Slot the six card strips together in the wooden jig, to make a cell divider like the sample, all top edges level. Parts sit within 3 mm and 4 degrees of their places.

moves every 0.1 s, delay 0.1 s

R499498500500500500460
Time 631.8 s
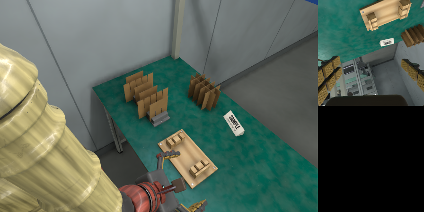C549 R525637301562563547460474588132e450495281

R498497503499498499460
R496493507497495497460
R495488513494491495500
R493483519492487494460
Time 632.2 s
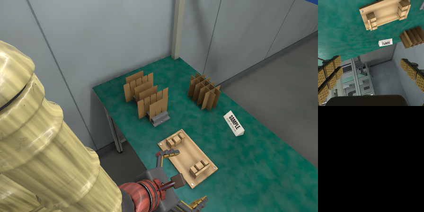C549 R524635304561563548453479586123e447494283

R493481523491485493460
R493481523491485492460
R493482522491485492460
R493482522491484492460
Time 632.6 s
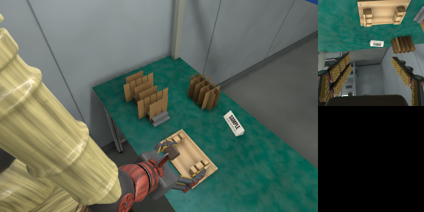C549 R521628314557563552435497576087e439490288

R493482522491484492460
R493482522491484492460
R493482522491484493460
R493482522491484493460
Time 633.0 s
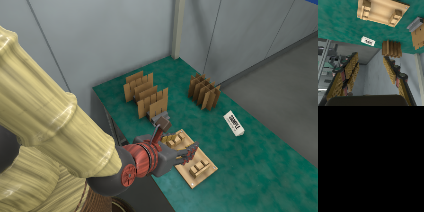C549 R519622322553564555421513560055e432487291

R494482521491485492500
R494483522491485492500
R493483522491484492500
R493483522491484492500
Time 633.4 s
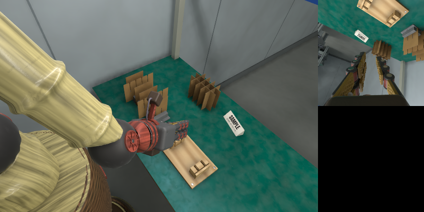C549 R516615332548567557413529539020e423485293

R494483521491484492500
R493484521491484493500
R493484521491484493500
R494484521491485493500
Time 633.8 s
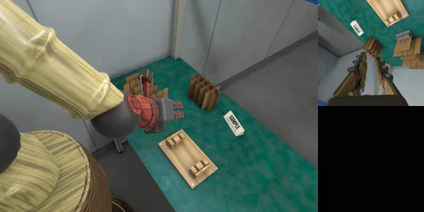C549 R514608341542570558411543514020e417482293

R494484521491484492500
R494484520491484492500
R493484520491484492500
R493484521491485493500
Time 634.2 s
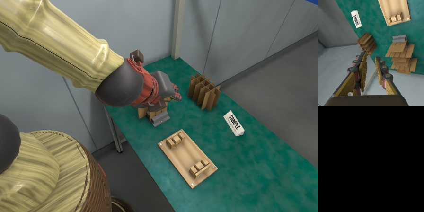C549 R511602351538573557416553487020e413480292

R494485521491485493500
R494485521491484493500
R494485521491484492500
R494485520491484492500
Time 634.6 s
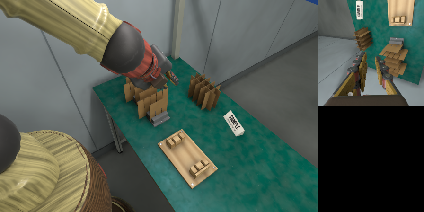C549 R508596361533577554430559459020e412475291

R494485520491484493500
R494485520491485493500
R494485521491485492500
R493486521491484492500
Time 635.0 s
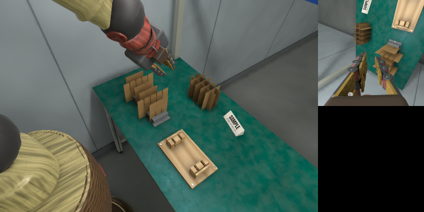C549 R506590371531581550449558437020e414472290

R494486520491484493500
R494486520491485493500
R494486520491485493500
R494486520491484493500
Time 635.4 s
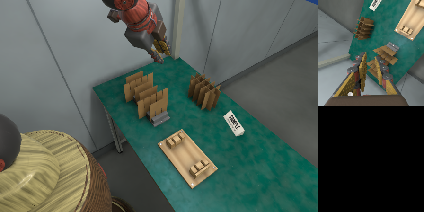C549 R503585380529584545471553420020e416470291

R495486520491484492500
R495486520491485492500
R494486520491485493500
R494487520491484493500
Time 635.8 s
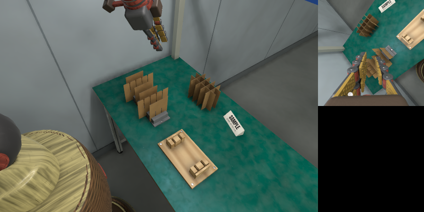C549 R501580388530586540493544411020e418469293

R495487521491484492500
R495487521491485492500
R494487520491485493500
R494487520491484493500
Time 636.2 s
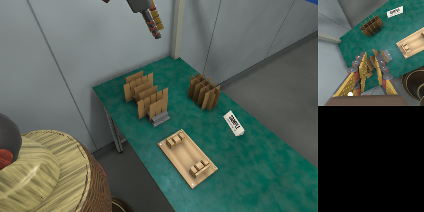C549 R499575398532588535518531406020e421469297

R495487520491484493500
R495488520491485492500
R495488520491485492500
R494488520491484493500
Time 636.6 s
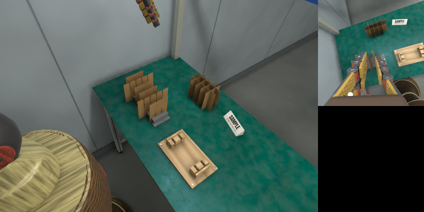C549 R496570408535589529544512411020e424469303

R495489518492486494500
R496492513494490495500
R498494507497494497500
hold
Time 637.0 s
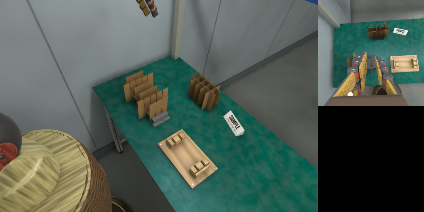C549 R494568415537589526557500418020e426469307

hold
hold
hold
hold
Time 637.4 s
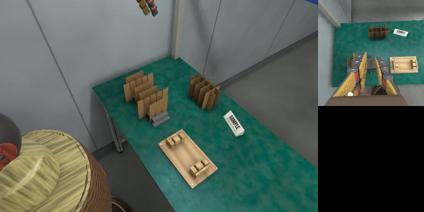C549 R494567415537589526558500418020e426469308

R499497498
R499497497
hold
hold
hold
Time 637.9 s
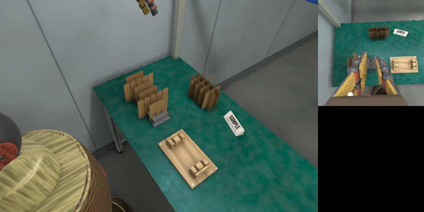C549 R494567414537589526558500418020e425469307

hold
R500501498
R500504498e502506504
R500508498e502511503
R500511498e501515503
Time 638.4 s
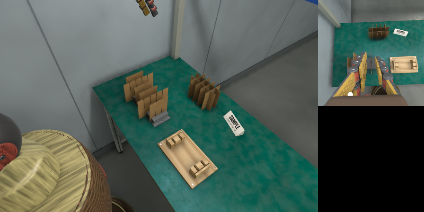C549 R494569415537589526558500418020e426471307

R500514498e501517503
R500518498e502520503
R499522498e502522504
R499525498e502522505
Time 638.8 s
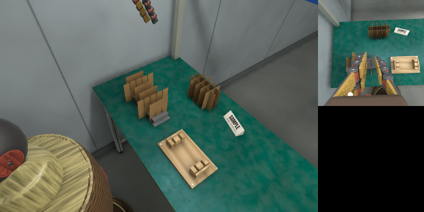C549 R494575414537589526558500418020e426477307

R500523498e502521505
R500520498e502521504
R500517498e501521503
R499518498e501521503
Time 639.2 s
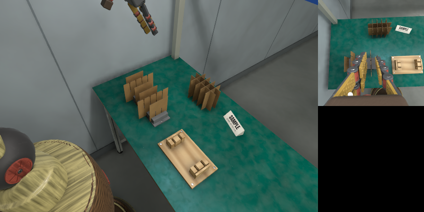C549 R494585415537589526558500418020e426485308

R499517498e501521503
R500519498e502521504
R500518498e502521504
R500518498e502521503
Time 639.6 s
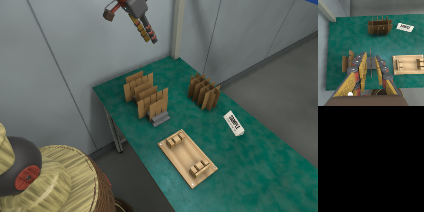C549 R494595414537589526558500418020e426496308

R500519498e502521503
R500520498e502521504
R500519498e502521504
R499518499e501521503
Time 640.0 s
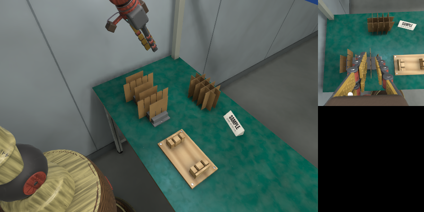C549 R494602414537589526558500418020e426503308

R499518499e501521503
R500518498e501521503
R500519498e502521503
R500519498e501521503
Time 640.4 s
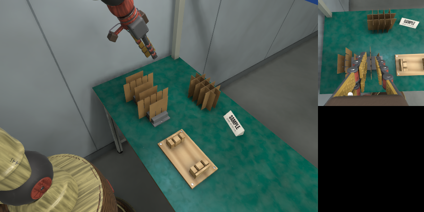C549 R494611414537589526558500418020e426511308

R500519498e501521503
R500518498e501521503
R499518498e501521503
R499519499e502521504
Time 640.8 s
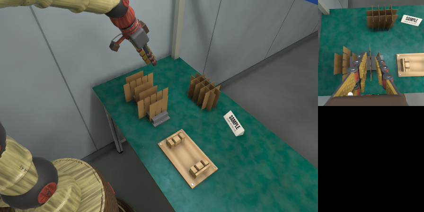C549 R494619414537589526558500418020e426520308

R500519499e502521504
R500518498e502521503
R500519498e501521503
R500518498e501521503
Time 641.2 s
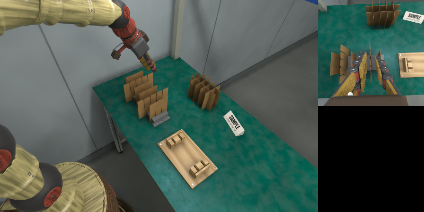C549 R494628414537589526558500418020e426528308

R500518498e501521503
R500518499e501521503
R499519498e501521503
R499520498e502521503
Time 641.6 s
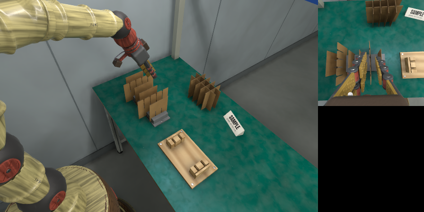C549 R494636414537589526558500418020e426537308

R500519498e501521503
R500519499e502521504
R500518499e501520503
R500517499e501520503
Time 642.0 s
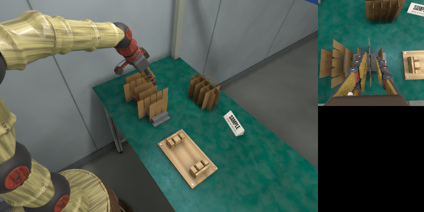C549 R494646414537589526558500418020e426548308

R500516498e501520502
R500514498e501520502
R499511498e500518501
R499507499e501512502
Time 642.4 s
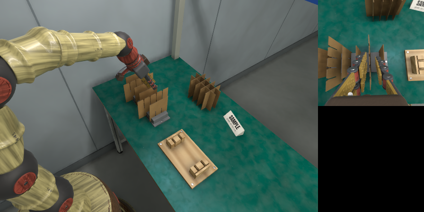C549 R494653414537589526558500418020e426554308

Re501506503
hold
hold
hold
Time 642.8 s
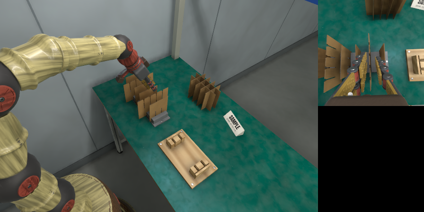C549 R494655414537589526558500418020e425557307

R501508500
R501516502501500499500
R500523502
R499525502
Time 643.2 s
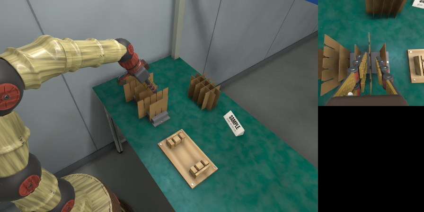C549 R494661416537589527558500418020e427558310

R500526500
R500526499
R500523498
R500519498501500500480
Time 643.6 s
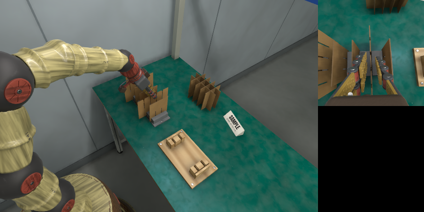C549 R494671416538589527558500418020e428559314

R500511498
hold
R499499499
hold
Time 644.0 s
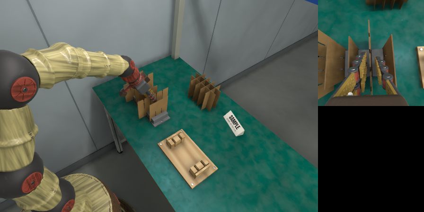C549 R494675416538588528558501418017e429560316

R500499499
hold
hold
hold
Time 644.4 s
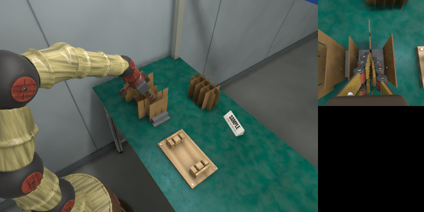C549 R494675416537589528558501418002e430560316

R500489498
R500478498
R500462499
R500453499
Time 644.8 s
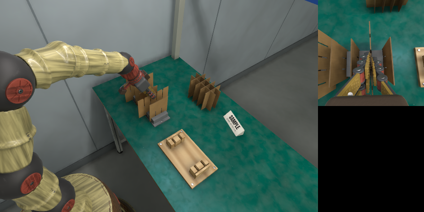C549 R494668416538588528558501418004e428559312

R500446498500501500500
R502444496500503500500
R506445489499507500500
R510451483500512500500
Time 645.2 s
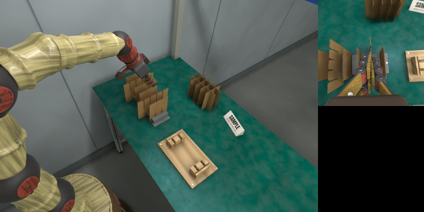C549 R495645414539588526554501416000e424556305

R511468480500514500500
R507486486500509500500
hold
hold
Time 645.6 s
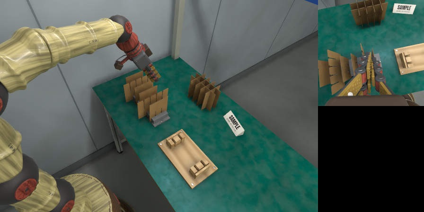C549 R498637409541589521543501410000e423556303

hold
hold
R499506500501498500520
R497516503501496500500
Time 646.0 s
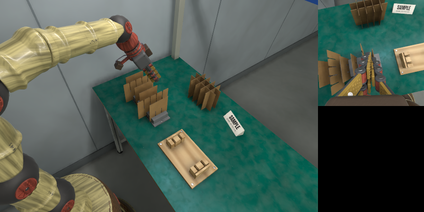C549 R498638409541588522544501410000e423556303

R496527505501495501500
R495533507501494501500
R494537507501493501500
R494535507502492500500
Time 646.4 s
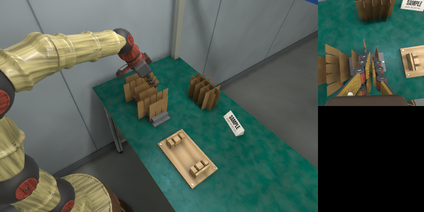C549 R497650412539589525550502413005e425557305

R495528505502493500500
R496520504501495501500
R497510502
hold
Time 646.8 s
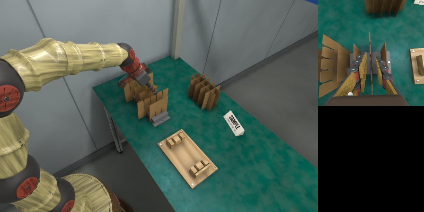C549 R495662415536589529557504418020e426558309

hold
hold
hold
hold
R500506498
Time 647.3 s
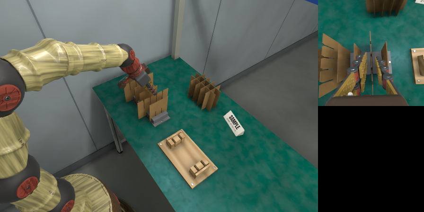C549 R495662415536589529557504418020e427558309

R500514498
R500521498
R499522499
R498521498501500500500
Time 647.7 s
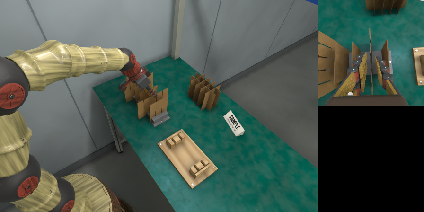C549 R495667415536589529557504418020e428559311

R499517498501499500480
R499510498
R500503499
hold
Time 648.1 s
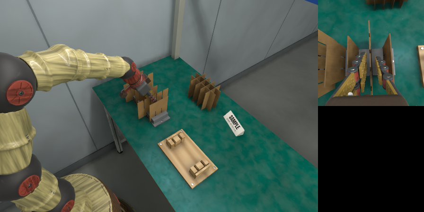C549 R494675415535589530558504419019e429560314

hold
hold
hold
hold
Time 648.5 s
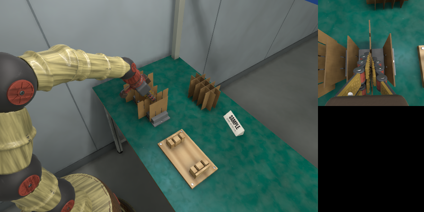C549 R494675415535589530558505419002e429560314

hold
R500488498
R500477498
R500461499
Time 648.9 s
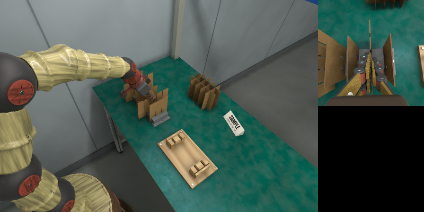C549 R494673415535589530558505419001e428559312

R499453498
R501447498500501500500
R502445496500503500500
R506446490499507500500
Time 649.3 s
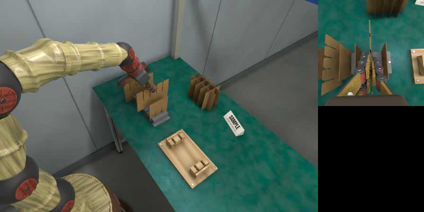C549 R494657415536588530558505418001e425557306

R509452484499512500500
R513467477500516500500
R515484473500518500500
R516498471499519500500
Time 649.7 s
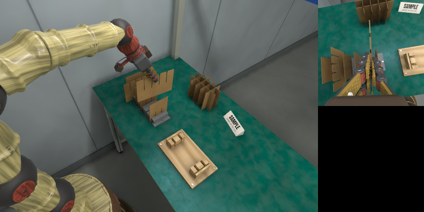C549 R499637407540589523542505409001e422556300

R516505472499520500500
R516509472499520500500
R515510471499520500500
R515509471499520500500
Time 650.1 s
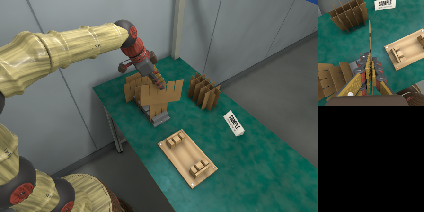C549 R506640396544589511515504401001e423556301

R515509471499520500500
R515509471499519500500
R514509471499519500500
R514509472499520499500
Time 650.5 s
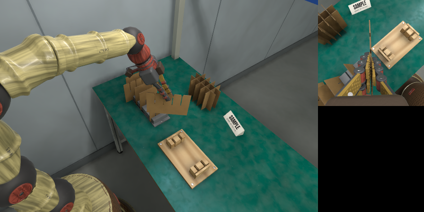C549 R511644386545589499490504401001e424556302

R514509472499520499500
R515508472499519500500
R515508471500519500500
R514509471500519500500
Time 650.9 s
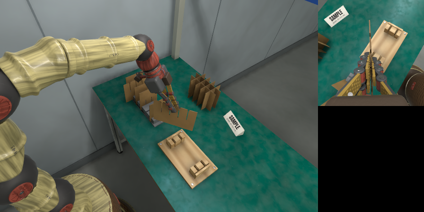C549 R519649374542590484460503408001e428557305

R514509472499519500500
R514508472499519500500
R514510472499519500500
R514511472499519500500
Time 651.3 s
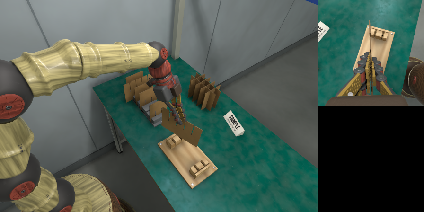C549 R524653364536590474439502421001e432558308

R513512474499518500500
R510513479499514500500
R506513485499510499500
R503508492500505499500
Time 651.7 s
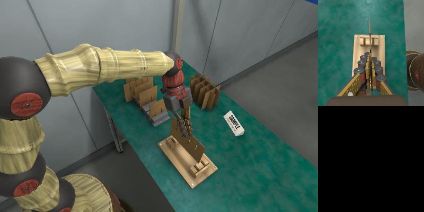C549 R530658354528590466421501439001e438560311

hold
hold
hold
R499502498
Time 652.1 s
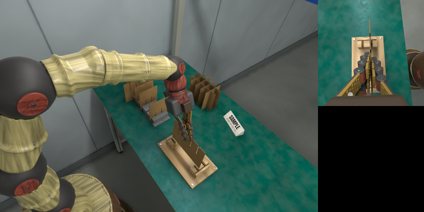C549 R531661352527589464418502442001e439560312

R499506496499499501500
R499509496
R499509498500500500500
R499510499
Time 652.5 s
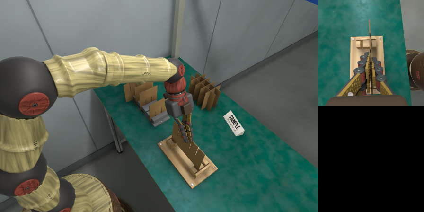C549 R531663351526589464419500442001e440561312

R499512499
R500516498
R500518498
R500515498
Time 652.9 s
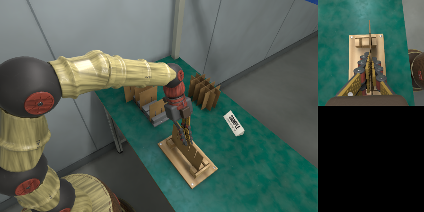C549 R531670351527589464418501442001e442562314

R499510499
hold
hold
hold
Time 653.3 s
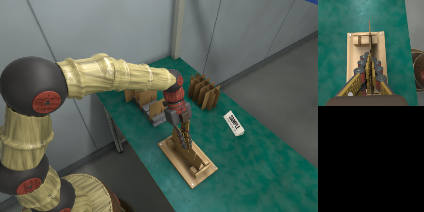C549 R530674351527589464419501442001e443562315

R500499499500500500510
R500499499500500500508
hold
hold
hold
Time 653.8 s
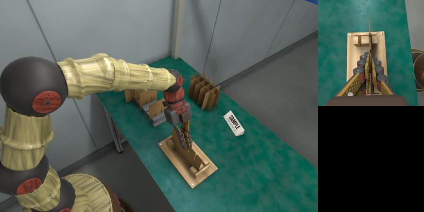C549 R531674351527589464419501442011e443562315

hold
hold
hold
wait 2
R499489498
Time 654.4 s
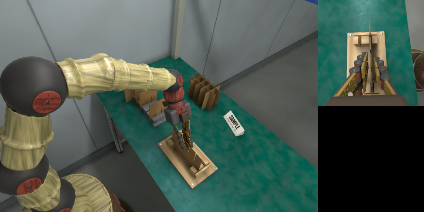C549 R531674351527589464419501442014e443562315

R499478498
R499463499
R499455502500499500506
R494454512500494500500
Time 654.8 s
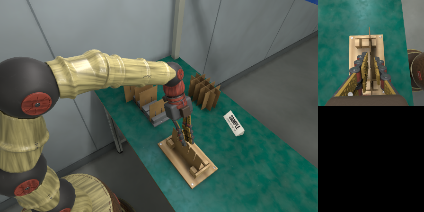C549 R530664351527589464419501442014e440561313

R486463523500488500500
R481478533500484500500
R478493537499482500500
R478502539499481500500
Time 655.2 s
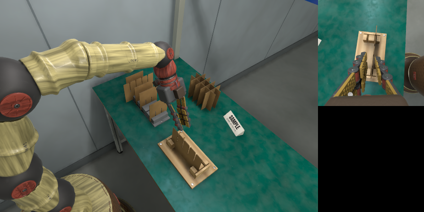C549 R524651362534589469430501428020e434559309

R477503539500481500500
R477502538501481500500
R477502537501481501500
R477503538501480501500
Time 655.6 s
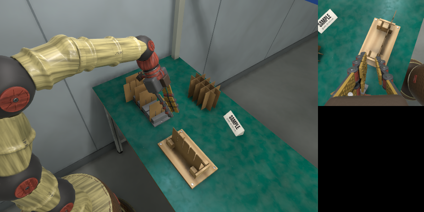C549 R514653379542588479453501412020e430559310

R477503539501480500500
R477503539501481500500
R477502539501481500500
R477503539501480501500
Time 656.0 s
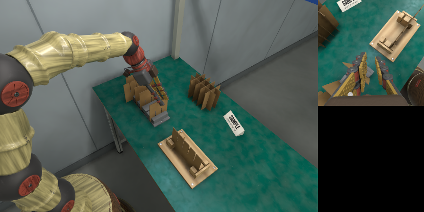C549 R503654398546588492482501402020e428559313

R477503539501480501500
R477502539501480500500
R477502539501480500500
R477502539501481500500
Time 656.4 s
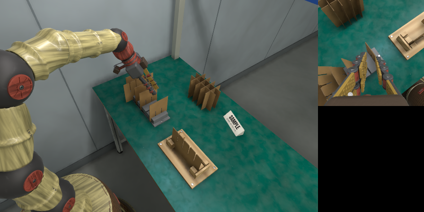C549 R493655414547588506511501401020e427560317

R477502539501481500500
R476503539501480500500
R476504538501480501500
R478505537501481501500
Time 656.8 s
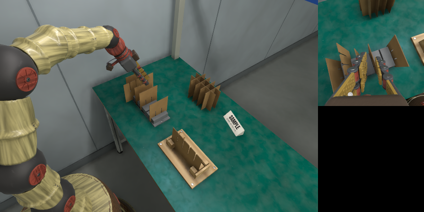C549 R482657431544588518538500407020e427561322

R479506536501482500500
R483509529501485500500
R488510519501490500500
R495506508501495500500
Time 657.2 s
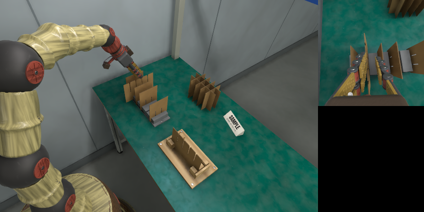C549 R475661443540588526555500417020e426563327

R498501502
hold
hold
R500506499
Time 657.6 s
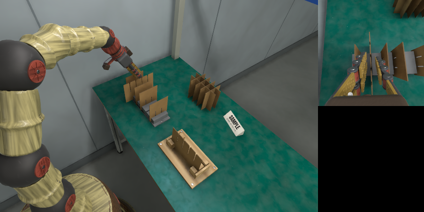C549 R474662444539588528557501418020e426563329

R500514499500499501500
R500521498
R499522498
R499521498
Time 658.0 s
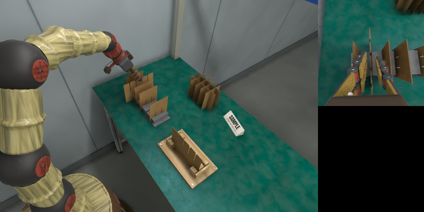C549 R474669444538588528558501418020e427564331

R499516498500500500480
R499509499
R500502499
hold
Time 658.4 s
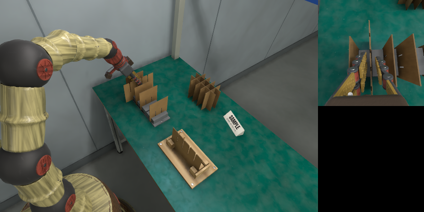C549 R474675444538588528558501419020e428566334

R500498498
hold
hold
hold
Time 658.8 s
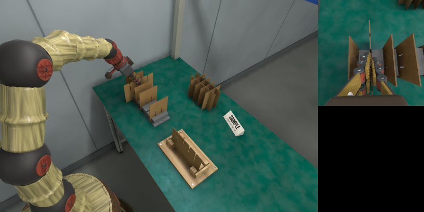C549 R474675444538588528558501419002e428566334

hold
R500489499
R500477499
R500462498
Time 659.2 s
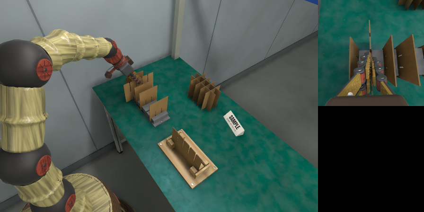C549 R474671444538588528558501419001e427565332

R499453498
R500447498
R501444498500501501500
R505444493500504501500
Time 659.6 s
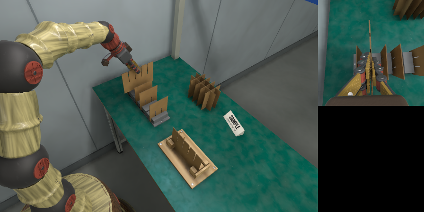C549 R474654444538588528558501419001e426562327

R510447486500508500500
R517458475500512500500
R523470467500516499500
R527485462500519499500
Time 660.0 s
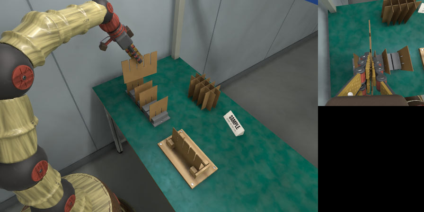C549 R479634437540588524547502412001e425559320

R527496461499520500500
R527503460499520500500
R527506460499520500500
R527507460499520499500
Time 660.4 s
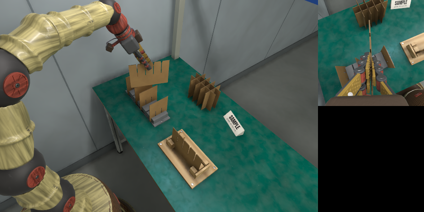C549 R492634419545589510517502402001e426558314

R527506460499520499500
R527506460499520500500
R527506460500520500500
R527507460500520499500e507498502
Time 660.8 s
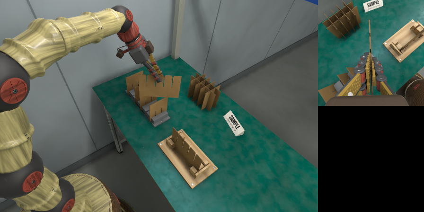C549 R504637403546589497489502401001e428558312

R526507460499520499500
R526507461499520500500
R526508461499520500500
R527507461499520499500
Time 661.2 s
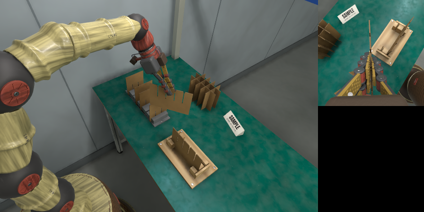C549 R514639390543589485465501406001e430557312

R526506460499520499500
R526506460500519500500
R526507460500519500500
R526511461500519499500
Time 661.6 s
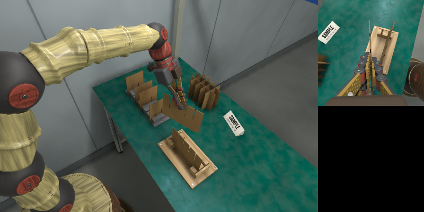C549 R525643374537589474440501420001e434558313

R525516463499519499500
R522525467499517499500
R518533472499514500500
R510533482500508500500
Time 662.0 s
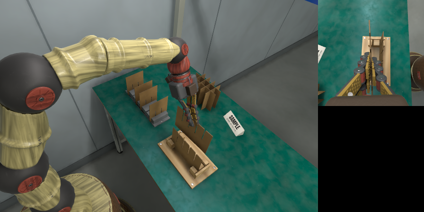C549 R537653359528589464420500440001e443561316

R504527491500504499500
R500515496
hold
hold
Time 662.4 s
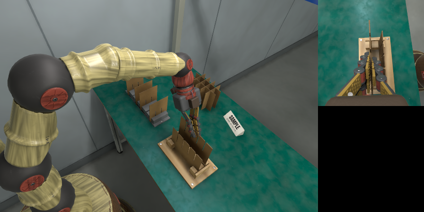C549 R538661356527589463418501442001e445562317

R500504499
R500509499
R500512499
R500512499
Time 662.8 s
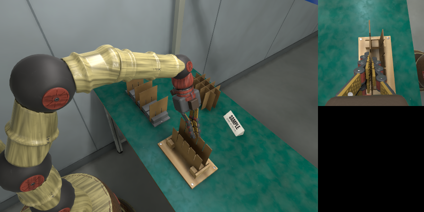C549 R538664357527589463418501442001e446563318

R499516499
R499519499501499500500
R500518499
R500513498
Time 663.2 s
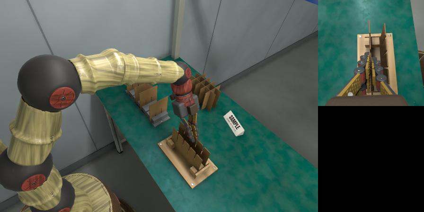C549 R538671357528589463419501442001e448564319

R499506498
hold
hold
hold
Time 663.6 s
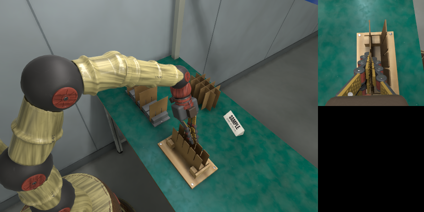C549 R538674357528589463419502442001e449565320

R500499499500500501510
R500499499500500501508
hold
hold
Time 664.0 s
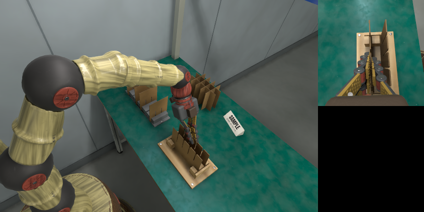C549 R538674357527589463419501442005e449565320

hold
hold
hold
hold
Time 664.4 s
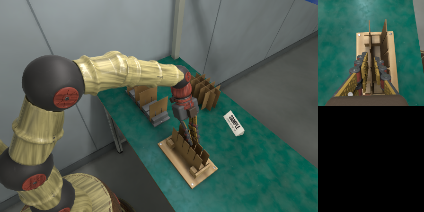C549 R538674357527589463419501442014e449565320

R500489499
R500478499
R499464499
R498457500500498500506
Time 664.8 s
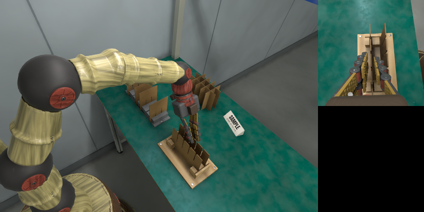C549 R538669357527589463419501442014e448564319

R493461506500493500500
R487473512500487500500
R482487516500483500500
R482495517500481500500
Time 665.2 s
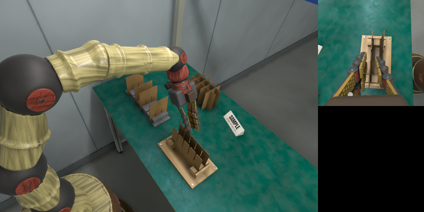C549 R533655361533589468429501429020e439560313

R482500517500481500500
R482500517501481500500
R481501516501481501500
R481500516501481501500
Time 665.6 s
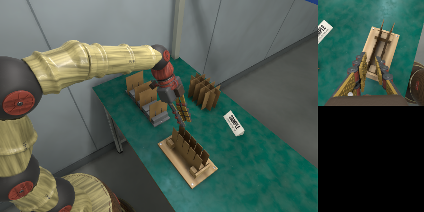C549 R525655369541589479452501412020e432559309

R481500517501481501500
R481501517501481500500
R481501517501482500500
R482500517501482501500
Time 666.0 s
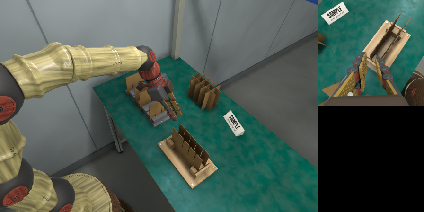C549 R517656376546589491477502403020e427558304

R482500517501481501500
R482500517501481501500
R480500516501481500500
R481500517501481500500
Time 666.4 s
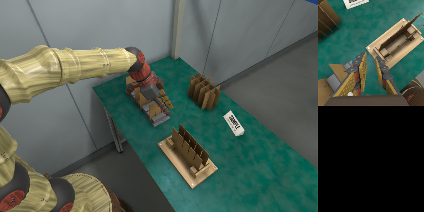C549 R510657383546589502501502400020e424557301

R481500517501481501500
R481500517500481501500
R481500517500481501500
R481500517501481500500
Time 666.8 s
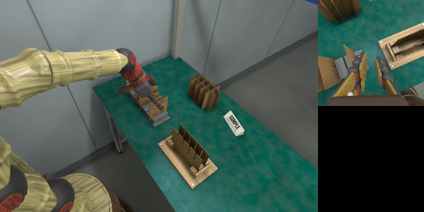C549 R501657392543589516532502405020e421557297

R481501517502481500500
R481504515501482501500
R485508512500486501500
R491510508500491501500
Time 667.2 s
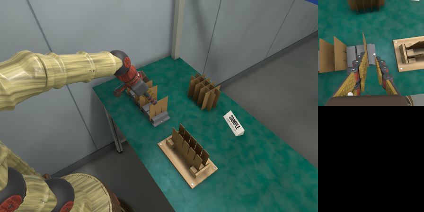C549 R494659398538589526552502415020e420557296

R496508503501495501500
R499502500501498500500
R499498498
hold
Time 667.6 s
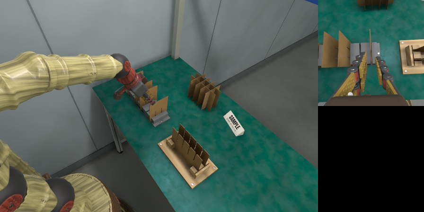C549 R492662400537589529558503418020e421557297

hold
hold
R500507499
R499516499
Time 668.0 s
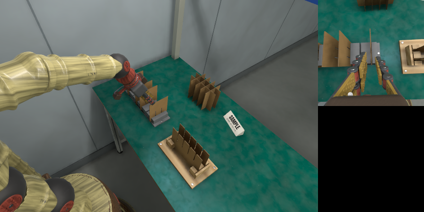C549 R492663400537589529557503418020e421557297

R499523498
R499524498500500500500
R499522498
R499518499500500500480
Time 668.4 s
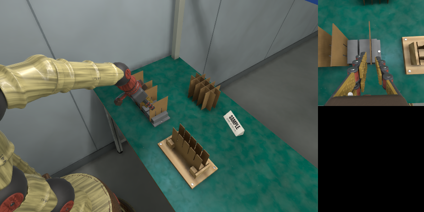C549 R492673400536589528557503418020e423558301

R499510499
R500504499
R500499498
hold
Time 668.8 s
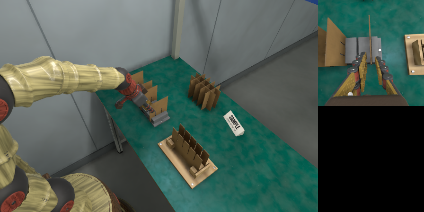C549 R492676400536589528557503418018e424559303

hold
hold
hold
hold
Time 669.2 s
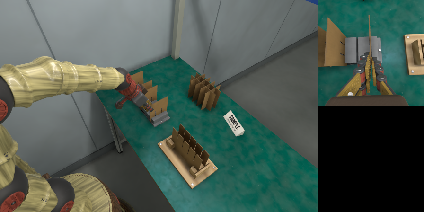C549 R492676400536589528557502418002e424559303

R500489499
R500477499
R500462498
R501454496
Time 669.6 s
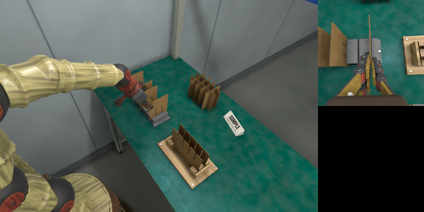C549 R492668400536589528558503418001e422558299

R505447492
R509447485
R515452475
R520460466
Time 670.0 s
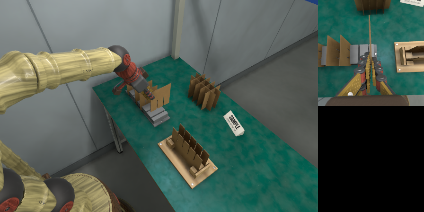C549 R495647394536589529558503418001e416556290

R525472458
R527482453499500500500
R529490451
R529493450
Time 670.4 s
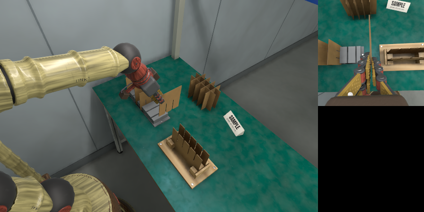C549 R505639378536589529558503419001e411556285

R529494450
R529494449
R530494449
R530495450
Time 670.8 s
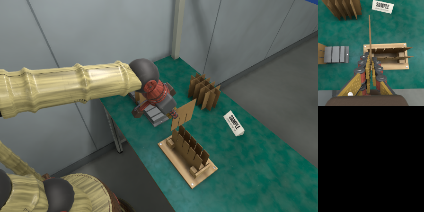C549 R519637355536589529558503419001e405557286

R529497451
R527500453
R522504462
R515507473
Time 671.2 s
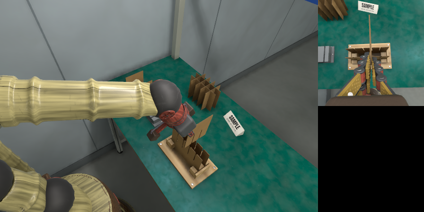C549 R531637337536589528558503419001e407556290

R508506486
R502502495499500499500
hold
hold
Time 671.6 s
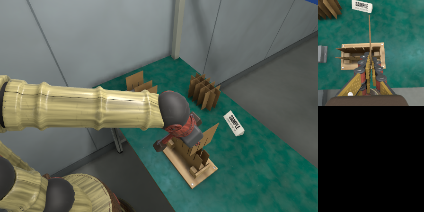C549 R533639334537589527558501418001e408556291

hold
hold
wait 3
R499501499500501499500
R499504498499501498500
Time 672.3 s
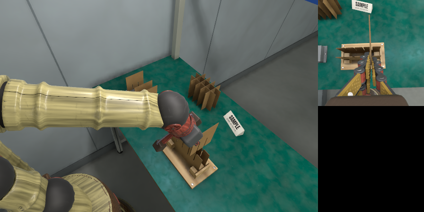C549 R533639334537589527558501418001e408556291

R499508497
R499510498
R499513499
R499516499
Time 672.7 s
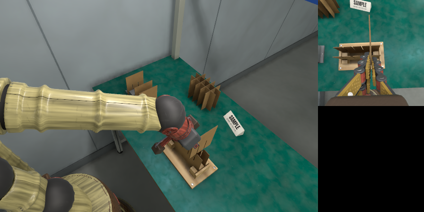C549 R533644334538589526557499418001e408557291

R499521499
R499524499
R499525499
R499524499
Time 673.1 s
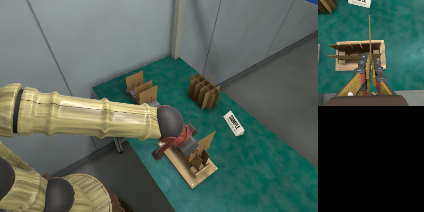C549 R533653334538589526557499418001e410557291

R499521499
R499518499
R499520499
R499523499
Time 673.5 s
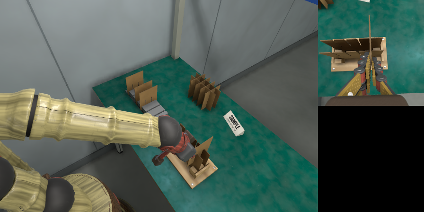C549 R533662333538589526557499418001e414557292

R499524499
R499522499
R499517499
R499512499
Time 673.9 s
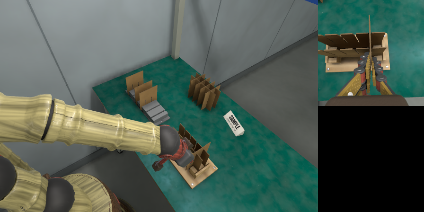C549 R533672333538589526557499418001e418558293

R499505499
hold
hold
hold
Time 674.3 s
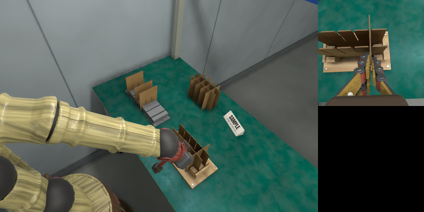C549 R532675333539589526557499418001e420558294

hold
R500499499500500500510
R500499499500500500508
hold
hold
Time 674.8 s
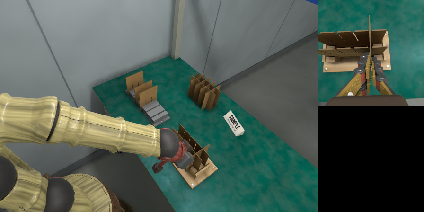C549 R533675333538589526557499418006e420558294

hold
hold
hold
hold
R499490500
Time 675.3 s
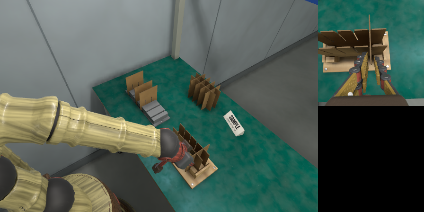C549 R533675333538589526557499418014e420559294

R499479500
R499466500
R498458501500500500506
R493456510
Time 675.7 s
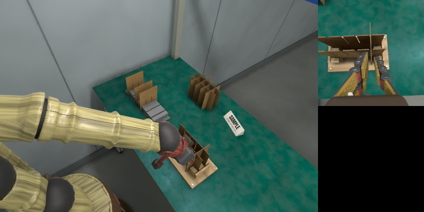C549 R532663334539589526557499418014e414558292

R487461522
R479476534
R474490542
R472500545501499501500
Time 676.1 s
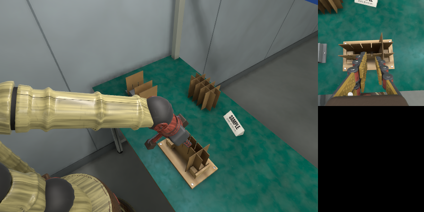C549 R526652344539589525557499418020e408557290

R472502545
R472503544
R471503545
R471503545
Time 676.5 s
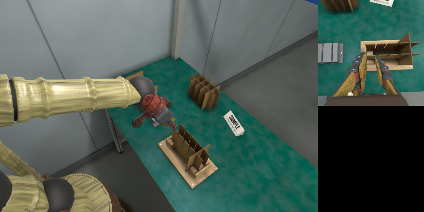C549 R514653363538589526557499418020e408557286

R472503545
R472503545502500501500
R471503545
R471503545
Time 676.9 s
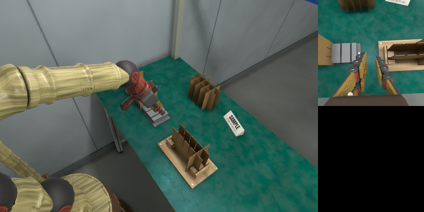C549 R500655385538589526557500418020e415557288

R472503545
R472503545
R472505544
R473506543502499501500
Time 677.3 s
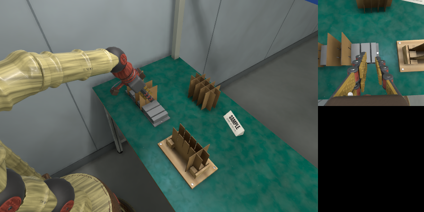C549 R490656402538589527557500418020e419557295

R475507540
R480509531
R487511520
R493507509
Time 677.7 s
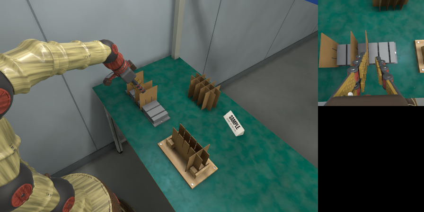C549 R479661418537589528557502418020e423558307

hold
hold
hold
hold
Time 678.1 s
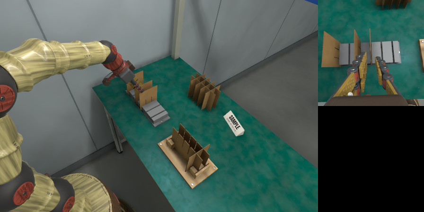C549 R479662419537589528557502418020e423559308

hold
R500507499
R500515499
R499523499500500501500
R499524499
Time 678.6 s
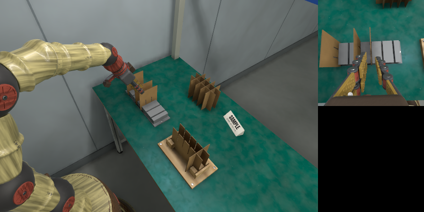C549 R479666419537589528557503418020e424559310

R499524498
R499519498500500500480
R499510499
hold
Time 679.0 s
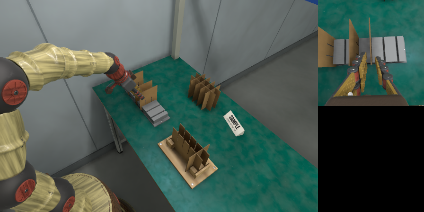C549 R479676419536589528557503418020e425561314

hold
R500498498
hold
hold
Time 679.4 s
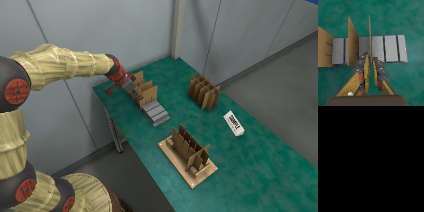C549 R478676419536589528557503418002e425561314

hold
hold
R500489499
R500477499
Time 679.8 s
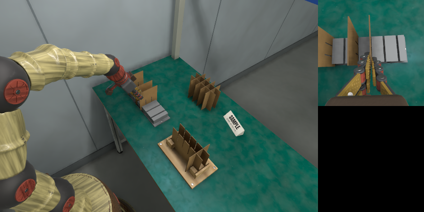C549 R478676419536589528557503418001e425561314

R500461498
R501452496
R505446491500500500500
R509447484
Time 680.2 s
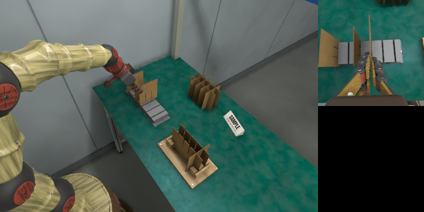C549 R479660418536589528558503418001e423558305

R516453474
R521461464
R526473456
R528483451
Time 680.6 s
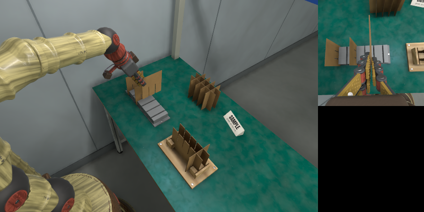C549 R485644409536589529558503419001e420556296

R530490450499501499500
R530493450
R530495449498500499500
R530495449
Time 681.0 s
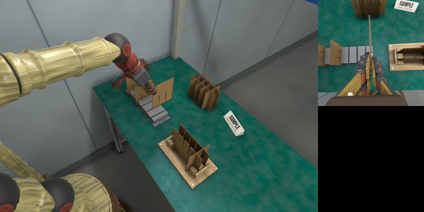C549 R497639389536589529558503418001e413557285

R530496448498501499500
R530495449
R530495449
R530496449
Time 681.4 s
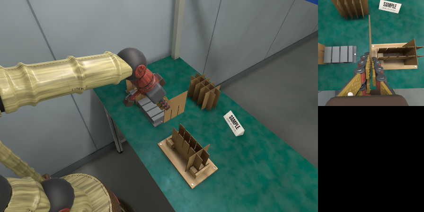C549 R512637366536589528558502418001e405557284

R530498449
R529500452
R523505461
R515508473
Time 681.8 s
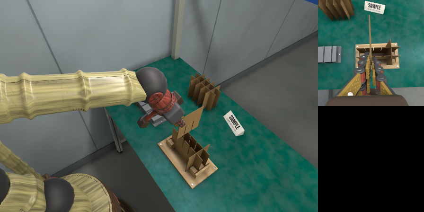C549 R523636348537589528558502418001e404557287

R507506486
R502502494499501499500
hold
hold
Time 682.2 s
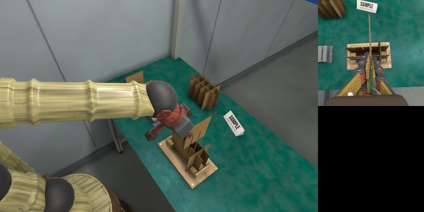C549 R527639341538589526557500418001e405557289

R500504500500499500500
R500509500
R500513499
R499513498
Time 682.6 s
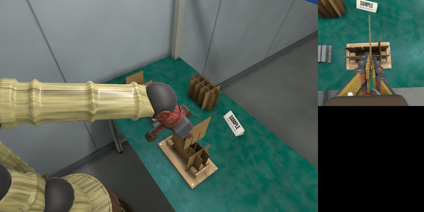C549 R527641341538589526558500418001e406557289

R499517498500500499500
R499523499
R499528499
R500527499
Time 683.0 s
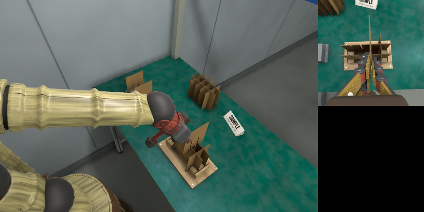C549 R527649341538589526558499418001e407558289

R499524499
R499521499
R499521499e511498504
R499524499e513499505
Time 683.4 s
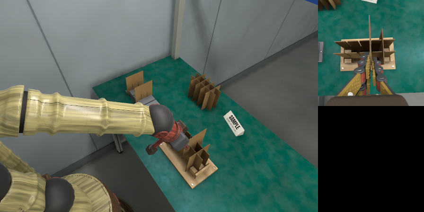C549 R527661341538589526558499418001e412558291

R499525499e513500505
R498526499e513502505
R499520499e511502504
R499513499e509501503
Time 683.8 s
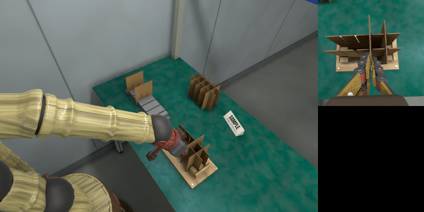C549 R527671341538589526558499418001e416558292

R499506498
hold
hold
hold
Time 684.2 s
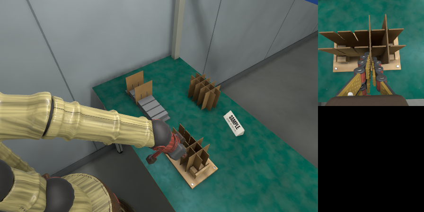C549 R527675341538589526558499418001e418558293

hold
R500499500500499500510
R500499500500499500508
R499499499500500500500
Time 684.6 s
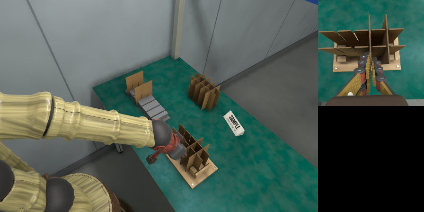C549 R527675341538589526558499419001e418558293

hold
hold
hold
hold
hold
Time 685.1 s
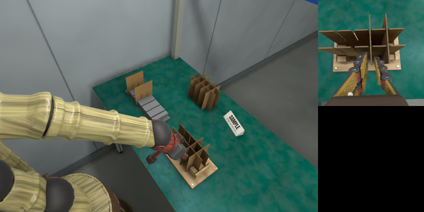C549 R527675341538589526558499418016e418558293

hold
hold
hold
R500489499
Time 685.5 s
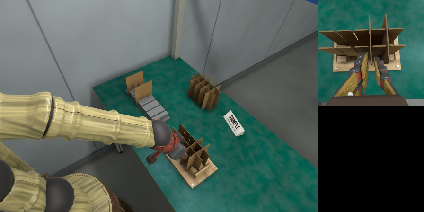C549 R527675341538589526558499418014e418558293

R500479499
R500466500
R498459502500500500506
R491461514
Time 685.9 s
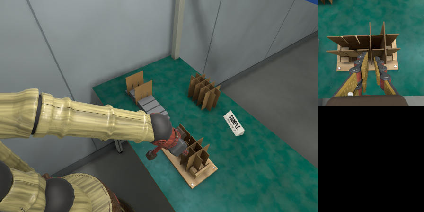C549 R527665341538589526558499419014e414558292

R483470528
R476484539
R473494543
R471500545501500501500
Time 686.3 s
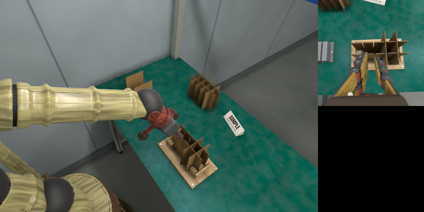C549 R518655356538589526558499418020e408557287

R471500545
R471500545
R471500545
R471501546502499501500
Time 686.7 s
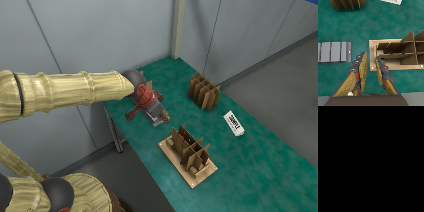C549 R506656375538589526557499418020e412557287

R471501546
R472501545
R472501545
R471501545
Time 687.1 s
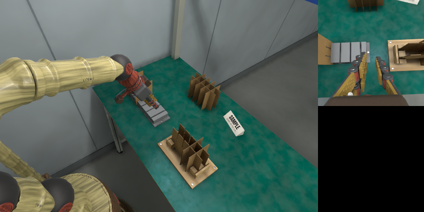C549 R495656392538589526558500418020e417557290

R471501545502500501500
R471501545
R471501545
R472502544
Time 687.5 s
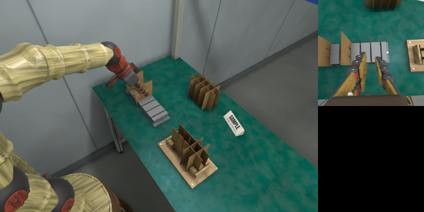C549 R481657413537589527557501418020e422557303

R474504542
R480508531502499501500
R487510519
R494507507
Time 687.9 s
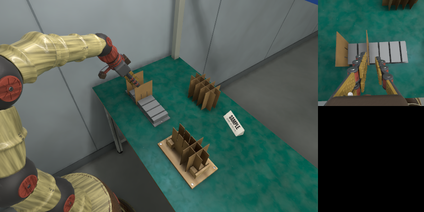C549 R472661427537589528558502418020e424559314

hold
R499498499
hold
hold
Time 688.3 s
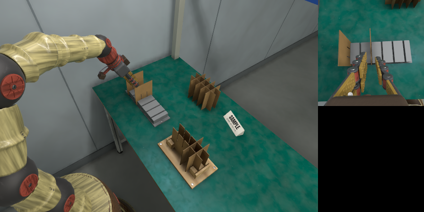C549 R472662428536589529558503418020e424559314

R500499499
R500503499
R500511499
R500519498
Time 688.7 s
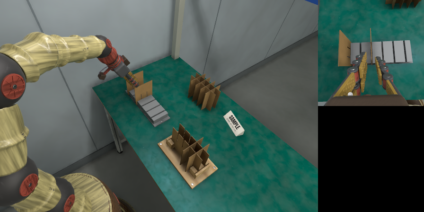C549 R472663428536589529558503418020e424559314

R500523498
R499524499500500500500
R499522499
R499515498500500500480
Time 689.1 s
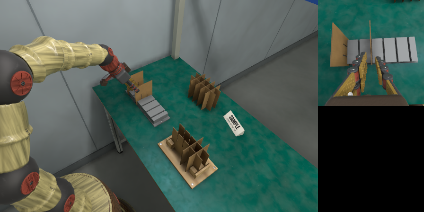C549 R472673428536589529558503418020e425561318

R500506498
R500500498
hold
hold
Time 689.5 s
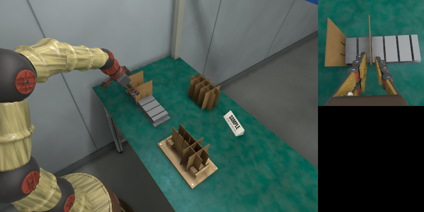C549 R472676428536589529558503418017e425562320

hold
hold
hold
hold
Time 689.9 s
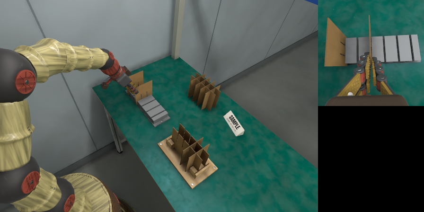C549 R472676428536589529558503418002e425562320

hold
hold
R500497498
hold
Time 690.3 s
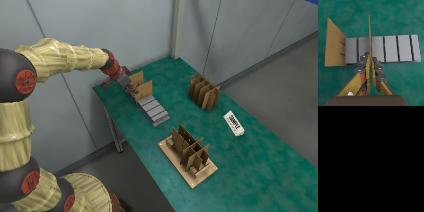C549 R472676428536589529558503418001e425562320

hold
hold
R500489499
R500477499
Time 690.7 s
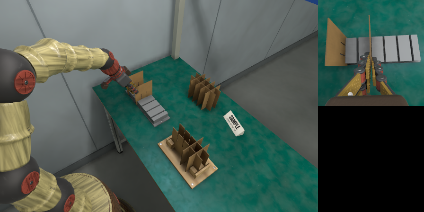C549 R472676428536589529558503418001e425562320

R500462498
R501455495
R507452487
R515456476
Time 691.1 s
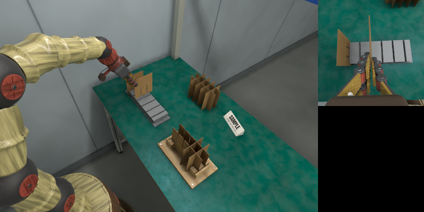C549 R472661427536589529558503419001e424559314

R522467463
R526478455
R528486451
R529488451498501499500
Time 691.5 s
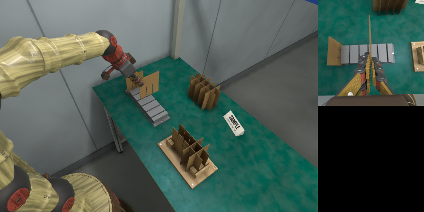C549 R484648409536589530558504419001e420556296

R529489451
R529489452
R529488451
R529488450
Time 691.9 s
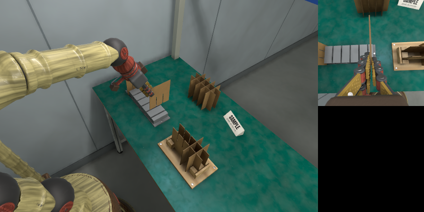C549 R496644390536589529558503418001e414556286

R530489450
R530489451
R529489451498501499500
R529489451
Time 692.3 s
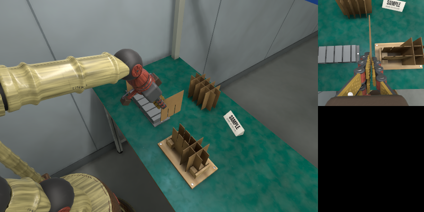C549 R509639370537589528558502418001e406557283

R529491452
R528494454
R522500463499500499500
R516504473
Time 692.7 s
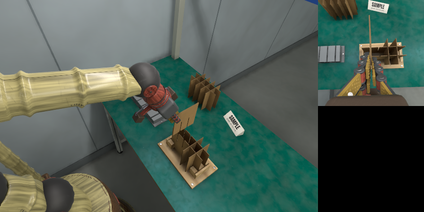C549 R520637352537589528558501419001e403557285

R508504485
hold
hold
hold
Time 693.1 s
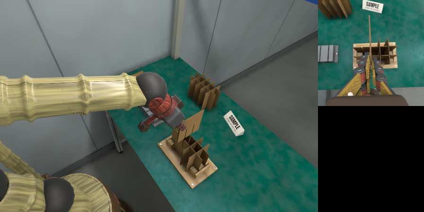C549 R522638348538589527558500418001e403557286

hold
hold
R500504499
R500509500
R500513500
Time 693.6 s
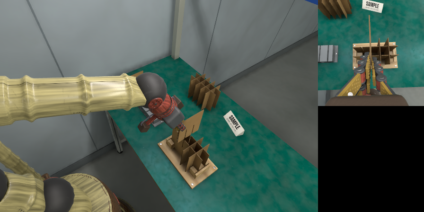C549 R522640348538589527558500418001e403557286

R500513499
R499518499
R499523499
R499527499
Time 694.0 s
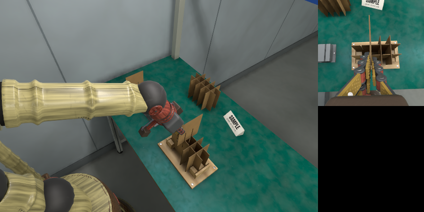C549 R522647349538589526558500418001e405557287

R499527498
R499525498
R499521499
R499522499
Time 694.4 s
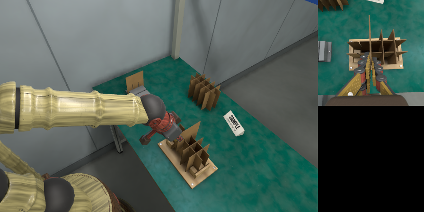C549 R522660349538589527558500418001e409558289

R500524499
R499526499
R499525498
R499519499
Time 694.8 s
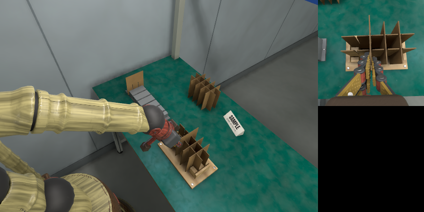C549 R522671349538589526558500418001e414558291

R499513499
R499506499
hold
hold
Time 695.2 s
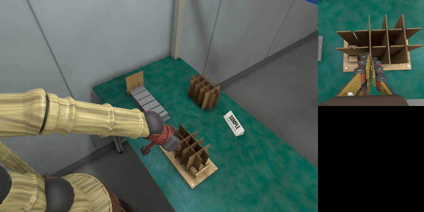C549 R522675349538589527558500418001e416559292

hold
R500499499500500500510
R500499499500500500508
hold
hold
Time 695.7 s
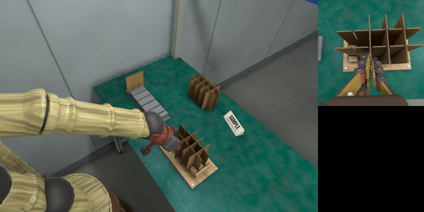C549 R522675349538589526558500418005e416559292

hold
hold
hold
hold
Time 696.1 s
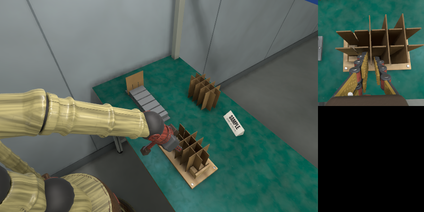C549 R522675349538589526558500418014e416559292

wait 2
R500489499
R500478499
R500464499
R498456501500500500506
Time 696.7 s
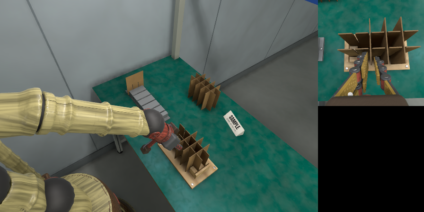C549 R522671349538589526558500418014e414558291

R493454510
R486460521
R479476534
R473492543
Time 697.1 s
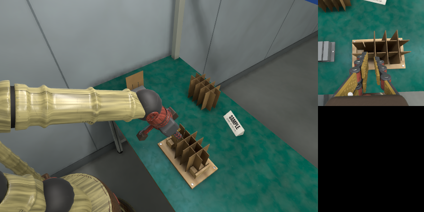C549 R518652355538589526557500418015e407557286

R470502547
R470503547
R470502547
R470502547
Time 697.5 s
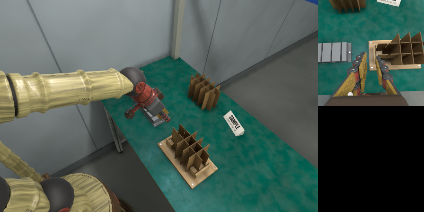C549 R506653374538589526557499418020e412557286

R469502547502500501500
R469503547
R469503547502499501500
R470503547
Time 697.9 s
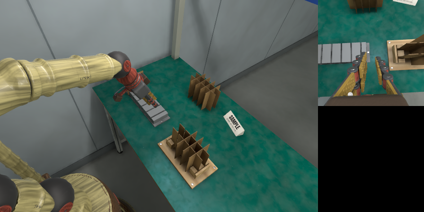C549 R494654392538589526557500418020e416557290

R470502547
R469502547
R469502547
R470503546
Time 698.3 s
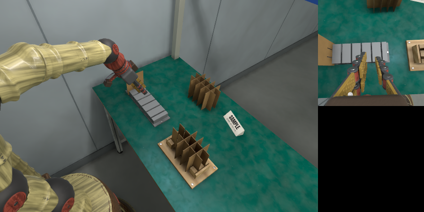C549 R482655412538589527557501418020e421557301

R470503546502499501500
R470503546
R470503546
R472505544
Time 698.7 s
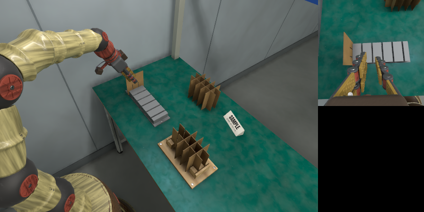C549 R467657434537589528558502418020e423560319

R478509533
R486511520
R494507508
hold
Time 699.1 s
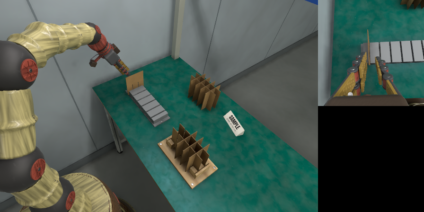C549 R459661446537589528558502418020e423563328

R499498498501500501500
hold
R500499499
hold
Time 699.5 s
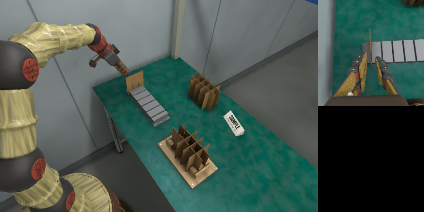C549 R458661446536589528558503418020e423563329

hold
R500506499
R499515499
R499523499
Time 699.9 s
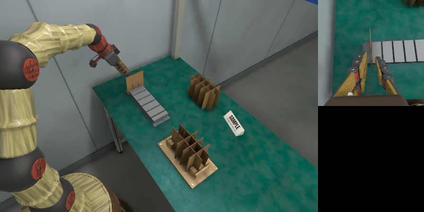C549 R459662447536589529558503418020e423563329

R500525499
R500523498
R500518498501500499480
R499511498
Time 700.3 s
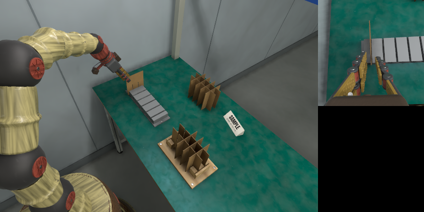C549 R459674447536589528558503418020e423566334

hold
hold
R500498499
hold
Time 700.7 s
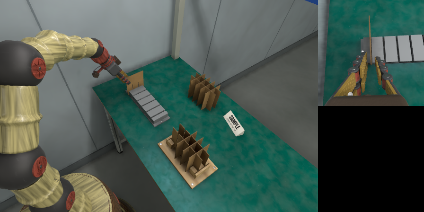C549 R458676447537588529558503418012e423567334

hold
hold
hold
R500488498
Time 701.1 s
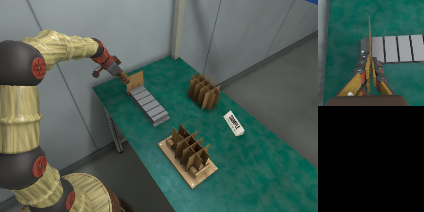C549 R458676447537588529558503418002e423567334

R500477498
R500462498
R502456495
R510457482
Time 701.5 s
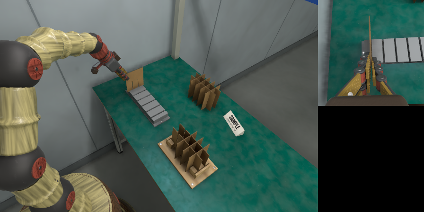C549 R459666447537588529558503418001e423563329

R519465469
R526475458
R528482453499500500500
R529487452
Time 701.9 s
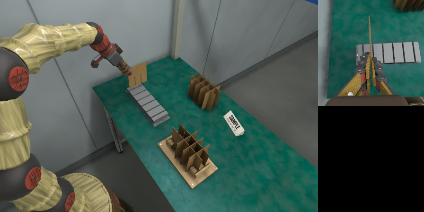C549 R467653433536588530558504419001e423559313

R529488452
R529488452
R529488451
R529488451498501499500
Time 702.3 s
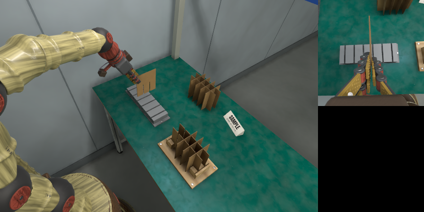C549 R480648414536588529558503419001e420557297

R529488452
R529488452
R529488451
R529487451
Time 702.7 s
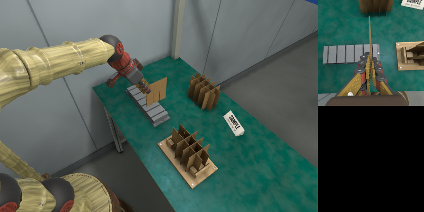C549 R491644397537589528558502418001e416557289

R530487452
R530488452
R530488452
R529489452
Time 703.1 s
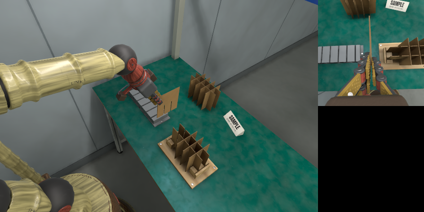C549 R503640377537589528558502418001e408557282

R528491453498500499500
R522499463
R515505475
R508506487499501499500
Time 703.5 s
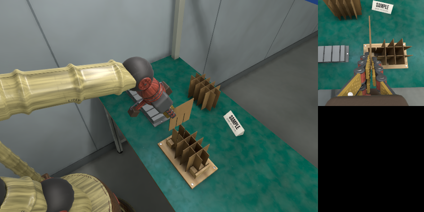C549 R515637359537589528558501419001e403558283

hold
hold
hold
hold
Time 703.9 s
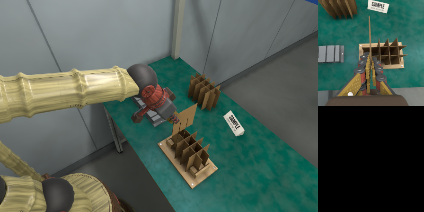C549 R517638356538588527558500418001e403558284

hold
R500499499
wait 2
R500501499
R500505499501500500500
R500508499
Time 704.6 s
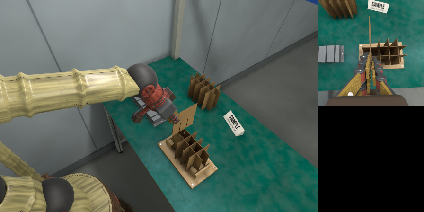C549 R517639356538588527558500418001e403558284

R499510499
R499513499
R499516499
R499521499
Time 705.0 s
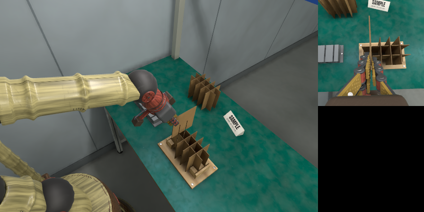C549 R517645356538588527558500418001e405558285

R500524499
R500525498
R499524498
R499521499
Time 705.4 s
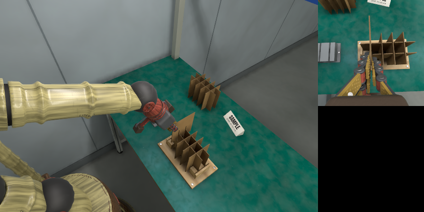C549 R517655356538588527558500418001e407558287

R499519499
R500520499
R500522498
R499524498
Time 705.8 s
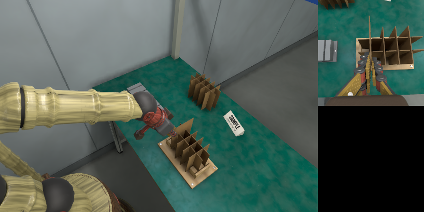C549 R517665356538588527558500418001e411559289

R499522498
R499517499
R499512499
R499506499
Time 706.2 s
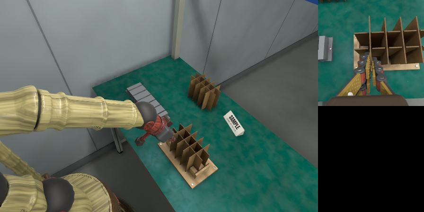C549 R517674356538588527557500418001e414559291

hold
hold
R500499499500500500510
R500499499500500500508
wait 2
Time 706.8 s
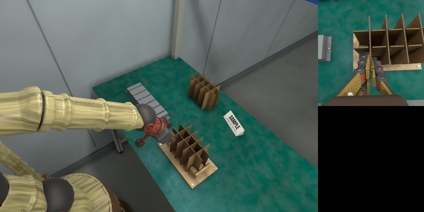C549 R517675356538588527558500418001e415559291

hold
hold
hold
hold
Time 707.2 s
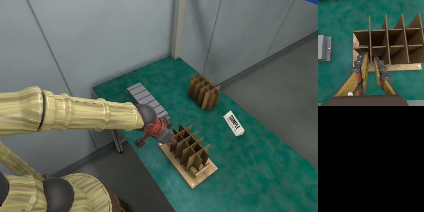C549 R517675356538588527558500418014e415559291

R499497498
R499488498
R500476499
R500463499
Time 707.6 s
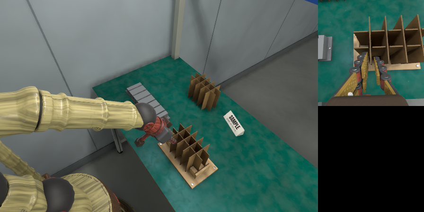C549 R517671356538588527558500418014e412559290

R499455498500500500536
R494451495
R489451492
R484450488
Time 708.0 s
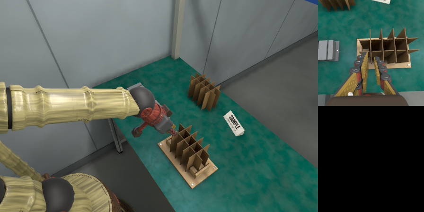C549 R514652355539588527558500418018e403559284

R482451486
R484460487
R488472491
R494485495
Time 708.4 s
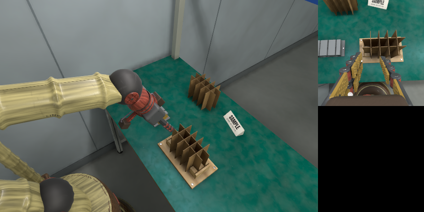C549 R508635350539588527558500418050e393560278

hold
hold
hold
hold
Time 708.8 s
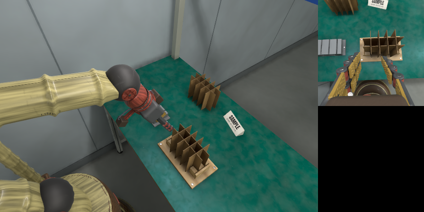C549 R507634350538588527558500418050e392560278

hold
hold
hold
hold
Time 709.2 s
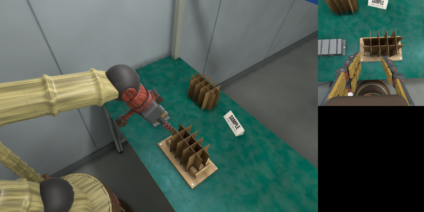C549 R507634350538588527558500418050e392560278

hold
hold
hold
hold
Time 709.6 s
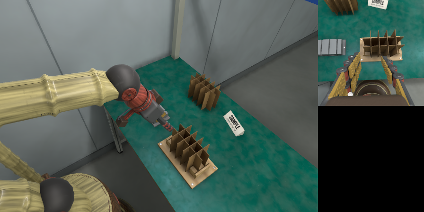C549 R507634350538588527558500418050e392560278

done
